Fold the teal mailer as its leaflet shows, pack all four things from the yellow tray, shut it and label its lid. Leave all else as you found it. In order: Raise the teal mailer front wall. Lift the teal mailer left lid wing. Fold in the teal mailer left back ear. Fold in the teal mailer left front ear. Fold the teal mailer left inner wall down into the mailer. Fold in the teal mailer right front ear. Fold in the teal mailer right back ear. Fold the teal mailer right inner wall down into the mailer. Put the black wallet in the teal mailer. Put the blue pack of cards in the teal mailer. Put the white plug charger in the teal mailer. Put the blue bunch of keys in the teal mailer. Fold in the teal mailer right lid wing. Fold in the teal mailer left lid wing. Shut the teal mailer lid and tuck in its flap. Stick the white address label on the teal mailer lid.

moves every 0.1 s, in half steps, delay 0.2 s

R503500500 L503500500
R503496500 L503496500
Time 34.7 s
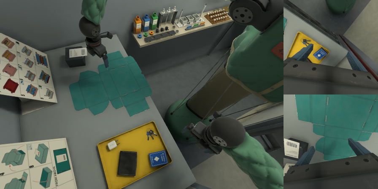C563 R452654378500600500573500432110e507495423 L571648267500600500573500432110e664616185

R503484500e496490498 L503484500e499484501
R503466500e494472497 L503470500e499468501
R504450499e497458497 L503454500e499454501
R506446500e501456501 L504448502e497452500
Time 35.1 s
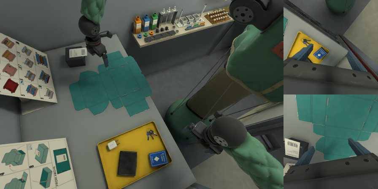C563 R452652378500600500573500432110e507494424 L571646267500600500573500432110e664615185

R503448500e499458501 L504448502e497452500
R503452500e496460498 L503454500e499454501
R503456500e494462497 L503458500e499456501
R503456500e494462497 L503458500e499458501
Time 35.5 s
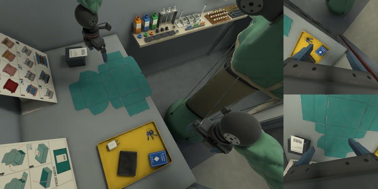C563 R452641378500600500573500432110e507483424 L572635267500600500573500432110e663605185

R503454500e496460498 L503454500e499456501
R504456502e494462497 L503458500e500456500
R503464500e492466494 L503466500e501460501
R503480500e490480492 L503480500e501474501
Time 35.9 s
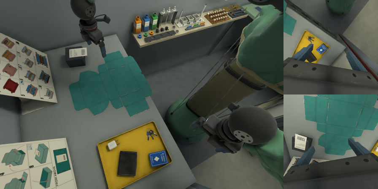C563 R452632378500600500573500432110e507474424 L571626267500600500573500432110e663595185

hold
hold
hold
hold
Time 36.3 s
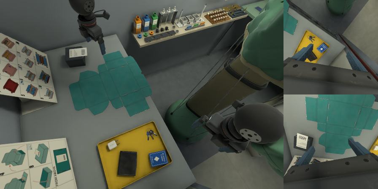C563 R452628378500600500573500432110e506469423 L571622267500600500573500432110e664590185

hold
R510496499501494501497 L507500505507486507500e515480487
R516496499504486504493 L505498509516470515495e535484482
R517498495507478505500 L500498508527454521500e560518489
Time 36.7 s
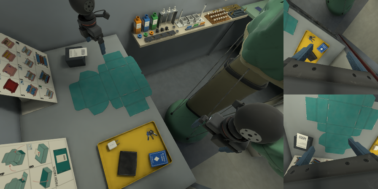C563 R452628378500600500573500432110e507468423 L571622267500600500574500432110e664590185

R515502489508474506497 L491500508537442526493
R513506488508472506500 L485500508542438529500
R512506486507470505497 L480500507546438534500
R515506487508470503500e491504478 L478498509549440537491
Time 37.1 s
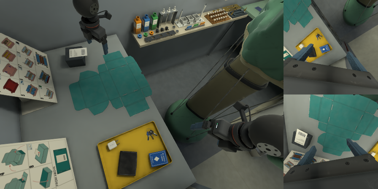C563 R455628377496600504583506445100e507466418 L570622269481597518590524464110e675592183

R516506485507470505496e492510497 L477496507549444537494
R516508482504470504500e491516511 L477494504552448537500
R516508482503470503497e492522518 L476494503555452540500
R516508482503470503500e493516507 L476494503557456540500
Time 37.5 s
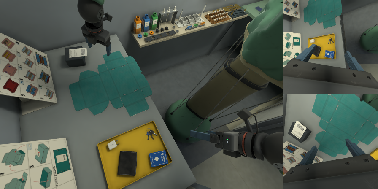C563 R457630374492599508593511465093e506465413 L565621270448578534585550516097e695609188

R519508480501470504497e492508491 L477492502557460540496e582590579
R520510477498470504500e492504483 L476492500563464540500e576586588
R522512477497470503496e494504484 L476490497566470543497
R522512477494470503500 L476490497567474542500
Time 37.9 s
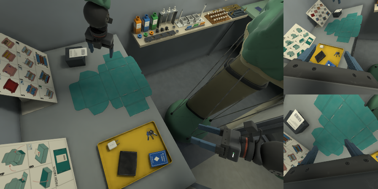C563 R460631370488599507598513486087e505467415 L559619271419545539559553561093e713628202

R524512476491470505497e495516518 L478490496569478540500
R523512474488472505500 L478490496570484539500
R524514473487474504497 L479490495569488538495
R523514471484476506500 L478492488569492535500e466458439
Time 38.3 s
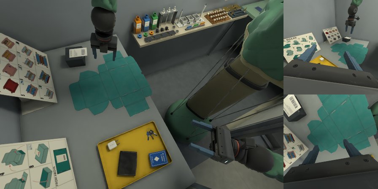C563 R464634365484599499599516507080e504468415 L554617270406501535534528590090e724645222

R526514469483478508496 L480496483570496533500e447450426
R527514467481480509500 L481494482573502534500e437470454
R529514469478482512497 L481494488573506534495
R529514469477482513500 L481494488575508532500
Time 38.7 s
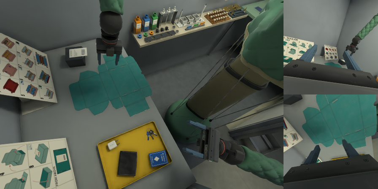C563 R468637358481597486595522521073e503473422 L549615267409463522528487595085e719641216

R527514467477484516497 L480498483575510529500
R527514462478484517500 L479502476579512528500
R530516459476486519496 L476506473579514525495
R528514459478488520500 L476508473578516524500
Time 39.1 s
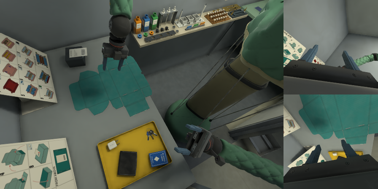C563 R474640352475591468590535528067e505491446 L544614264421439500541448575080e707644219

R530516459478490520497 L476510473578518521500
R530516459479490522500 L474512475578520518500
R532516458480490523497 L472514472580520517495
R532516455480490523500 L470518470580520514500
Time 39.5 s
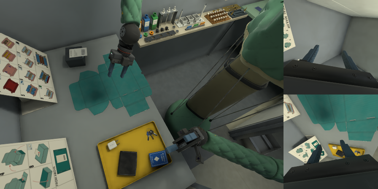C563 R479643343466581452581551529060e509518466 L539616258430434473558425531075e697652230

R529516455480492523496 L469520471579518510500
R532518455482492525500 L469524474579518507500
R534516454483492526497 L467526473580518506495
R535516452483492526500 L467530473582518501500e480520553
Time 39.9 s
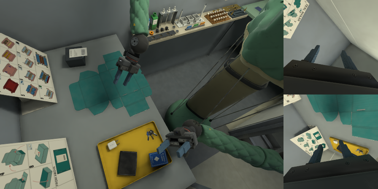C563 R485647334458567439570567526053e512539472 L532620252430450449566428479070e691658243

R534516451483492526497 L466532474582516496500e476516546
R532518449483492526500 L466536477581514491500e471510537
R534518451484492528496 L466538480580512487495e463504525
R537518448484492528500 L466540480580508482500e453496513
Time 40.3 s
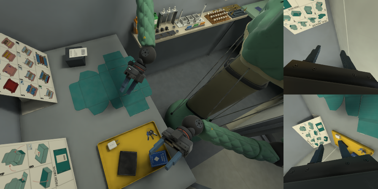C563 R491650323451551429554581521047e516562474 L524626247423485438561454435065e687663254

R537518445484492528497 L467544481581502476500e442490507
R535518444484492528500 L467546484578496470500e424486509
R537520445487492528497 L471550486575492464495e413482517
R537520445487492528500 L474550489569486460500e400478526
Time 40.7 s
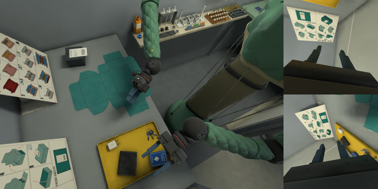C563 R498654312447533422536592514040e525588473 L516635242422530445555490417060e678663258

R540520443487492528496 L477550489563478454500e382470536
R541522441487492528500 L478552490555468448500e369462543
R538520441487492528497 L481550490547458447495e365450541
R538518447490492525500 L483542493537458451500
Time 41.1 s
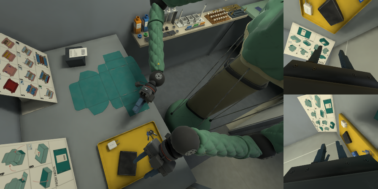C563 R505658300447515417517598507033e538612467 L510645240444573461566511425055e658658263

R529514460493494519500 L490532495522464461500
R521508473495494512500 L497520497511476477500
R512504489
L504500499500498497500
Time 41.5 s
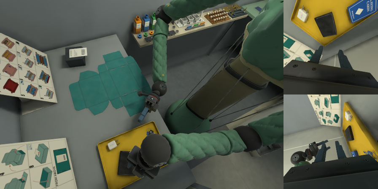C563 R511662290450501414501600501030e549629460 L506654238480593470585502448050e635649270

hold
L501500499
hold
hold
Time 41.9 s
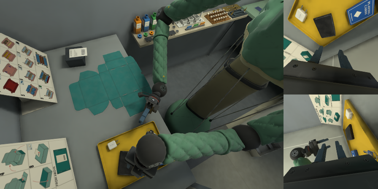C563 R512662290451500413500600500030e550631459 L507654238483594471587500450050e632647271

hold
L504500499
R504500499
L504500499
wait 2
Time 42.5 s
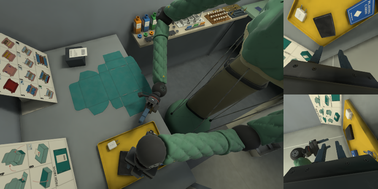C563 R512662290451500413500600500030e550631459 L507654238483594471587500450050e632647271

hold
Le503496479
Le505492466
R503500500 L504500499
hold
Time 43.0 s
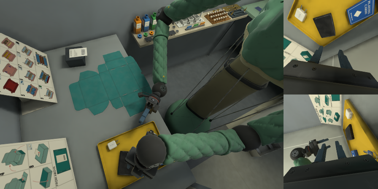C563 R512662290451500413500600500030e550631458 L507654238483594470586500450050e633647270

hold
hold
hold
hold
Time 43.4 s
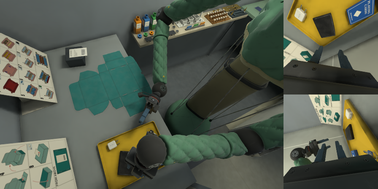C563 R512662290451500413500600500030e550631459 L507654238483594470587500450050e633647267

B498499496
B495498485
B490496472
B485493458
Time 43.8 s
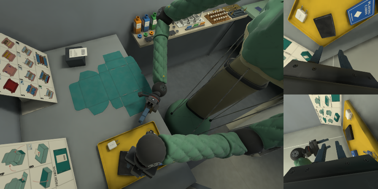C563 R512662291450500414500600500030e551631459 L506654239483594471586500449050e633647267

B481491447
B478490436
B475490431
B473489425
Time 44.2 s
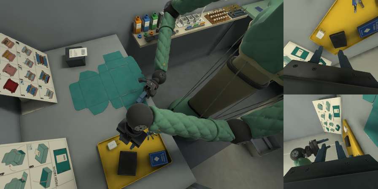C563 R507662320439500421500600500030e565631479 L494654270479594473579500438050e625647278

B472488421
B472488421
B473489426
B474489430
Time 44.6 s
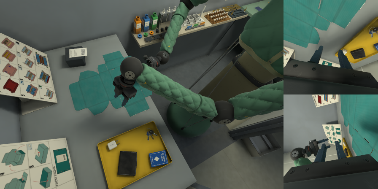C563 R508662368423500436500600500030e598631509 L484654322474594478563500423050e614647301

B478490438
B482492448
B486494459
B490496473
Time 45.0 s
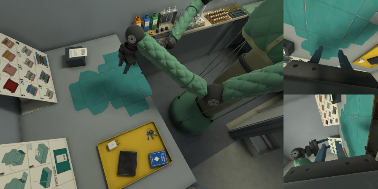C563 R517662410412500452500600500030e634631532 L485654369470594484547500412050e608647324

B495498487
hold
hold
hold
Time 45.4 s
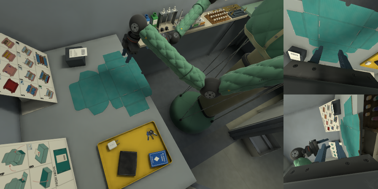C563 R522662424409500458500600500030e651631539 L488654385469594486541500409050e607647334

hold
hold
hold
hold
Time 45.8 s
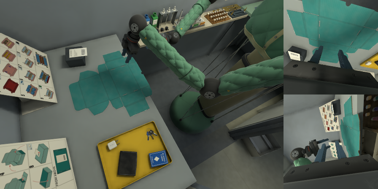C563 R522662424409500458500600500030e651631539 L488654385469594486541500409050e607647334

R498518489 L499514493
R495538480500498500500 L495528486
R490560468499498501500 L491548475
R484574461499498501500 L489560470500498500500
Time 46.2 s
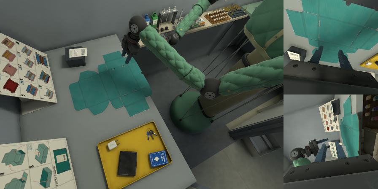C563 R521664422409500458500600500030e651632538 L487656384469594486541500409050e608647334

R484582455499498501500 L487568468
R484580452 L486568467
R487578453 L485568465
R487572453501500499500 L486564464501498501500
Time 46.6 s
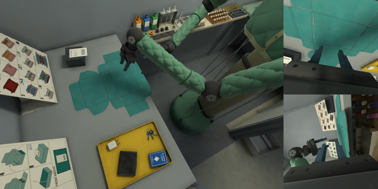C563 R518679414410498456499600499030e649642527 L484668378469594485542500409050e610649332

R489560461 L489554470
R492540473501502499500 L494538478
R499522484 L498518489
hold
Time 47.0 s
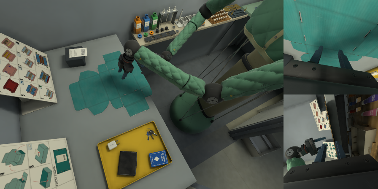C563 R515693406410499456499600500030e645649516 L481681371469594486543500410050e611650329

R501500499501500499500 L501500499
hold
R501500499
hold
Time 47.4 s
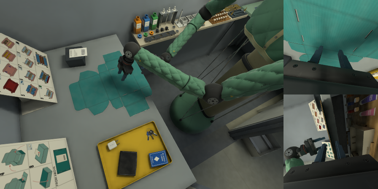C563 R515695404410500457500600500030e645651514 L481682370469594486543500410050e611650328

hold
R503500500 L503500500
L503498503
R503500500
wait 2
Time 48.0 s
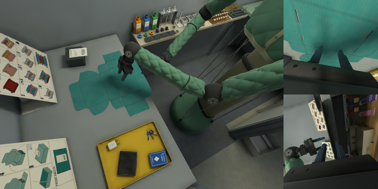C563 R515695405410500457500600500030e645651514 L481682371469594486543500410050e611650328

hold
L503534497e499500496
L503564497
L503568497
R499500499 L504546502
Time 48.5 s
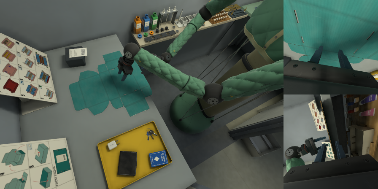C563 R515695405410500457500600500030e645651514 L481686371469594486543500410050e611650328

R490500495 L511524503
R481500488 L519512507
R474500483 L524512508
R472500484 L526512508
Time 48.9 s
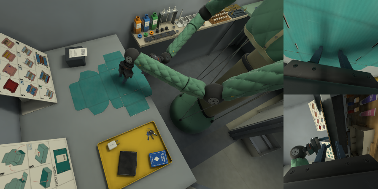C563 R513695404410500457500600500030e644651514 L481693371469594485543500410050e613651328

R472500487 L526512508
R474500486 L526512508
R486500491 L518512505
R496500496
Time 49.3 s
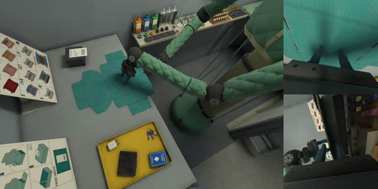C563 R507695401410500457500600500030e640653510 L485693373468594485543500410050e616653329

hold
hold
R501500499500500500470 L506494500
L504468499
L503426497
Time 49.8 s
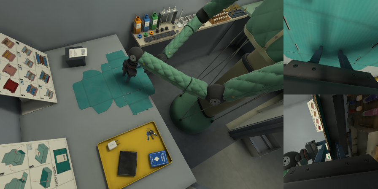C563 R506695400410500457500600500030e639653508 L486693374468594485543500410050e617654329

R504496499 L502394493e476486492
R504488499 L498392480507500502500e478486482
R501476499 L489410461515502505500
R500468497 L481430434524502508500
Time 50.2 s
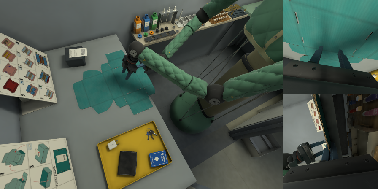C563 R506694401410500457500600500003e639653508 L487680374469594486543501410050e616653328

R502466496499500501500 L475448415532502512500
R500466494498500504500 L470458401537504515500
R498468491 L470462398539504513500
R495470491497500506500 L469462394540504515500
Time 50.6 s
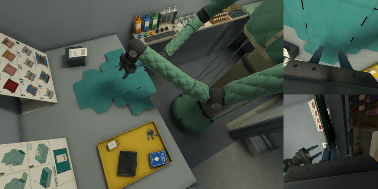C563 R505689400410500457500600500003e641653509 L483664362464593501541517411050e615653321

R495470488497500506500e485498498 L469460394540504515500
R494470487495500507500 L470462395539504513500
R492468485495500507500 L469460391540504515500
R492470485498500507500 L470468401542504516500
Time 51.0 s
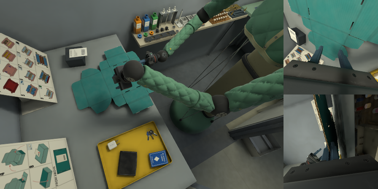C563 R504682399410497457498600499003e640653509 L476656341455585528535546418050e618654311

R492468485498500507500 L468476402542504516500
R492470485495500507500 L466494415546504518500
R492470485495500507500 L465516429549504518497
R492470485497500506500 L466542442553504520500
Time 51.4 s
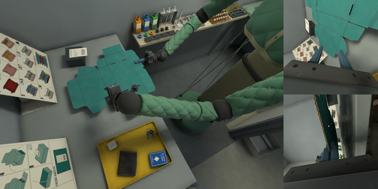C563 R502676396410493457493600497003e637653507 L469649319448568553527571435050e616652304

R494472487497500506500 L464554451554504518500
R498482491 L464562457556506520500
L465562459553506520500
R501498499 L472556463546504518500
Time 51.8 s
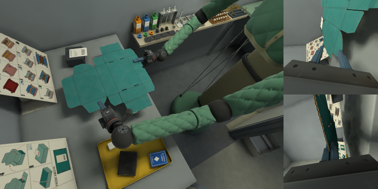C563 R500670393410489457490599495003e636654506 L461656306444536575514593466047e612649303

R501498499500500503500 L480540475533502513500
L491522487518500505497
L499506496506500500497
L504500499500500500497
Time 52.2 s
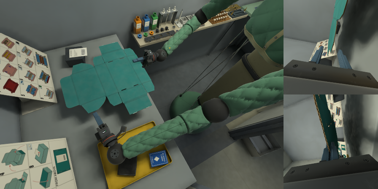C563 R500669393410488457489599495003e635654505 L455667299444502583501600498047e599639300

R503500500
hold
hold
hold
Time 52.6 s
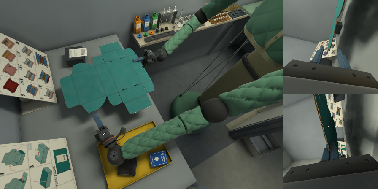C563 R500669393410488457489599495003e635654505 L454668298444499583500600501044e598637299

L484496528500500500495
L469496555500500500486
L461494567
L470500554499500501470
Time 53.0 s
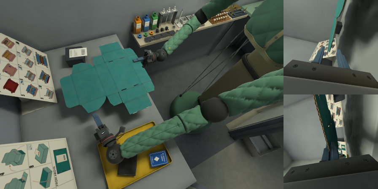C563 R500669393410488457489599495003e635654506 L452667302444500583500600501030e597637300

L483498529
hold
hold
R502498496500498500500 L503498500
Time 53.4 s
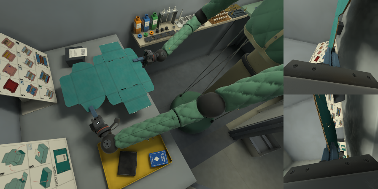C563 R500669393410488458489599495003e635654505 L446667311445500583500600500002e591632304

R502500496502498496500 L504490502495498510500
R502500496503498492500 L506476503489498521500
R503496497506498486500 L511458506484498536500
R502494496510498481500 L517444509478500550500
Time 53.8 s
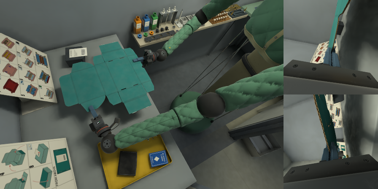C563 R500669393410490458491599496003e636654505 L446666311444499583496600498002e592632304

R500494494511498477500 L529438514473500559500
R497496494513498472500 L540438520470500562500
R496496493514498471500 L555444531468500566500
R496496493516500470500 L567446539468502569500
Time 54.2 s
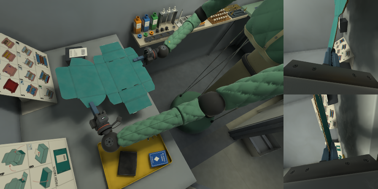C563 R500668393410506457505600502003e634652509 L450654312445495583462590480002e596637308

R496496493516498470500 L583456544469504571500
R496496493513496470500 L591464544469504571500
R497496494514498471500 L598478549468504569500
R499498493516498470500 L602488551468504569500
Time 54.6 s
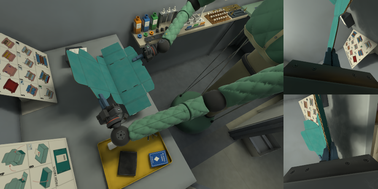C563 R500668393413529460527596513003e616637520 L463644319448489585425554461002e608647316

R497498494516496470500 L604504549470504568500
R497498494516496470500 L605516551471504566500
R499498496516496472500 L599528548473502562500
R500498494514498477500 L591532544473502557500e568530530
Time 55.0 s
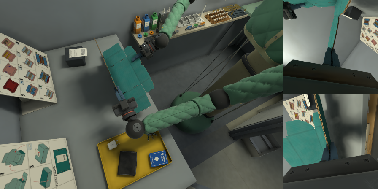C563 R499667393422550464546586521003e601627523 L483642329455487589411503455002e623657323

R500500494511498482500 L572530535481502544500
R500502494509498486500 L548524524487502530500
R502512496506498492500 L511512506498502507500
R502524496506498495500 L478502490506504486500
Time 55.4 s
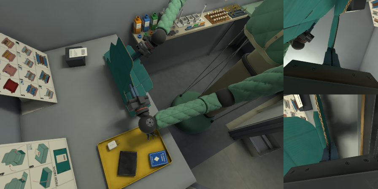C563 R498667393431564467558577527003e592620523 L499649336460487591417464458002e638664330

R500538494509498489500 L449496476517504468500
R500548494514498479500 L430496467522502459500
R497554494517498468500 L420500462527500452500
R497558494523498460500 L423504462527500449500
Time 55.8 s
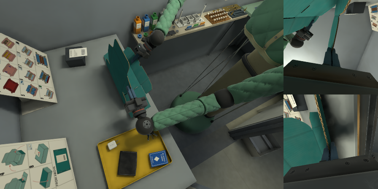C563 R498672392435570469563572529003e590620521 L493650333459487590412478457002e635663328

R495556494526498455500 L427512464527500449500
R495554494527498452500 L430518464527500452500
R495548494527498452500 L439528469524500454500
R497542494523498457500 L452532473519500461520
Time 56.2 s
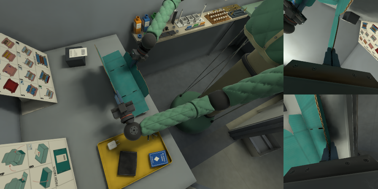C563 R497683391458588480580547538003e581618514 L477652326455487588411517457002e622657321

R499524496514498474500 L472524484511500474500
hold
L503502500
hold
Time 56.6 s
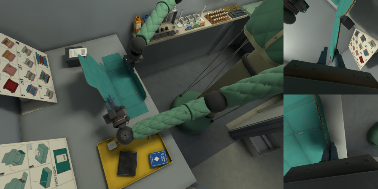C563 R495689391479597491588523542003e571617502 L468656322452487587417540461022e612651317

hold
hold
hold
R504510499 L511506477501500499500
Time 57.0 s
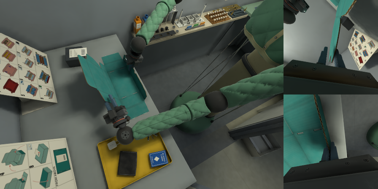C563 R495689391479597491588523543003e571617502 L468656322452487587418541460022e612651317

R504512499 L521512454502500496497
R504514499 L527522441492500497500
L527530443480504502490
L523538460464506508500
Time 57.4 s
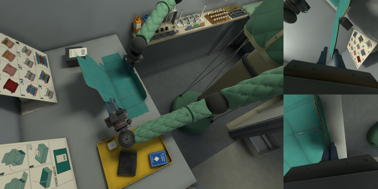C563 R495689391479597491588523543003e571617502 L470658316452488587419542460019e613651315

L518542478451508512496
L516544491445510514500
L514544495445512514494
L514552498444512510500e506498468
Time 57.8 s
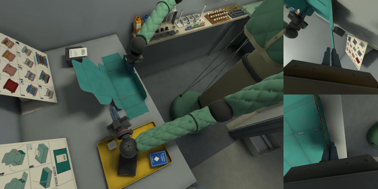C563 R495689391479597491588523543003e571617502 L474666309456510589415525455006e617652305

L514560506445512504500
L513576521445514496500
L515584535448512487500
L526554552460506485500
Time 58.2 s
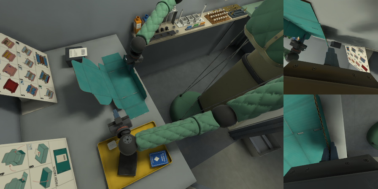C563 R495689391479597491588523543003e571617502 L477678310462542582410503457000e619653298

L535518566470498487500
L539490559483490493500
L537478547494482497500
L530478545501478499500
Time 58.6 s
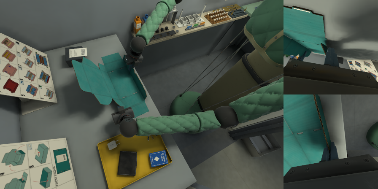C563 R495689391479597491588523543003e571617502 L482686321469566568409500459000e623655297

L520478552501474499500
L506484554500470500500e529522562
L493488558499468499500e518516570
L482498554497466497500e506508570
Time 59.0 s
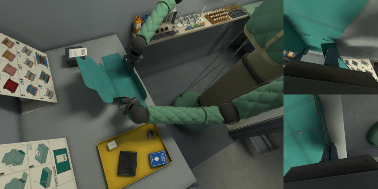C563 R495689391479597490587523543003e571617502 L487682331459567561417500444000e634661304

L472504547496466496500e494500565
L469510534497472497500
L469512525497478497500
L478510512497486500500
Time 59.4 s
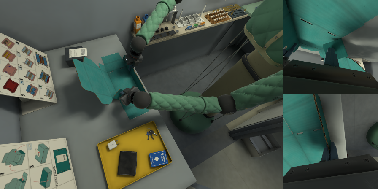C563 R495689391479597490587523543003e571617502 L483682341447570549433500426000e636663318

L488506505500492500500
L496504498
L500502500500500500500
L501502499
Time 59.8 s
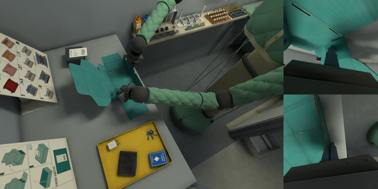C563 R495689391479597490587523543003e571617502 L478683344443570543440500420000e634663324

hold
hold
hold
L533494500499508499500
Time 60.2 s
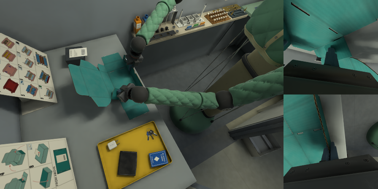C563 R495689391479597490587523543003e571617502 L478683344443570543440500420000e634663324

L562486503499518499500
L578484503499522499500
L578482497499522499500e541514474
L584494468497520497500e549516461
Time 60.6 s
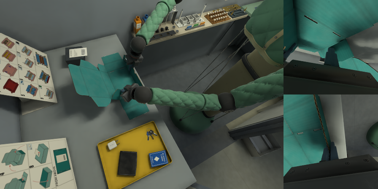C563 R495689391479597490587523543003e571617502 L486681344447571546434500425000e638664322

L591502437497520497500e557516441
L593510421497518497500e562514431
L597510426499518499500e567510434
L603514456499518499500e575510451
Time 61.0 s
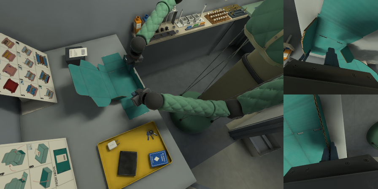C563 R495689391479597490587523543003e571617502 L504680336455573552424499435000e649668313

L607518490499518499500e582512472
L595522522501516499500e576512491
L573522539503512500500e556508506
L524522554504510502500e516504521
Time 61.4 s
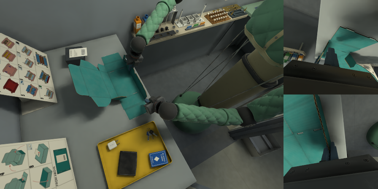C563 R495689391479597490587523543003e571617502 L525683330463574556417499445000e665670303

L477518558506508503500e474500528
L443506532506508503500e438494515
L433494504506508503500
L437486490506508503500
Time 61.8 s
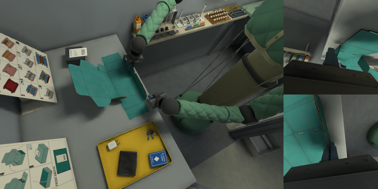C563 R495689391479597490587523543003e571617502 L527687340466572560413500451000e670671307

L442488493504510502500
L446490506501514501500
L448490520501518501500
L454494536501522501500
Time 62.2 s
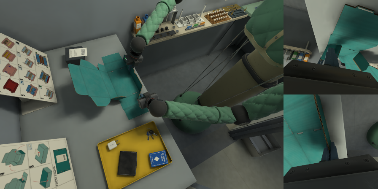C563 R495689391479597491588523542003e571617502 L513685339469570565410500457000e656669305

L464498546500524500500e427478509
L477500555499526501500e440480514
L493504555499524501500e455484513
L504506553500522500500e468488513
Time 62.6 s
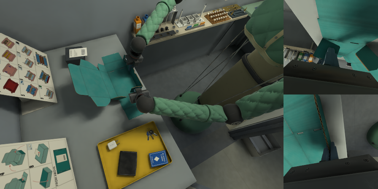C563 R495689391479597491588523542003e571617502 L504684347480569569404500472000e641664305

L509504537500516500500
L494494500499498499500
L475482460497480500500
L465476437497470500500
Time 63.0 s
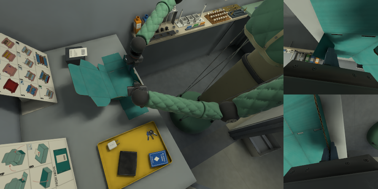C563 R495689391479597491588523542003e571617502 L505684357490570571401500486000e635662307

L468478432496470498500
L494488419496474498500
L523500404494482500500e536508465
L538508393496486498500e546510458
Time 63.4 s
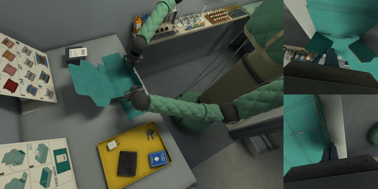C563 R495689391479597491588523542003e571617502 L498680344477572566406500467000e634661304

L535504393496488498532e538506455
L528508391496492498500e527500449
R503512500 L518510392496496498540e514492447
R503504500502500496500 L511512390496498498540e503486444
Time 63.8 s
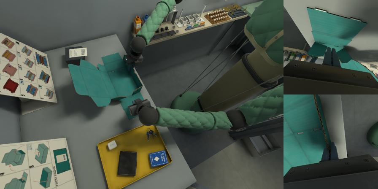C563 R495689391479597491588523542003e571617502 L505680323471574561410500457014e643663296

R503496500 L507516394496500498531e498484448
R503490500496500496500 L505538422
R501484501493500495500 L502558455499500499500
R503488503493500495500 L501554486
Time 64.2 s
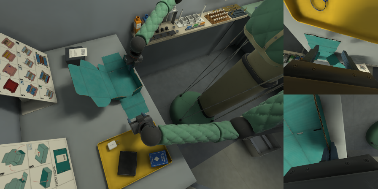C563 R495688391480598491588522543003e571617502 L506683301472576558410500457075e646661285

R501492501494500497500 L496530504
L498514510
hold
R503500500
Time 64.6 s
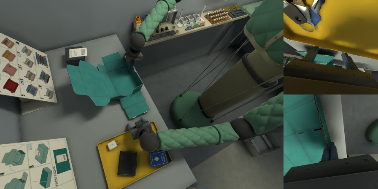C563 R495686391482598487588522542003e571616504 L506692298472576558410500456075e646661283

hold
hold
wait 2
L500502500
hold
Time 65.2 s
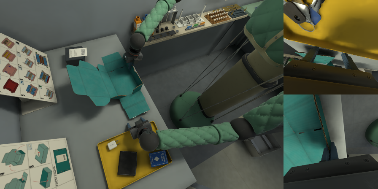C563 R495686391482597487588522542003e571616504 L506693299472576558410500456075e646661284

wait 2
L497500511
L490500522
L486498529
R503504500 L485496525500500500505
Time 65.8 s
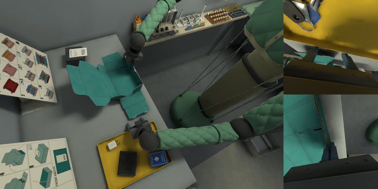C563 R495686391482598487588522542003e571616504 L505693299472576558410500456075e645661284

R503508497503500500500 L480488510501500501500
R503514494506500500500 L473478494503500503515
R503522494507500496500 L462462491506500503500
R502526496510500491500 L455446498508498503510e446480509
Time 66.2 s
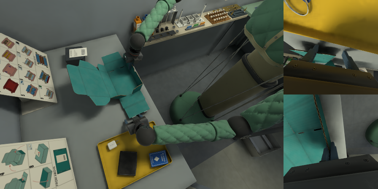C563 R495686391482598488588522542003e571616504 L501691304472576558410500457080e642660286

R500518497512498486500 L447440513516498497500
R499512499511498482500 L443440527522498491510
R500514500509498483500 L441452542536498489500
R500514500508498485500 L446466554547494490500
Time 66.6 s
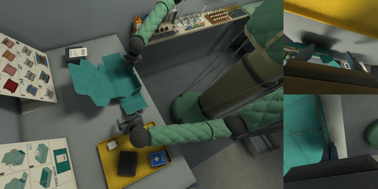C563 R495689390486599494589515542003e569616499 L492681304471572563410502456100e632656287

L453482567560490489500
L461492570566486492500
L470496568551486497500
L476494560530490503500
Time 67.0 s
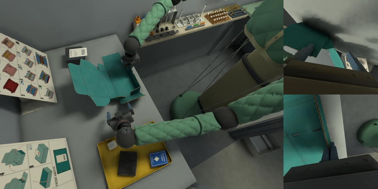C563 R494689390496600499590504543003e565615494 L481674314474551582413524457110e618651296

L489492550512494505500
L506494543503498506488
L533492543497500511500
L552486542492498518486e559538538
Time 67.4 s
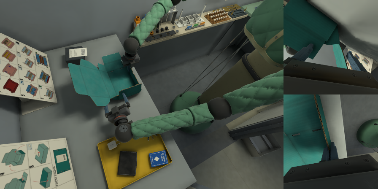C563 R494689390496600499590505543003e565616494 L475672327468528590415534459110e615652308

L556486541489496518500e566540540
L543486539492490515504
L522488534500474508500
L507492532505458506507
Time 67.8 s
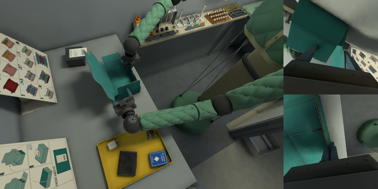C563 R494689390496600499590505543003e565616495 L484670335464529589413524457088e626659315

L496506525504456513500e563524573
L492520518496464522503e556520535
L492528512486478529500e539512508
L494528508477484526510e530510503
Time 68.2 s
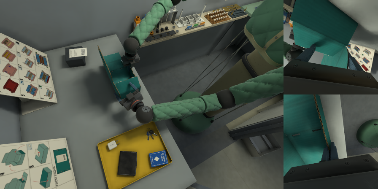C563 R494689390496600499590505543003e565616494 L486668341442525577425518437095e640665329

L497528503478470512500e543514509
L503524494487452498500e557516519
L506514495496462496500e544512495
Le519506461
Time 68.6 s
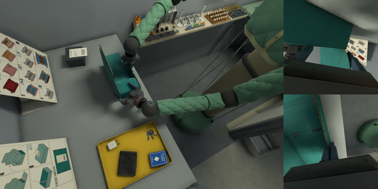C563 R494689390496600499590504543003e565616494 L484673343425524562436499423108e649668330

Le503504438
Le499500433
Le499500433
Le498496435
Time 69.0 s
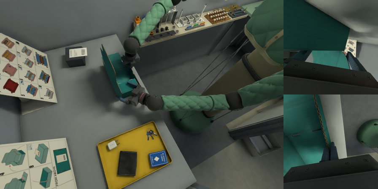C563 R494689390496600498590505543003e565616494 L485675343417526549449499414108e656670325

L504504499497496497500e499498457
L506508500498480489500
L510512502498464480500e517506614
L514512504496458477500e517502630
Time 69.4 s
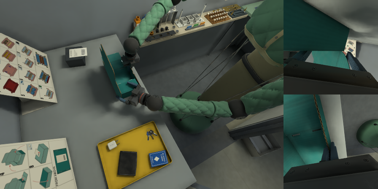C563 R494689390496600499590504543003e565616494 L485675342416527548450499413108e657669314

L510508499497470484500e508500563
Le501500489
Le494502446
Le493500439
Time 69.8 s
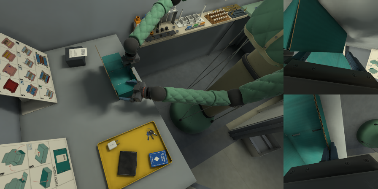C563 R494689390495600498590505543003e565616494 L487677343412539526472502404108e660670332

Le493500439
L501500499499500499494e492498437
L506506500501488486500e488498487
L511514501503468465500e480496550
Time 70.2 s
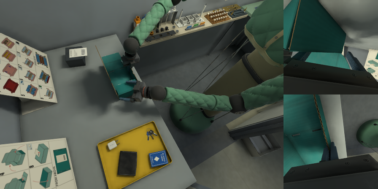C563 R494689390496600499590504543003e565616494 L487677342412540525474502404108e660671321

L515518505507452448478e465490575
L515522505516442443500e445484571
L511528503518436446478e431480543
L504534502509438457500e423478507
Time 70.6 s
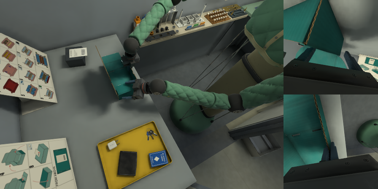C563 R494689390496600498590505543003e565616494 L488679343419557511493509401082e657670326

L494532497496448466486e419474482
L495530491483468475500e434478481
L498522491477488483488
L503514489475498487500
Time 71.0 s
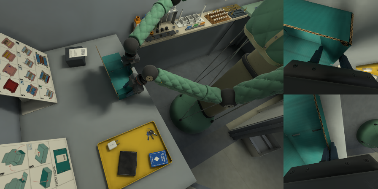C563 R494689390496600499590504543003e565616494 L489685344442580485539511408046e643666329

L506508492479502489490
L509506486489502494490
L511504485497500497490
L509502483501498499490
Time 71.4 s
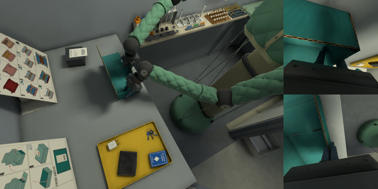C563 R494689390496600499590504543003e565616494 L489687341451581469544492410030e637664327

L505500488507498502490
R504512502 L503496492512500505490
L502492493514500506490
hold
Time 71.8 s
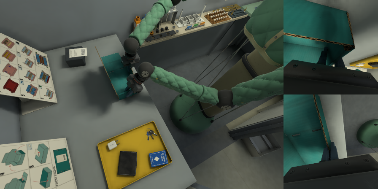C563 R494689390495600498590505544003e565616494 L490687340450582472544496410019e639664327

L503494497501500501497
hold
L501496499
L501498499
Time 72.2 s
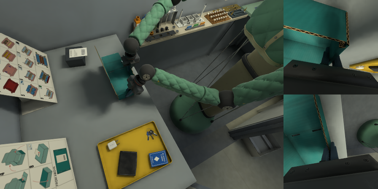C563 R494689390495600498590505543003e565616495 L490687339447582477544503410010e640665327

L501506499500500500500
L501514499496500498500
L501522499
L501532499
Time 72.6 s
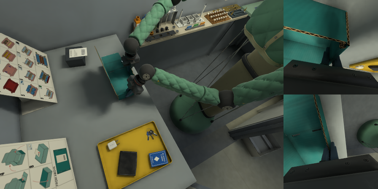C563 R494689390495600498590505543003e565616494 L490687339448582476544501410009e640665327

L501540499
L501542499
L501540499
L501536499
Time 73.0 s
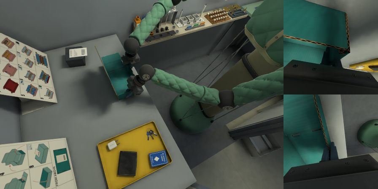C563 R494689390495600498590505543003e565616494 L490689339448582475544500410010e640665327

L501530499
hold
hold
hold
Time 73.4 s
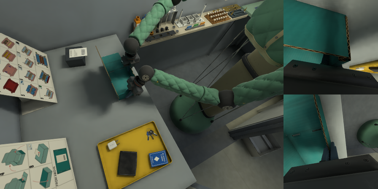C563 R494689390495600498590505543003e565616494 L490690339449582475544500410009e640665327

R504506502 L501520499501500501495
R504502502503500497518 L501514499501500501495
L501512499500500503495
hold
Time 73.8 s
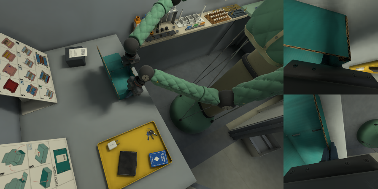C563 R494689390495600498590505543003e565616494 L490691339449582475544500410009e640665327

hold
R504494499 L501510499
R504470499 L501504499500500503500
R504444499 L503498497
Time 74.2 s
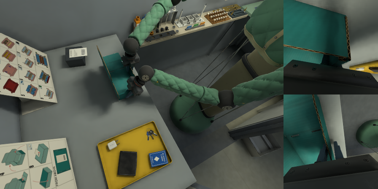C563 R494689390496600499590503543021e565616494 L490691339449582475544500410009e640665327

R504430499e485470511 L508498488
R511436503497500497487 L518498473
R534460526479498486500 L531500456e523508466
R557494545460498474480 L538500447
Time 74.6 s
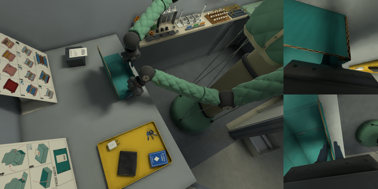C563 R495678390496600499590504543021e564612496 L491690338448582475544500410009e641665326

R537536542446500467500 L541500441
R499566517443500470500 L537502442
R466564495456500478500 L528512453
R452536479475500487500 L517518471
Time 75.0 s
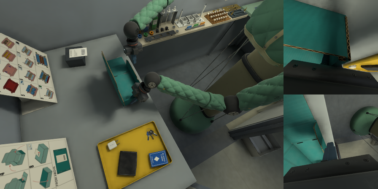C563 R502679397514595471590500544000e572612509 L499689327448582475544500410009e648668319

R448514466488500495500 L509514486
R454504458496500498500
R466500447500496500500 L504514499
R479498438501490501500
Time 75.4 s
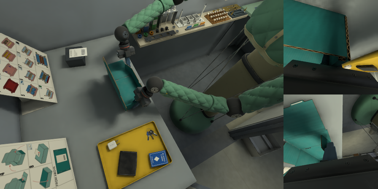C563 R492686393522587455590500544000e573619503 L501690322449583475545500411009e652668316

R498500435501486501500
R515500438501486501500
R534500442500486500500
R545502454500486500500
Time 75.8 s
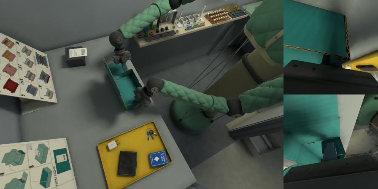C563 R489685381526587457586500551000e567620491 L502691322449583475545500410009e652668316

R548502470500490500500e500504494
R545502481500494500500
R533502492
R523502496500502500500
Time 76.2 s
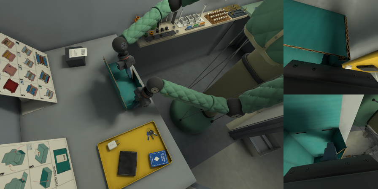C563 R497686373529587460582500558000e566621486 L502691322449583476544500410009e652669316

R513500499
hold
hold
hold
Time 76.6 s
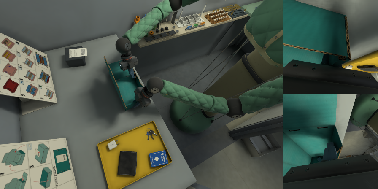C563 R501686372528587460582500557000e567622488 L502691322449583476543501410009e652669315

R468498488494522497500
R433496485488544495500
R409496501483554493500
R402500523479554492500
R411500556475538493500
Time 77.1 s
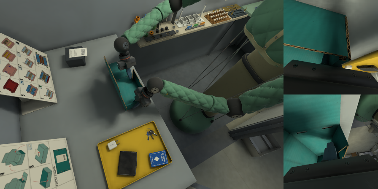C563 R494685371524585452590500545000e568623487 L502691322449583476543500410009e652669316

R425502578475518496500
R423500585476502495500
R419502568479490495500
R413500541482484495500
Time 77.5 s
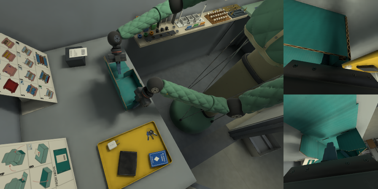C563 R476685381513574434598500520000e571626488 L502691322449583476543500410009e652669316

R417502513485480498500
R435502491487482498500
R453500478493484498500
R465502473496486498500
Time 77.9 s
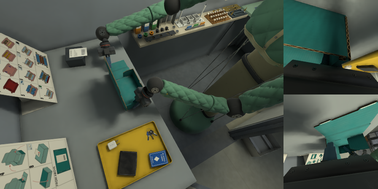C563 R459685391523564426596500529000e561621474 L502691322449583476544500410009e652669316

R471498467496488498500
R500498455496488498500
R533500446497490500500
R554504465500498500500e534546547
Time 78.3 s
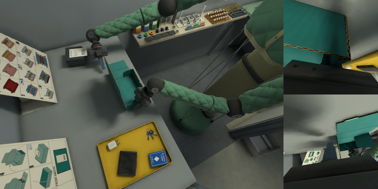C563 R450686386532558425592500539000e548610451 L502691322449583476543500410009e652669316

R561502493500506500500e552560590
R562502509500518500500e566564612
R563502508503532500500e582568620
R562500500506544500500e590560618
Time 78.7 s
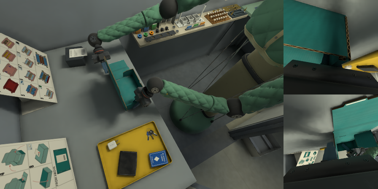C563 R458686379534558426591500541000e554617458 L502691322449583476543500410009e652669316

R563498486511554503500
R558498472515560502500
R549498459517560501500
R537498448517558498500
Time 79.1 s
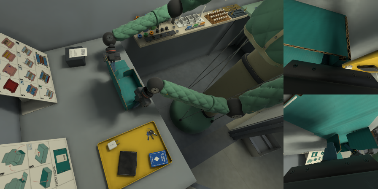C563 R470686379511562422599500513000e572629483 L502691322449583476543500410009e652669315

R520500442516556497500
R509502438514556495500
R495500440512548495500
R484500452509536495500
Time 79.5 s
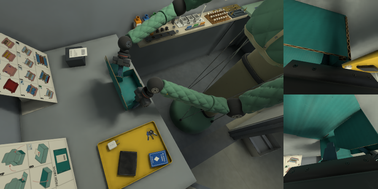C563 R478686370480572433596500472000e580632492 L502691322449583476543500410009e652669315

R483500467506524497500
R490500482503514500500
hold
R508496506500500497500
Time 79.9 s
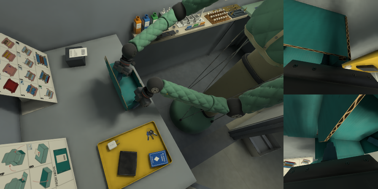C563 R475686360466577446584500447000e579636482 L502691322450583476544500410009e652669316

R531474529503498489500
R548450551505502479500
R538436560498512464500
R514440560488520454500
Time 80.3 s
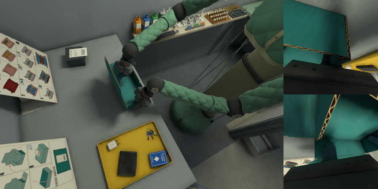C563 R477684362467578447583498445000e579636484 L502691322450583476544500410009e652669316

R485464576486522448500
R467492595486520448500
R459506604486518448500
R459510604487516450500
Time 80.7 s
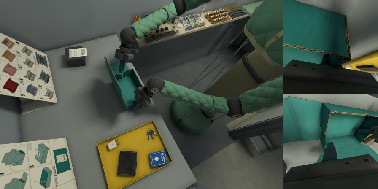C563 R480672375484583446572472436000e579631493 L502691322450583476544500410009e652669316

R458514603490516456500
R457520598491514463500 L500512497
R458530594493510471500 L500506497
R460544587496508477500 L500500497501500504500
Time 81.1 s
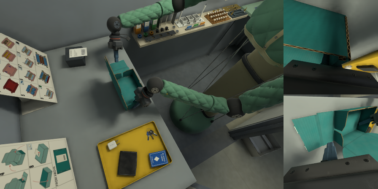C563 R471674397506579439549444433000e576627495 L502691322450583476544500410009e652669316

R473564559498504486500 L500498497505500506500
R487574530499502493500 L501500499507500507500
R498552510 L503500497
R500520503 L501500499503500503500
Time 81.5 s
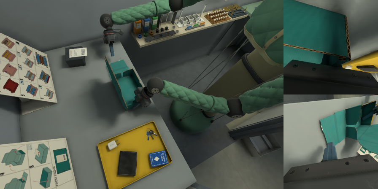C563 R463683415516574434534433434000e572625492 L502690321448582477544502410009e653669315

R501502501
L503502500
hold
hold
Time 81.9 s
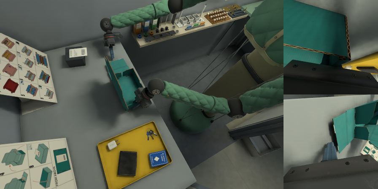C563 R462690416516573434533433434000e572626489 L502690321447582479544505410009e654669315

R505506493 L501502499501500501500
R508514488 L501502499503500503500
R511514479 L501500499503500503500
R514508474
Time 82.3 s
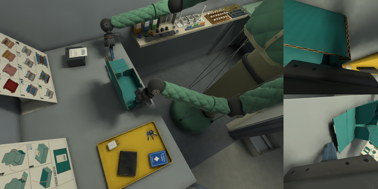C563 R463691416516574434533433433000e572626489 L502690321447582479544505410009e654669316

R516500470
R517498468e500502494
R511494474500502500500 L501502499499500501500
R505490485498504504500 L500502500496500498500
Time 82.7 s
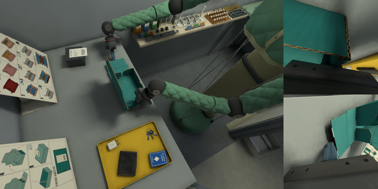C563 R465692411516574434533433433000e573628488 L502690321446582480544506410009e654669316

R504476480497506506500 L500506503493500498500
R507450475495508507510 L501512504493500498500
R510430467498508507500 L501514501494500500500
R516430461501506507517 L501514501
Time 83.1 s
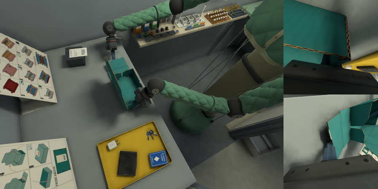C563 R466688407512573433532433433000e574629489 L502690321448582477544502410009e653669315

R517436453501504507500
R517440450501504507512
R517450450500506508500
R517466453500506508513
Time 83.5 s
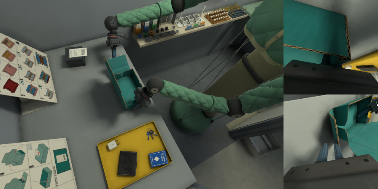C563 R469674398506574433533435431030e577628494 L502691321450583476544500410009e652668316

R518482451500506508500
R520488450499508511525
R521498446501510513500
R520506442505510517500e509516489
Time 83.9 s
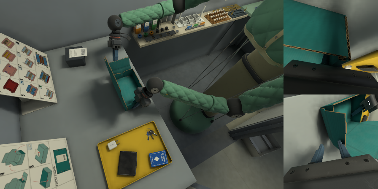C563 R472668389498574433534438430055e578629494 L502691322450583476544500410009e652668316

R517516439505510520500e509516483
R516522440506510522506 L501512499498500504500
R519532443507510523500
R519536453511510525505
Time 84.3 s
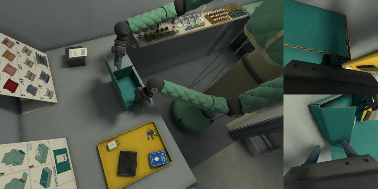C563 R475670377484575436536444426076e581633493 L502691322450583476544500410009e652669316

R516542464517510528500
R505544479523508528494
R500542492528504526500
R496536504534502520485
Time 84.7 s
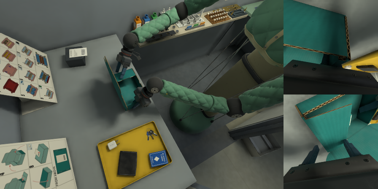C563 R478677369466576445540459418081e585638489 L502691322450583476544500410009e652668316

R501530507535502517500
R508528503530502516486
R508528503528500513500
R506528497526500511490
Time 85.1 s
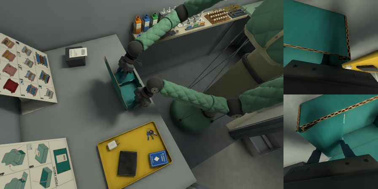C563 R478683369454581463543484411052e585640485 L502691322450583476544500410009e652668316

R500524500526500511490
R501518501524500508490
R498512507517500507490
R497508508507500502490
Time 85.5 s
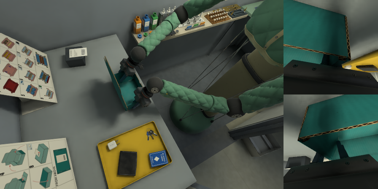C563 R477687371446581479543506410031e584640482 L502691321450583475544499410009e652668316

R497506511499500499490
R497504511493500495490 L500512503
R497500508489502494490
R497496506485502492490
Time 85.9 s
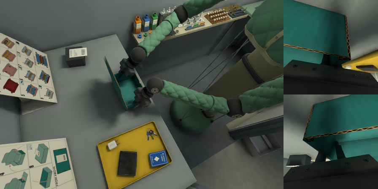C563 R477687372446581480544507411025e583639482 L502691321450583476544500410009e652668316

R498494504488502492490
R501496501494500497492
R501498499
R503498497501500501500
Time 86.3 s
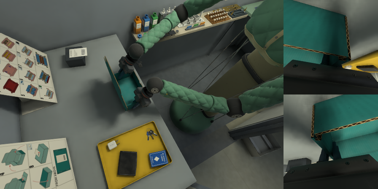C563 R476686373450582472544496410011e584639485 L502691322450583476544500410009e652668316

R503498497
hold
hold
R503508497501500501500
R503516497504500502500
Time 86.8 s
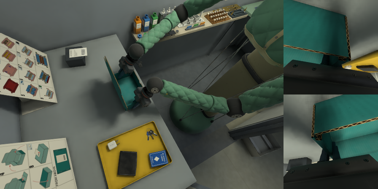C563 R476686373449582473544498410010e584639485 L502691322450583476544500410009e652668316

R503524497e495502494
R503532497
R503540497
R503544497501500499500
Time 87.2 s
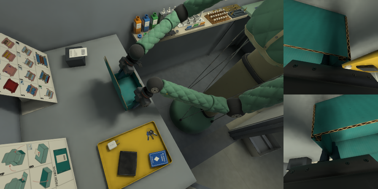C563 R476687373448582475544500410010e584639484 L502691322450583475544500410009e652668316

R503540497
R503536497
hold
hold
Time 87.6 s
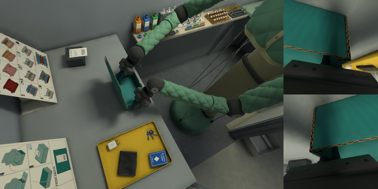C563 R476690373448582475544501410010e584640484 L502691322450583475544500410009e651669316

hold
R504514496500500500515 L500506500498500504515
R506504497 L503500500
R510492499 L507492502
R518480505 L517480507500500503500
R533452513 L533452513
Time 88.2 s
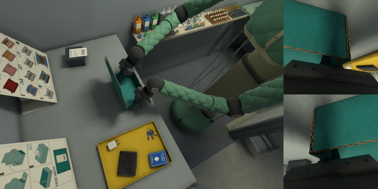C563 R476690373448582475544501410015e584640484 L502690322449583475544500410023e652669316

R547428522 L548426521e521502503
R554416527 L554418524
R548420524499496501500 L554422516500498500500
R513440515496476501500 L553452466506488492500
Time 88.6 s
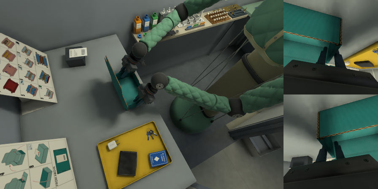C563 R482681376448582475544501410025e586639490 L508681324448582475544500410024e656670317

R475458509490452501500 L551480413511478485500
R454470506489440502500 L546496383512472481500
R452470506489438502500 L545498379514470479500e488496478
R454468506489438502500 L533502381514466482500e477494478
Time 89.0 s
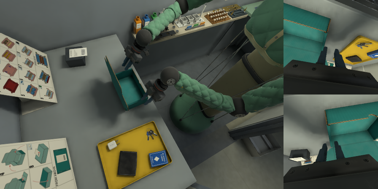C563 R485668379453581464558498419025e585632500 L518670319454585475551501414024e659670317

R456466508487438504500 L517506385509464486519
R456466510487438504500 L496510388506462489500
R458468511487440504503 L477514391506460492538
R460468509487440504500 L460518393504458496500
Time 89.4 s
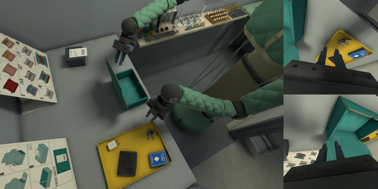C563 R475661381473576441588494452025e576619506 L525670294471592474570501428024e656670313

R460468509487438504500 L447522394501456499521
R458466511488436505500 L439524393500456500500
R463468512490438504500 L436526396500456500519
R466472510490442504500 L435526397499454501500e405454470
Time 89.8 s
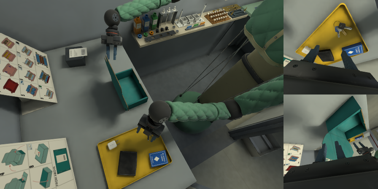C563 R466655384500569428600494494028e566614499 L517673272484594471588500452081e642665311

R470478506490446504500 L436524402499456501509
R489498491494464503500 L448518418499464501500
R505514479499482501500 L463514441499474501500
R512516484 L482506471499486501500
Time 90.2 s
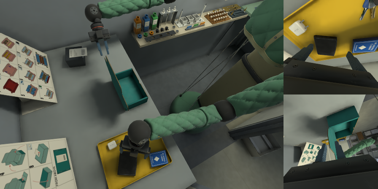C563 R458649386530564429593498536028e554607483 L503679251494594467598500483110e623656306

hold
R504502499 L501500499
hold
R501502499
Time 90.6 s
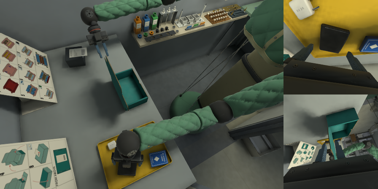C563 R458651383535563431590498544028e552607478 L498680243498594466600500495110e616652303

hold
L501502499
hold
hold
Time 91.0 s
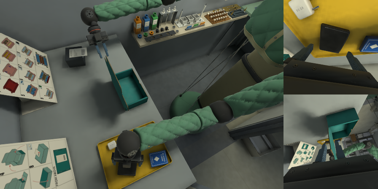C563 R458651383535563431590498544028e552607478 L498680243498594466600500495110e616652303

L503530500
L506558500
L506566500
L503550500
L503528500
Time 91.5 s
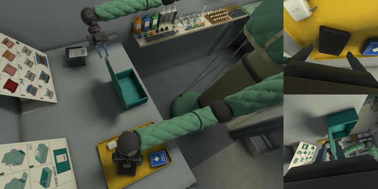C563 R458651383535563431590498544028e552607478 L498686243498594466600500495110e617652304

hold
L501502499500500500478
hold
L501504499
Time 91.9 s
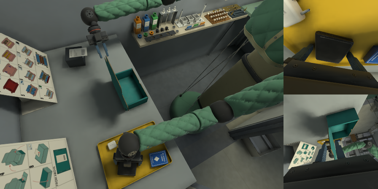C563 R458651383535563431590498544028e552607478 L498693243498594466600500495109e618653304

hold
hold
hold
L503478500
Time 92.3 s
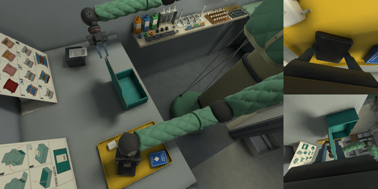C563 R458651383535563431590498544028e552607478 L498693243498594466600500495090e618653304

L504452502
L509424510500506500500
L523420528500514500500
L541436557500526500500e543526512
L559464584500538500500e570540518
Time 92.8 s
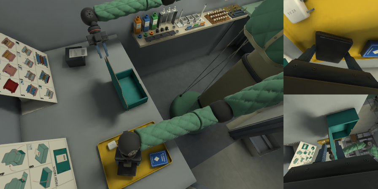C563 R458651383535563431590498544028e552607478 L499684244498594466600500493090e618653304

L568482600500544500500e587546524
L570486601500546500500e587540524
L568490605500546500500e584536521
L563490602500544500500
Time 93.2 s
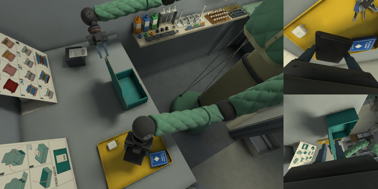C563 R458651383535563431590498544028e552607478 L509674259489594467595500470090e631661308

L551492607501544499500
L533492605501540499500
L514494608501536499500
L496498609500532500500
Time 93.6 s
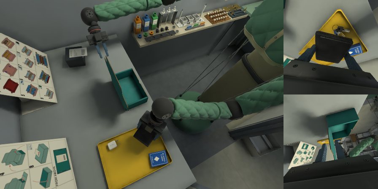C563 R458651383535563431590498544028e552607477 L521671281479594472581500441090e649668313

L475500609500528500500
L460502608500524500500e466490525
L448500606500522500500
L441502607501520501500
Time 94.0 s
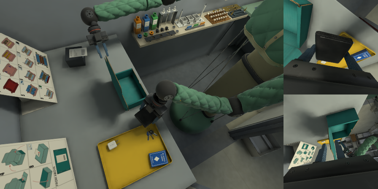C563 R458651383535563431590498544028e552607477 L521671304474594478564500423090e651669318

L438502610503520500500
L441502607501520499500
L453500588500516500500
L466500563501512501500
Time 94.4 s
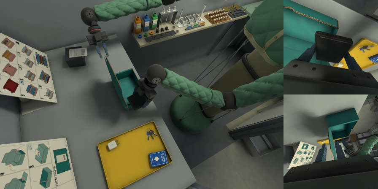C563 R458651383535563431590498544028e552607477 L509671327471594482552500415090e642665325

L483500532501508501500
hold
hold
hold
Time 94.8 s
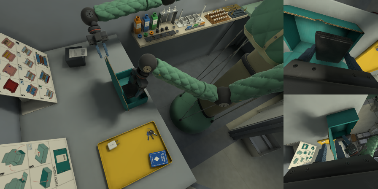C563 R458651383535563431590498544028e552607477 L500671341470594485544500410090e635662331

hold
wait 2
L504500499
hold
hold
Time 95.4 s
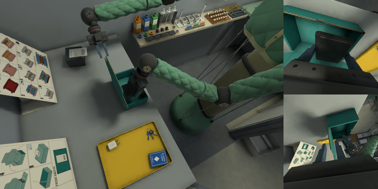C563 R458651383535563431590498544028e552607477 L500671341469594485544500410090e635662331

hold
L501516499
L500534497
L500558497
L499572496
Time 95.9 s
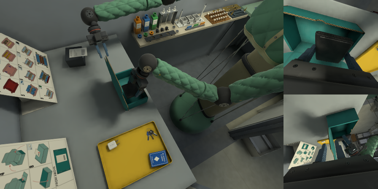C563 R458651383535563431590498544028e552607477 L501672341469594485544500410090e635663331

L499576496e510504491
L500566497e508504490
L501550499
L503530500501500501510
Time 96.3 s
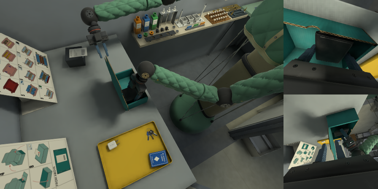C563 R458651383535563431590498544028e552607477 L500685341469594485544500410090e638664330

L501512499
hold
L501500499
hold
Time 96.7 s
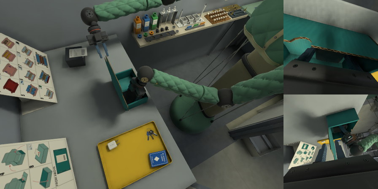C563 R458651383535563431590498544028e552607477 L500693341469594485544500410100e639665329

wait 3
L504482499
L507458502499500501500
L508430503
L511414506497500503500
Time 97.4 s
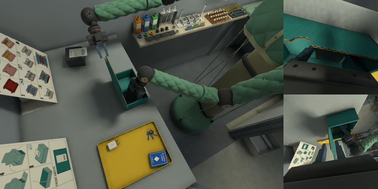C563 R458651383535563431590498544028e552607477 L500692341469594485544500410100e639665329

L511406506498500504500
L514414501
L530450459500502500500
L550484415e533514444
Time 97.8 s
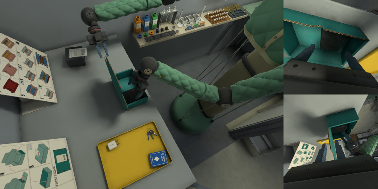C563 R458651383535563431590498544028e552607477 L502675342467593484544500410100e638664331

L563504387500504497500
L561504386501506499500
L561506386501508499500
L557508387500508497500
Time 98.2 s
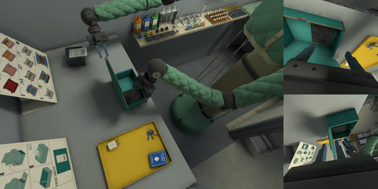C563 R458651383535563431590498544028e552607477 L510668328467593485542500409100e643666322

L553512385500508497500
L546514383501508499497
L542518382501510499500
L536522381499510499500
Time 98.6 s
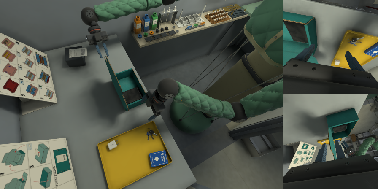C563 R458651383535563431590498544028e552607477 L521669305467594487537500407100e655669307

L530528378499512499497
L525530381500512500494
L522528381500512500500
L522528384500512500500
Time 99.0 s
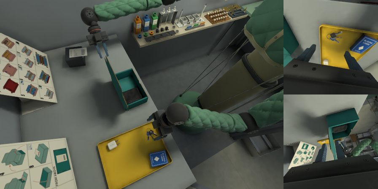C563 R458651383535563431590498544028e552607477 L529674280467594490529500404094e664668292

L519524402500512500500
L513518431500508500500
L508510464
L505504488
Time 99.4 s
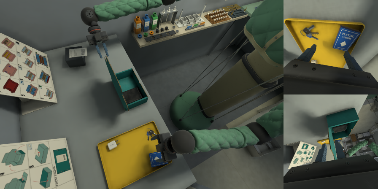C563 R458651383535563431590498544028e552607477 L532679257467594493521500402091e670665278

hold
hold
hold
hold
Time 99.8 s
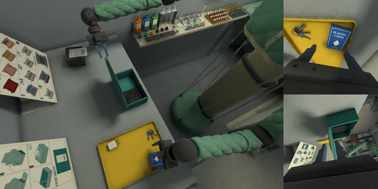C563 R458651383535563431590498544028e552607477 L533681252467594494519500402091e671664275

hold
L500500503
hold
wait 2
L512512492500502500462
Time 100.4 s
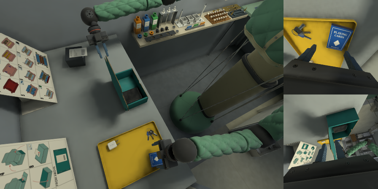C563 R458651383535563431590498544028e552607477 L533680253467594494519500402091e671664276

L522522486500502500460
L526526482500500500460
L523524484499500501460
L516524491499500501464
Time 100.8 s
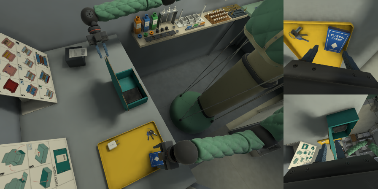C563 R458651383535563431590498544028e552607477 L535683251467594494519500402068e673664275

L507520496
L503516500
L501516501
L500510506
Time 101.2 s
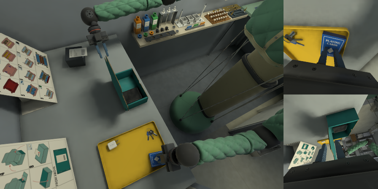C563 R458651383535563431590498544028e552607477 L538688249466594493519500402021e677664275

L499510511
L496510517
L498510518
L498510518
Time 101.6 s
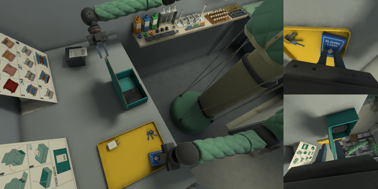C563 R458651383535563431590498544028e552607477 L538688250466594493519499402021e677665275

L498508515
L499500511
L500488506501500499523
L500476503
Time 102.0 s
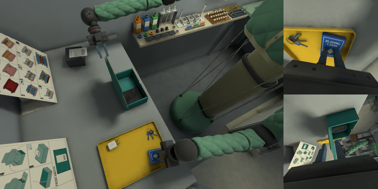C563 R458651383535563431590498544028e552607477 L537688253466594493519499402021e677665277

L501470501501500501540
L503472500501500501540
L503474500
L501484499
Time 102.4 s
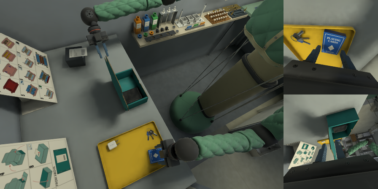C563 R458651383535563431590498544028e552607477 L537684253466594494519500402074e676665276

hold
hold
hold
L497530500
L493556498
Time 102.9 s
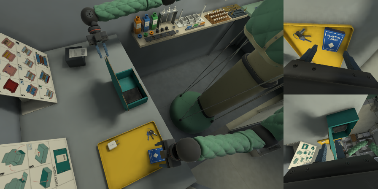C563 R458651383535563431590498544028e552607477 L537681253466594494519500402084e675664275

L493564498
L496548498500500500479
L500530500
L503512500
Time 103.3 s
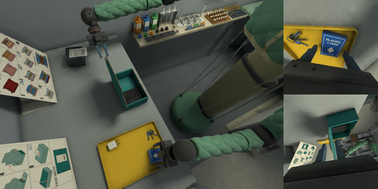C563 R458651383535563431590498544028e552607477 L535689253466594494519500402084e675665277

hold
hold
hold
hold
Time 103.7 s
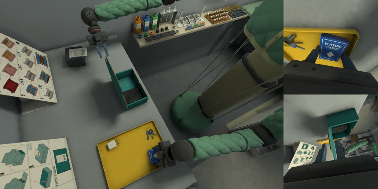C563 R458651383535563431590498544028e552607477 L535693253466594494519500402066e676665277

L501478501
L501448504
L496420517500498500500
L494418541500494500500e465502515
L486438577500490500500e460510542
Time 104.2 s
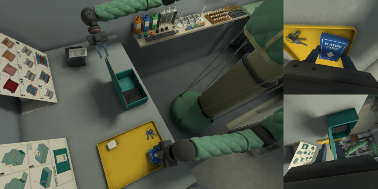C563 R458651383535563431590498544028e552607477 L535686253466594494519500402066e675665276

L479462608500488500500e457514563
L474476623500488500500
L474482626500486500500
L469484627500486500500
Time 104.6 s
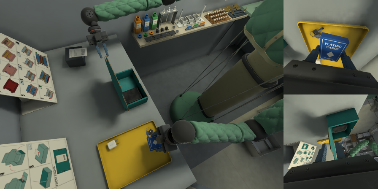C563 R458651383535563431590498544028e552607477 L531674270467594491526500403066e668666284

L465488623500488500500
L458490621500490500500
L454494622500492500500
L447494615500494500500
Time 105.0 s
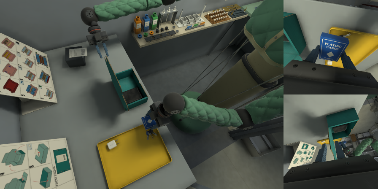C563 R458651383535563431590498544028e552607477 L524671296468594488535500406066e659669300

L442498617501494501500
L436498614
L437502613500496500500
L435500613500496500500
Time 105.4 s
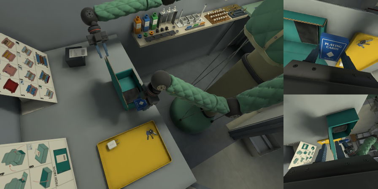C563 R458651383535563431590498544028e552607477 L512670321469594487540500408066e647667315

L435500613501496501500
L435500613501496501500e425466536
L438500610e423462519
L447500588500498500500e434464525
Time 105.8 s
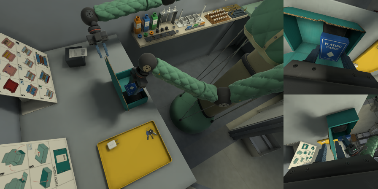C563 R458651383535563431590498544028e552607477 L498671345469594486542500409066e634662330

L466502563e451472517
L483500535e470484500
L497500508501500501500
hold
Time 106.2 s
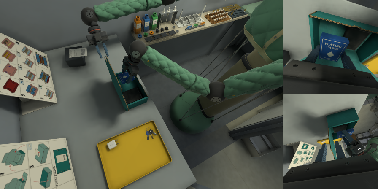C563 R458651383535563431590498544028e552607477 L488671362470594485544499410066e621656335

hold
hold
L501500499
hold
L502498496
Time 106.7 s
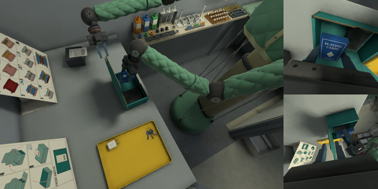C563 R458651383535563431590498544028e552607478 L488671362469594485544500410066e620655334

hold
hold
hold
L501516499
L501536499
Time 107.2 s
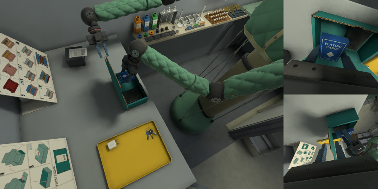C563 R458651383535563431590498544028e552607478 L488671362469594485544500410066e620655334

L500560497
L500572497
L500576497
L500566497
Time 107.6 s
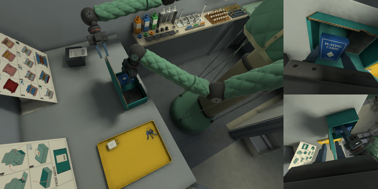C563 R458651383535563431590498544028e552607478 L487680362469594485544500410066e622656334

L500548497
L501528499500500500510
L503512500
hold
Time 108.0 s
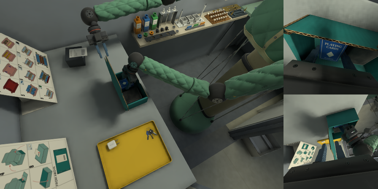C563 R458651383535563431590498544028e552607478 L487692362469594485544500410066e624657334

L503500497
hold
hold
hold
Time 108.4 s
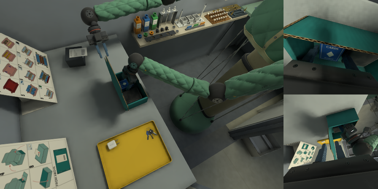C563 R458651383535563431590498544028e552607478 L487693362470594485544500410076e624657334

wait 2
L503480500
L507458502500500503500
L510430502498500504500e493496495
L514414501498500504500e489494494
L514404498
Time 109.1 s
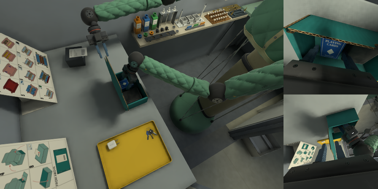C563 R458651383535563431590498544028e552607478 L487689362469594485544500410076e624657334

L518414490499500501500
L535446452499506501500
L556484409500514500500
L568504382501518499500
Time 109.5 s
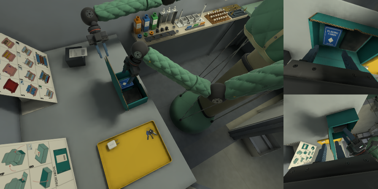C563 R458651383535563431590498544028e552607477 L490670362467593484543500410076e623657333

L568504382501518499500e559526407
L567504383500518497500
L564504386500520497500
L560506387500520497500
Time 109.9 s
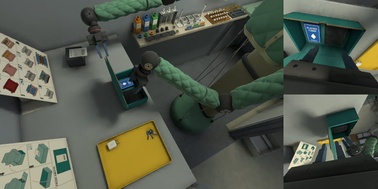C563 R458651383535563431590498544028e552607477 L502668341465593488533501406076e635663317

L553506385500522497500
L534508391500528497500
L511510399500536500503
L484516401500544500500
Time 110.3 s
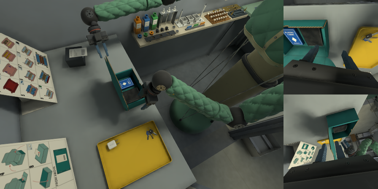C563 R458651383535563431590498544028e552607478 L514669318466594494518500402076e648665298

L462518410500548500505
L439518415500556500500
L424520415500562500500
L412522418500566500500
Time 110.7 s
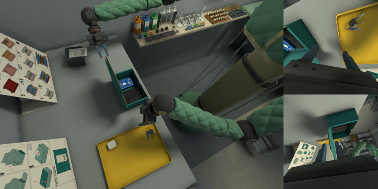C563 R458651383535563431590498544028e552607477 L512672298466594504488500401081e649660279

L413524422500566500504
L409522420500566500500
L415520423500562500500
L430516437500552503500
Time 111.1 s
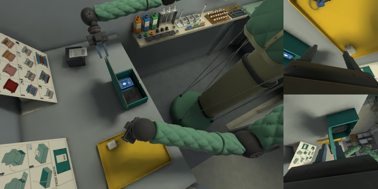C563 R458651383535563431590498544028e552607478 L494676280472594519445500417085e634647263

L451514455500538503500
L474508477499522501500
hold
L501500501
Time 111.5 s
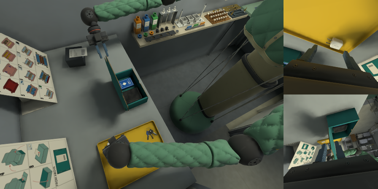C563 R458651383535563431590498544028e552607478 L479680267480594529418500443085e616634258

hold
hold
hold
hold
L503500503
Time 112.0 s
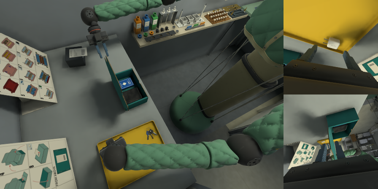C563 R458651383535563431590498544028e552607478 L478680266481594529416500446085e614632258

hold
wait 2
L501504501500500500495
L501506504500500500489
L501506507
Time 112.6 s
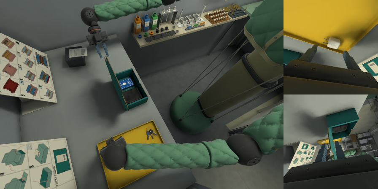C563 R458651383535563431590498544028e552607478 L478680266481594529416500445085e614633258

L501508507
L503530506
L503552503
L503556500
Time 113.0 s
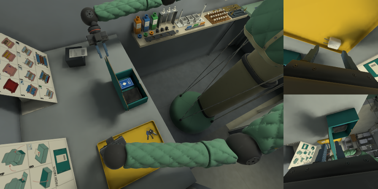C563 R458651383535563431590498544028e552607478 L478682267481594529416500445074e614633259

L500542500
L503524500
hold
hold
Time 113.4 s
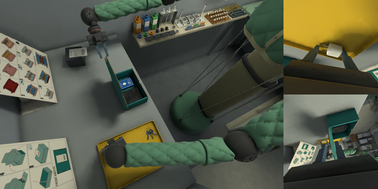C563 R458651383535563431590498544028e552607478 L478692268481594529416500446074e614634261

L501500499500500500484
L501502499
hold
hold
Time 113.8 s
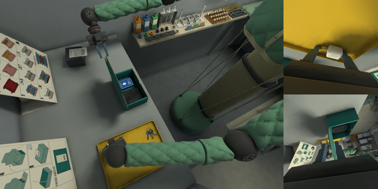C563 R458651383535563431590498544028e552607478 L478693268481594529416500445068e614634261

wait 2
L503476500
L504448502
L512424505500490500500
L528420510500478500500
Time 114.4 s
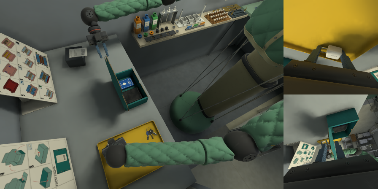C563 R458651383535563431590498544028e552607478 L478691268481594529416500446062e614634261

L547436517500462500500e550532498
L563456522503448500500
L572474529503440500500
L578482532500438500500
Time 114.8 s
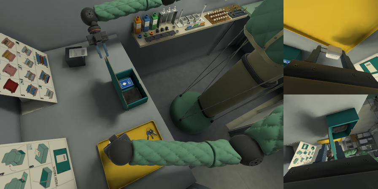C563 R458651383535563431590498544028e552607478 L483676269477594525425499434062e621637258

L577486544500440500500
L577488552500442500500
L574492568501448499500
L576496582501450499500e549552572
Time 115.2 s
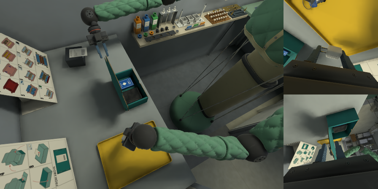C563 R458651383535563431590498544028e552607478 L498671276468594514460500408062e638649262

L567498593500456500500
L558502604499460499500
L535502608499466499500
L513502607500470500500
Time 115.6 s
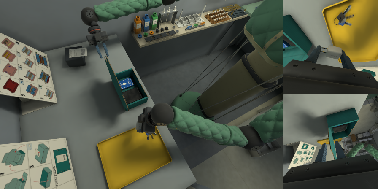C563 R458651383535563431590498544028e552607478 L513670292465594502495500400062e650659275

L486504610500474500500
L464504613500478500500
L448502609500482500500
L440500610500482500500
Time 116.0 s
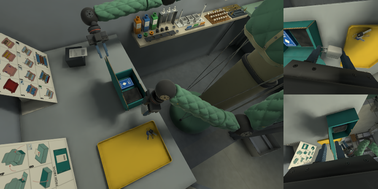C563 R458651383535563431590498544028e552607477 L516670314466594494518500402062e649665293

L439500609500482500500
L438500610501484501500
L439502606501484501500
L441502602501484501500
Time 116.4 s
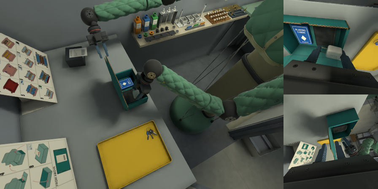C563 R458651383535563431590498544028e552607477 L503671337468594489532499405062e635663312

L450500588500486500500
L464500565500490500500
L483500532
L497500508
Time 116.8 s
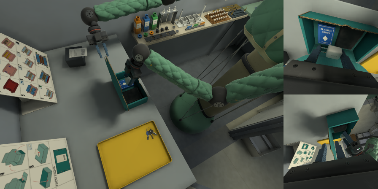C563 R458651383535563431590498544028e552607477 L491671358469594486542500409062e623657329

hold
hold
hold
hold
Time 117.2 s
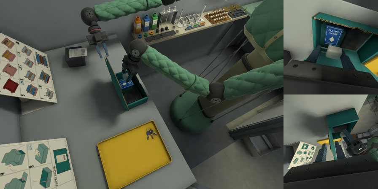C563 R458651383535563431590498544028e552607478 L489671363469594485544500410062e620655333

L503498497
L503498494
hold
hold
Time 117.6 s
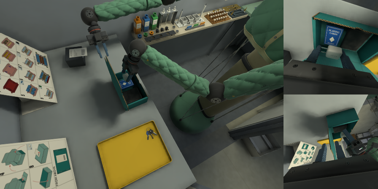C563 R458651383535563431590498544028e552607478 L489671363470594485544500410062e620655333

hold
L500540497
L499578496e509506492
L499590496e510506491
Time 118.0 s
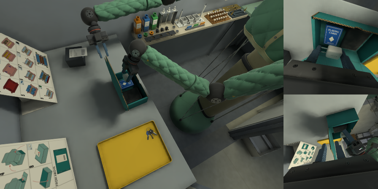C563 R458651383535563431590498544028e552607478 L489671362470594485544500410062e620655333

L500570497501500501510
L501538499
L503514500
hold
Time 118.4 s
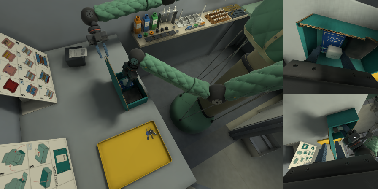C563 R458651383535563431590498544028e552607477 L488686362470594485544500410062e623657331

hold
hold
L507470499499500501500
L511436501498500504500
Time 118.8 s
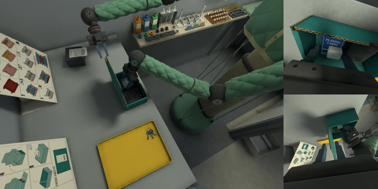C563 R458651383535563431590498544028e552607478 L488688362469594485544500410072e623657332

L515408502498500504500
L523402493498502504500
L538432455499512499500
L551480413501524489500e522514423
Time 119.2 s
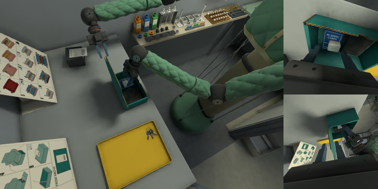C563 R458651383535563431590498544028e552607478 L490677362468593485544500410072e623657332

L558502391502532485500
L560504387502532485500
L562504390502532485500
L562504393502532485500
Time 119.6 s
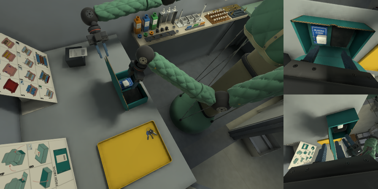C563 R458651383535563431590498544028e552607477 L499668348470595489530499405072e628660319

L562502390502534485500
L559506393502534485500
L553508398501536486500
L547510406501540489500
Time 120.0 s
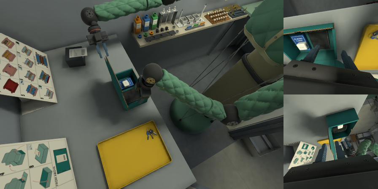C563 R458651383535563431590498544028e552607478 L511668326479598497507498400072e636661300

L540514416500544492500
L534518424500548494496
L526520431500552494500
L523522436499556496494
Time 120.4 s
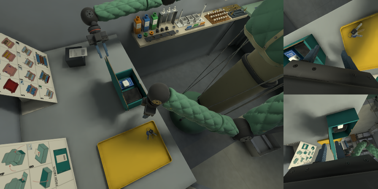C563 R458651383535563431590498544028e552607477 L521671307487599502478499403072e644659281

L519526443499558499500
L514528447500560500497
L513528448500560500500
L510526451500558500500
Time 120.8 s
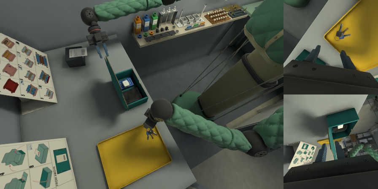C563 R458651383535563431590498544028e552607477 L525675293491599506442500419066e649654263

L509524459500550500500
L509516471500536500500
L506510486500520500500
L503502494
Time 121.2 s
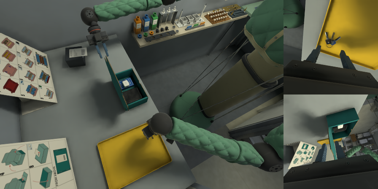C563 R458651383535563431590498544028e552607477 L527680283495599509414500449063e651647250

hold
hold
hold
hold
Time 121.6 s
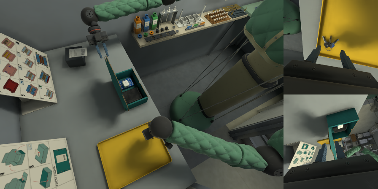C563 R458651383535563431590498544028e552607477 L527681281495599509410500456063e652645248

hold
L501500504
hold
L501500501
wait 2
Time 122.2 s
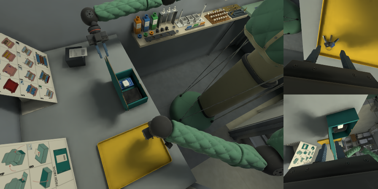C563 R458651383535563431590498544028e552607477 L527681282495599509410500456063e651645248

L501530504500494500500
L498558507500488500500e503520527
L500564508500490500500e503522530
L501550504500494500500
L501530501
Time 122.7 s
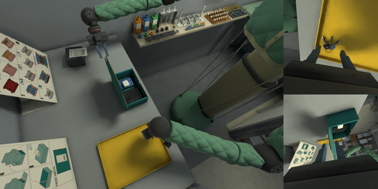C563 R458651383535563431590498544028e552607477 L527689282495599509412500452063e652647250

hold
L501504499501500501460
L501506499501500501460
L503506500500500500460
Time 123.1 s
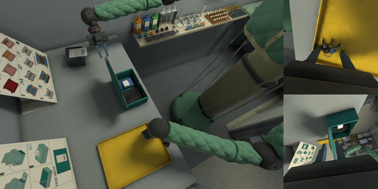C563 R458651383535563431590498544028e552607478 L527693283495599509413500450063e653649253

hold
L501506501500500500490
L503506500500500500490
L503506500500500500490
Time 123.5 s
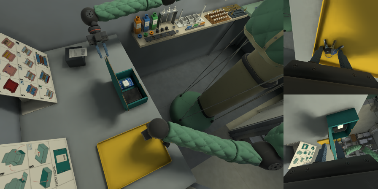C563 R458651383535563431590498544028e552607477 L527693283495599509413500450049e653649253

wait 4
L503480500
L501456501500498500500
L498430507501490501500
L499424517503480503500
L499438528504468507500
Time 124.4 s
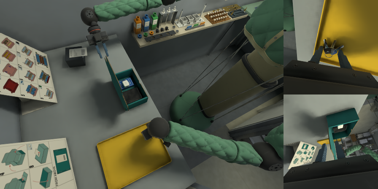C563 R458651383535563431590498544028e552607477 L527689283495599509414500450049e653649252

L495458539505456509500
L495474545507448510500e502536562
L493482549507444510500e502540574
L490488552507442510500e502538579
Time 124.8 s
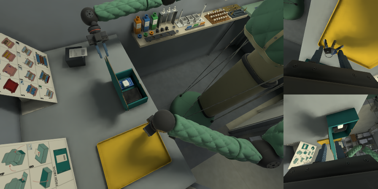C563 R458651383535563431590498544028e552607478 L526677288488599510427498432049e652651256

L486486553507444510500e494534580
L481490560505444509500
L477492567504444507500
L468494572503448506500
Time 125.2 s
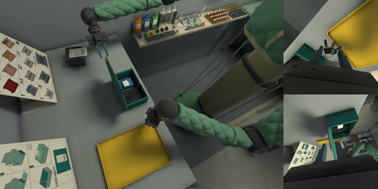C563 R458651383535563431590498544028e552607477 L523673299478597508460498408049e654659272

L462496577503448506500
L454498587501450504500
L448498592500452503500
L444500599500452500500
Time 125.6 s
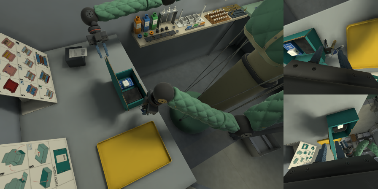C563 R458651383535563431590498544028e552607477 L517672314472596500498500400049e648664291

L444502596500454500500
L453502580500464500500
L469502558499474501500
L484500528500486503500
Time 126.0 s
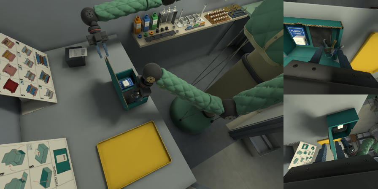C563 R458651383535563431590498544028e552607477 L505672333473596491532500405049e636663314

L497500508501494501500
hold
hold
hold
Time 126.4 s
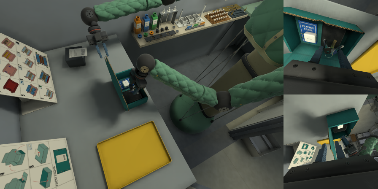C563 R458651383535563431590498544028e552607477 L500672341474596487544500410049e631661323

hold
L503500497
L504500496
hold
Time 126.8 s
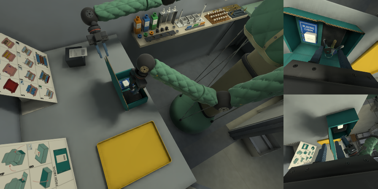C563 R458651383535563431590498544028e552607478 L500672341474596487544500410049e631661323

L503502497
hold
hold
L500540497506500486500
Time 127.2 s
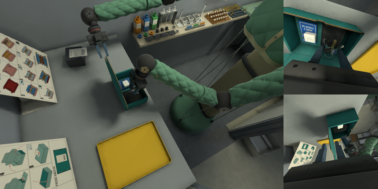C563 R458651383535563431590498544028e552607478 L501672341474596487544500410049e631661323

L497580497513500472500
L497590497514500474500
L497568497509500483510
L501538499
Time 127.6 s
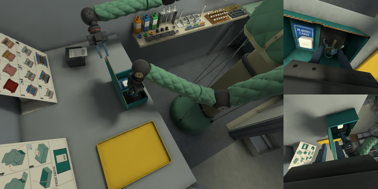C563 R458651383535563431590498544028e552607477 L500683341486599493544500410049e629660324

hold
L504502499
L503502497
hold
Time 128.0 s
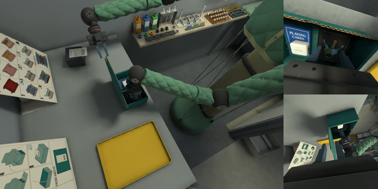C563 R458651383535563431590498544028e552607478 L500689341491599495544500410059e627660325

hold
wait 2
L506468500494500511500
L510434505489500523500
L514402509484502533500
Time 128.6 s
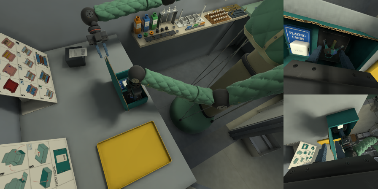C563 R458651383535563431590498544028e552607477 L500689341490599495544500410059e628660325

L515392505484504536495
L522416477491522529500e533512441
L530444446499544520493
L535464423504556513500
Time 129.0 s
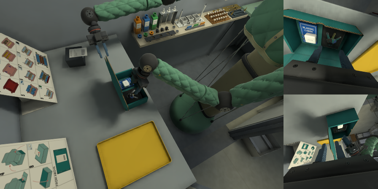C563 R458651383535563431590498544028e552607478 L502669342467593486542501409054e634663323

L537464421505558512495
L535466428504558510500
L532466431505558509496
L519468437505558509500
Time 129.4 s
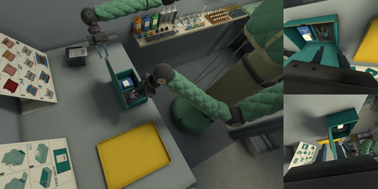C563 R458651383535563431590498544028e552607477 L509660327456590502504505400043e643664302

L503468444505558512496
L488470454505558512500
L475470460507556510496
R503502497 L463470468505556509500e450460445
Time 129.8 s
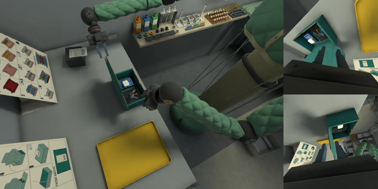C563 R458651383535563431590498544028e552607477 L512653315455586524462506408035e648661280

R503504494 L456470472504556510496e441458456
R503506492 L452470473505558512500e434454460
R505506493 L456472475505554512500e432452467
R505506493 L464476478504546510500e440458476
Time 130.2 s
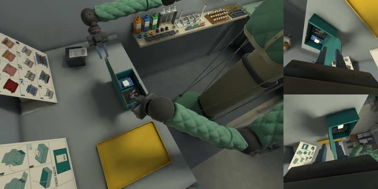C563 R458652382535563431590498544028e552607477 L503647309463582544428505431027e640652267

R505504493 L475484485501534507500
L488492495501518504500
hold
L503502500500500500500
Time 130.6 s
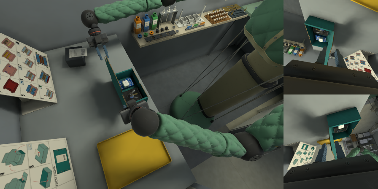C563 R459653381535563431590498544028e552608476 L496643305473579556411501455027e629644262

L503500500
hold
hold
L501502501
hold
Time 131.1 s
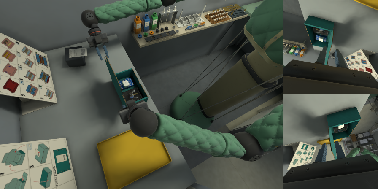C563 R459653381535563431590498544028e552608476 L496643305474579556410501456027e628644261

L503500503
hold
hold
hold
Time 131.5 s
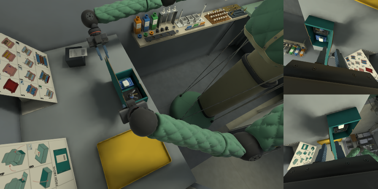C563 R459653381535563431590498544028e552608476 L496643305474579556410501456027e628644262

R508514488500500500497 L495516510500500500497
R514526474 L489532521501500499495
R519532464500500497497 L487540528
R516528467500500497476 L487536525
R511518479 L493524517499500499478
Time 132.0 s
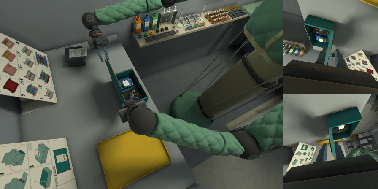C563 R460655378535563431590498544025e552609474 L494646307474579556410502456027e627644263

hold
R504506499
R504506499501502501500 L503500500500498500500
R507506499501512501500 L504500502500488500500
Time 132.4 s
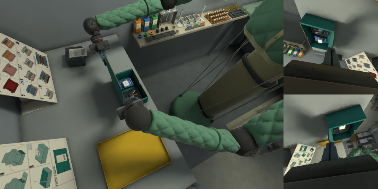C563 R462658374536563431590497544002e553611472 L493651311475579556410503456002e626645266

R511506501501524501500e522514537 L508500503500476500500
R517506504501544501500e543528569 L512500508500456500500
R522506504503560500500e558534585 L515500514499440499500e543542542
R527508503503570500500 L516500518499430499500e544546557
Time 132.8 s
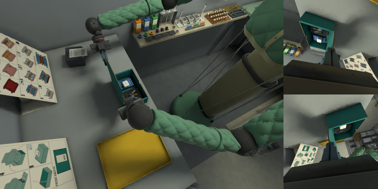C563 R462658374530563428593497536002e555613476 L493651311470579554414503449002e628647267

R528508501504574502500 L513500521499426499500e536544570
R527508497504572502500e559528560 L510502520500428500500e526540576
R524508494504568499500e557544527 L506502519500432500500e514534581
R522508491503562500500e551550503 L505502517500436500500
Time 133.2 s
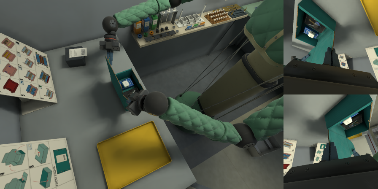C563 R466658374493564423599498490002e569619495 L496650313450580533447502415002e638656276

R522508488501562501500e552556489 L505502520500436500500
R522510488500560503500e554568467 L506504522500438503500
R522510486497558506500e564584442 L506504522500440506500
R523512484495560507500e576598420 L506506522498440510500
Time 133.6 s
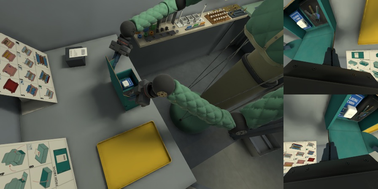C563 R471658373457564436583499444002e581629500 L497650317439579504493500400002e642662294

R522512486491558511500e583596409 L507506523498444513500
R522514488489550515500e588590407 L511508525498450518500
R522518494485534522500e593574427 L520512522494464527500
R524522500480522532500e605564446 L527518521488478535500
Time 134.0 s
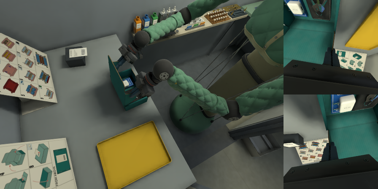C563 R475659371430558458551501414002e597648485 L499651321438575475536499407002e643666313

R527528506478510541500 L534524520482492543500
R526530508478504547500 L539530519479498548500
R522532510482496546500 L536532516476506546500e591518466
R518530511488492543500 L530532513477510537500e574510457
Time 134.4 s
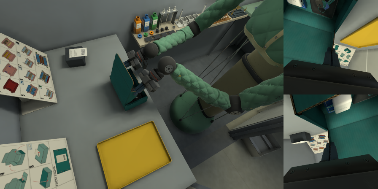C563 R479662371413536466535496406002e619662473 L503654326429556457553503415002e656670320

R512522508496490531500 L521526508482512525500
R508514506499494520500 L515516505489510515516
R504508502502496509500 L508508503495508507500
hold
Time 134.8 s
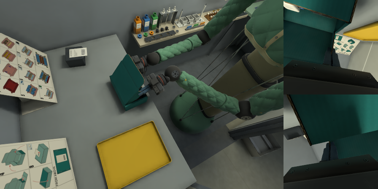C563 R482667374409506459541496409002e639669463 L509660328416529454548502412002e671672313

hold
R503502500501502501500 L503502500500500500500
hold
hold
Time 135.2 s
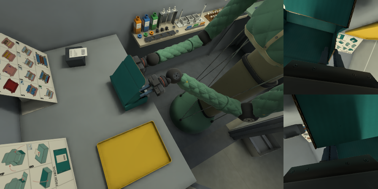C563 R483668374410503456544498410002e640670463 L510661329413525457545502411018e674672311

L501500499
hold
hold
hold
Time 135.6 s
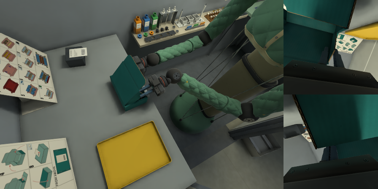C563 R483668374410503457543498410002e640670462 L510661328414525457545501411018e674672311

hold
L502500496
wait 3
L523494511
L546486521499502499500
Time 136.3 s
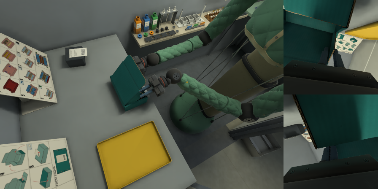C563 R483668374410503457543498410002e640670462 L510661328414525457545501411018e674672311

L554470521491510490500
L552456513481520476500e510494437
L540446499475530466500e484486404
L532442493471536462500e465478389
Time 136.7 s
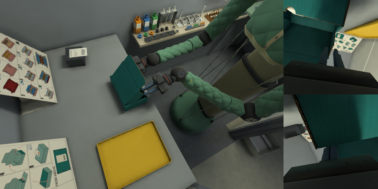C563 R483668374410503457543498410002e640670462 L517658331413527458543498410018e679673310

L527442492469536460500e448472391
L523442493471536459503
L513444496470538457500
L500450503470536457511
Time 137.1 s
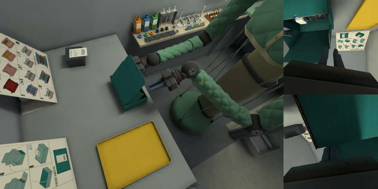C563 R483668374410503457543499410002e640670462 L524646331414542471518472406018e674669290

L484456509468536459500
L471460515468536459510
L458464519470538457500
L451468523470536457509
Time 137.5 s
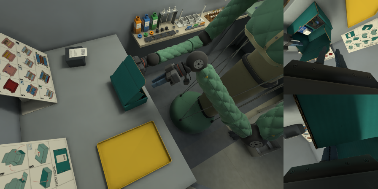C563 R483668374410503457543499410002e640670462 L524636331423561481482452414029e655661275

L446470527471536459500
L447476534474532462505
L442484547479528465500
L437494562483524469505
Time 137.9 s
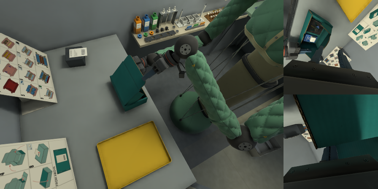C563 R483668374410503457543499410002e640670462 L514629336440578484447445435048e628649272

L434508576487520474500
L432514583493514477500
L441516575495510483500
L459510553498508489500
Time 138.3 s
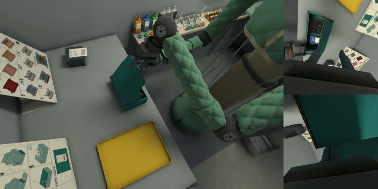C563 R483668374410503457543499410002e640670462 L501627348456588482425453454058e606638281

L482506527
L495502507500502500503
L501500499
hold
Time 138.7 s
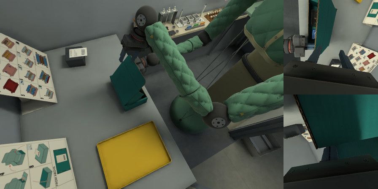C563 R483668374410503457543499410002e640670462 L491630360464591482418460460058e595633292

hold
hold
hold
L496516493501498499500
L492532488501496499500
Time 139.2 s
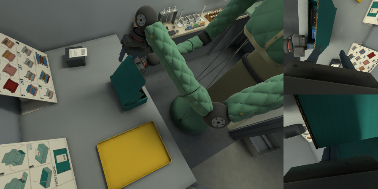C563 R483668374410503457543499410002e640670462 L491630360463591482418459460061e595633292

L503536494
L519528507
L529530511502500496500
L529542511503500492500
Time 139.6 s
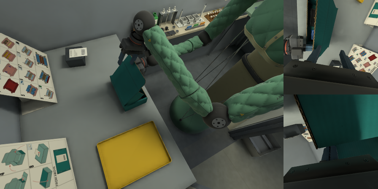C563 R483668374410503457543499410002e640670462 L490635359464592482418460459061e597634292

L521554508505500490500
L511564503505500490500
L499562499503500492500
L490554492503500492497
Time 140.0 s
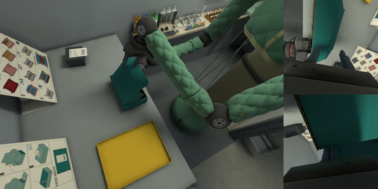C563 R483668374410501457543499410002e642670460 L495642361468593484417464458061e601638293

L485546489505500493500
L484538488503500494489
L482530489
L486522491499502501488
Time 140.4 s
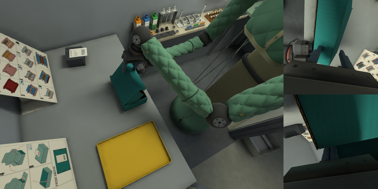C563 R483668374410502457543499410002e641670461 L493652360473596487415470457057e602640294

L490518492499500501500
L493514493499500501492
L493512495
L496510496498500504495
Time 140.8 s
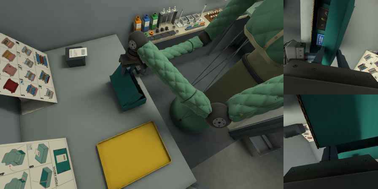C563 R482668374410503457543499409002e640670461 L490656358475596487414472457038e602639295

L496508496497500506500
L500506497498500504500
L500506497
hold
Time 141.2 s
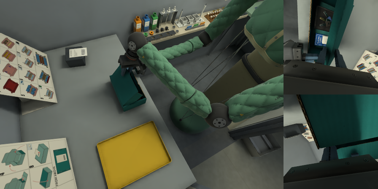C563 R483668374409502458542500409002e641670461 L489657358473595486415469458027e602639294

hold
R504500499500500500514
hold
hold
hold
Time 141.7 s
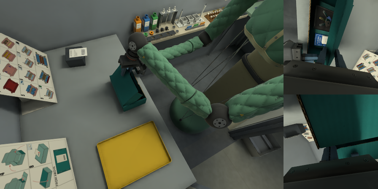C563 R483668374409502458542500409002e641670461 L489658358472595486415469458026e602639294

R507500502
R515500508
R539502522 L501506499498498504500
R567504539504500502500 L504508499497500506500
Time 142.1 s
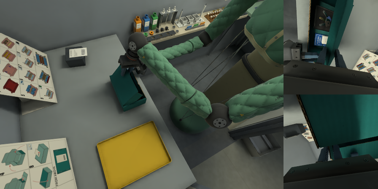C563 R483668374409503458542499409016e641670461 L489658358472595486415469458026e602639294

R567504553518500502500 L510514502494500514500
R534502561535502506500 L517524507489500523500
R496500568549504510500 L521532508483500532500
R481502571558506510500e439456612 L521538508480500537500
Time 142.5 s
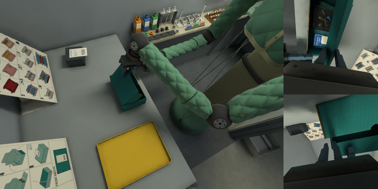C563 R494669381409505458542505410016e651670470 L489658358467593484417463458027e604640293

R474502569559506509500e426448609 L521540508481500539500
R465502566561506507500e424446595 L519544507482500540500
R457504557558506507500e421452571 L515540505482500537500
R444504548555508507500e417456548 L512536505483500532500
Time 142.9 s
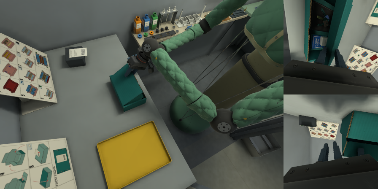C563 R491669396407514465538541417016e641662492 L493665360445579472429439465027e611645288

R427508539552510504504e411462521 L510524502494500514503
R411510529548512502500e403470494 L510512502508500488500
R397512520547514501504 L511502501519500464508
R386514514547514501500 L511498503525500450500
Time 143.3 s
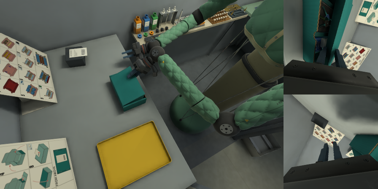C563 R479670407405521477531572438019e625653503 L495671361430563465444422472027e617648287

R382512509545514502500 L511498503528500445511
R379514509545516502500 L515496505529500442500
R383514508544516501505e401476420 L518496505525500450514
R381510508544516501500e398468414 L519498507520500460500
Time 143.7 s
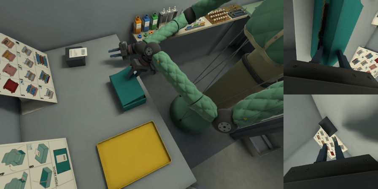C563 R456673411403524494525589463023e605648494 L497671362454586477423448462048e613647291

R393508507540514502500e410468415 L519500507514500474509
R423508505530512500500e433476429 L517504507506500486500
R452504503518508500500 L512502505503498494500
R483502499
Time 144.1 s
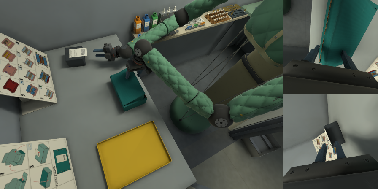C563 R431675413403522512521597489028e586643478 L500671364480598490413478457071e610646296

R499502499503500500503
hold
hold
hold
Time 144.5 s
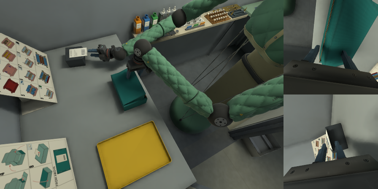C563 R424676413404521517521598497028e580641473 L502671364483598491412481456071e610646297

hold
hold
L504504496500506500500
L504508496500510500500
L506518497
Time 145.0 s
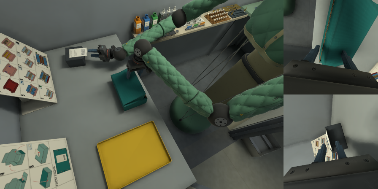C563 R425676413404521517521598497031e580641473 L502671364483598491412481456071e610646297

L507526499
L508532500
L507532502
L507528502
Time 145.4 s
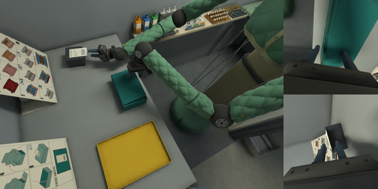C563 R425676413404521517521598497031e580641473 L502674364482598492411480460071e611647296

L506522500
L506514500
hold
L506494500
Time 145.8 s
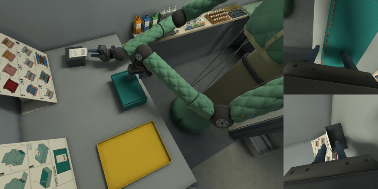C563 R425676413404521517521598497031e580641473 L503678364482598492411480460071e613648296

R501498499 L506476500501500499500
R490498501 L506436497504500496500
R479498503 L504408486507502493472
R473500503 L492412456514502495500
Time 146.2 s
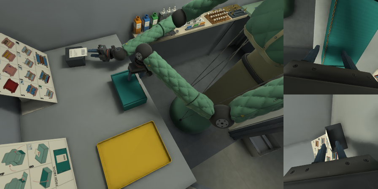C563 R424676413404521517521598497031e580641473 L503675364483598492411481459071e613648296

R473498503 L481436423523502496460
R473498503 L476454398527502497466
R477498504500500500469 L476462395528502499470
R486494502 L479468411524502500500
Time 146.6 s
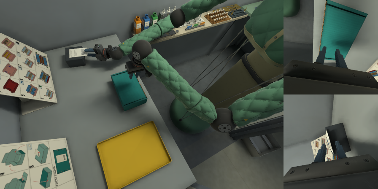C563 R418676414404521517521598497031e577639470 L501659354486599505409489459019e610645290

R496490501 L486478437518502500500
L493488468
L499498487503500500500
L501502499
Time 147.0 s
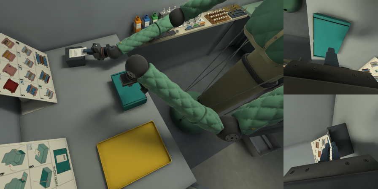C563 R415675415404521517521598497001e575637468 L496653337487597521409496459000e613643281

R501500499
hold
hold
R517480495
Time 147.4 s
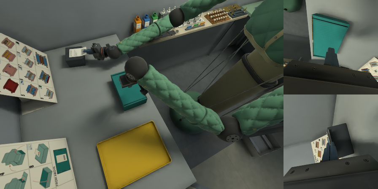C563 R415675415404520517520598498000e574637468 L496653337487597521409497459000e613643280

R536460492
R562444482
R578438473499498501500e530512543
R593452454499496501500e536516537
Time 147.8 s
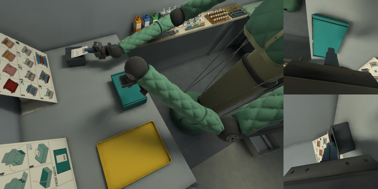C563 R420670414404521517521598497000e576638471 L496653337487597521409497459000e613643280

R598470444500494500500
R601486433500492500500
R604488433500492500500
R603488432499492501500
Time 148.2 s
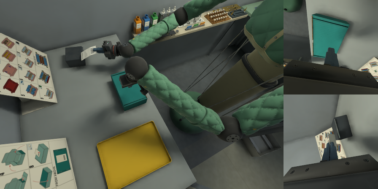C563 R439661404403521514521598497000e584642480 L496653337487597521409497459000e613643280

R604486430501492501500
R604488430501492501500e533522497
R607488430500492500500e533522495
R601488433499492501500e532522490
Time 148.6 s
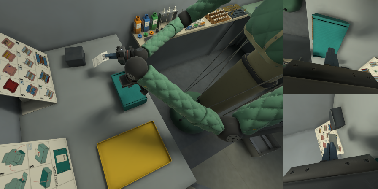C563 R460658389403521508521598499000e594647481 L496653337487597521409497459000e613643280

R604492430500492500500e533524483
R599496427501494501500e531524475
R595504423501494501500e530526465
R585514418e528528450
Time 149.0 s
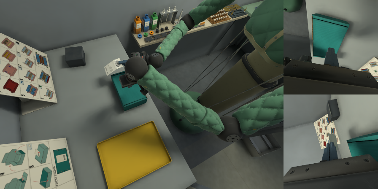C563 R482656375402521502521598500000e601652481 L496653337487597521409496459000e613643280

R579524415500498500500e527530441
R560524427e521524443
R541520447e513516458
R521512470
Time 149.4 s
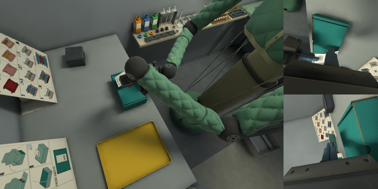C563 R499659358402521500521598500000e608658471 L496653337487597521409497459000e613643280

R509506492
hold
hold
hold
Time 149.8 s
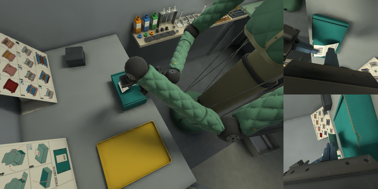C563 R502661353402521500521598501000e610660466 L496653337487597521409497459000e613643280

hold
R501508499 L488518511
R501518499 L475538523
R503530500 L467548529
R503534503 L469548528
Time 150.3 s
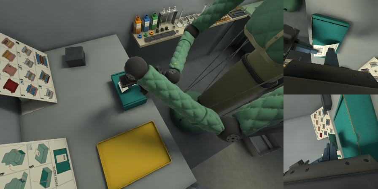C563 R502662353402521500521598501000e610660466 L495654337487597521409497459000e612643281

R507536505 L472550525
R508532503 L479552522
R508530503 L488556516
R506524500 L495558510
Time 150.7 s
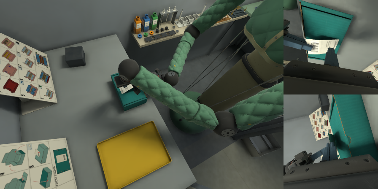C563 R503668353402521500521598500000e612661466 L489664343487597521409497459000e609643286

R506516500 L500544506
R503508500500500500512 L500524503
R503498500 L501510501
R501492501
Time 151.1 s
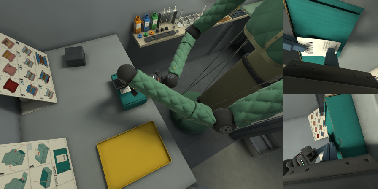C563 R504673353402521500521598500000e614662466 L487675345487597521409497459000e609644289

hold
R506496500
R520498501
R538498501e511504509 L503504500500500500510
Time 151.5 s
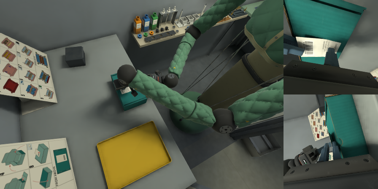C563 R504672354402521500521598500012e614662466 L486676345487597521409497459000e609644289

R559496500 L504494502
R575494500500500500519 L511484503500500500526
R581490500 L530476513
R579490501499500501538 L548482521500500500507
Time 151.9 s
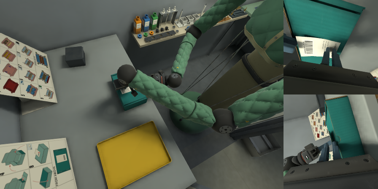C563 R511672354402521500521598501012e617663468 L487676346487597521409497459010e609644289

R579490501e536506513 L554500524
R574494501 L547514519
R544496501 L529522511
L514522506
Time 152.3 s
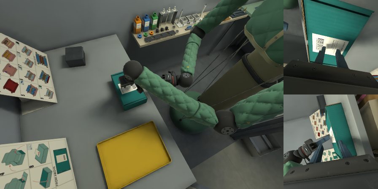C563 R527669354402521500521598500050e626665471 L494672349487597521409496459033e614647288

L504514502
L503510500
hold
hold
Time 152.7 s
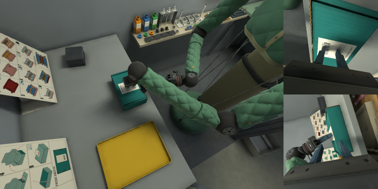C563 R532669354402521500521598500050e629665472 L498676351487597520409497459033e617649289

L504484499
L509462495500500500509e496498498
L519438483e501498489
L536430471500500500528
L552432456
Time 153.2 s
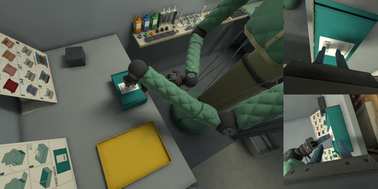C563 R532669354402521500521598500050e629665472 L499671350487597521409497459033e617649288

L565444447500500500519
L573448440
L570450443501500499509e539492433
L560460454e527478419
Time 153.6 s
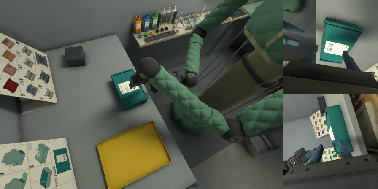C563 R532669354402521500521598500050e629666472 L510658340487597521409496459080e622649280

L541472465e514468423
L524486481e504478451
hold
hold
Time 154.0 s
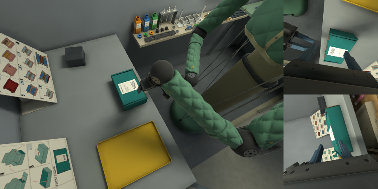C563 R532669354402521500521598500050e629665472 L521650331487597521409497459090e629646265

hold
hold
hold
hold
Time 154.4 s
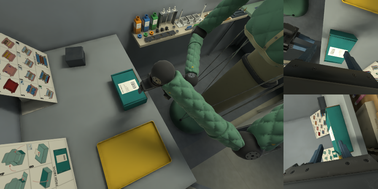C563 R532669354402521500521598500050e629666471 L521650331487597521409497459090e629645263

hold
hold
hold
hold
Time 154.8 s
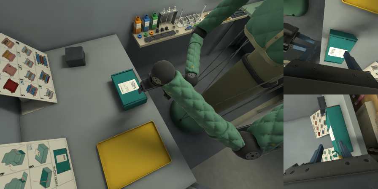C563 R532669354402521500521598500050e629666471 L521650331487597521409497459090e629645263

hold
hold
hold
hold
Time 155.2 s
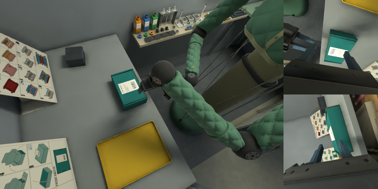C563 R532669354402521500521598500050e629666471 L521650331487597521409497459090e629645263

done
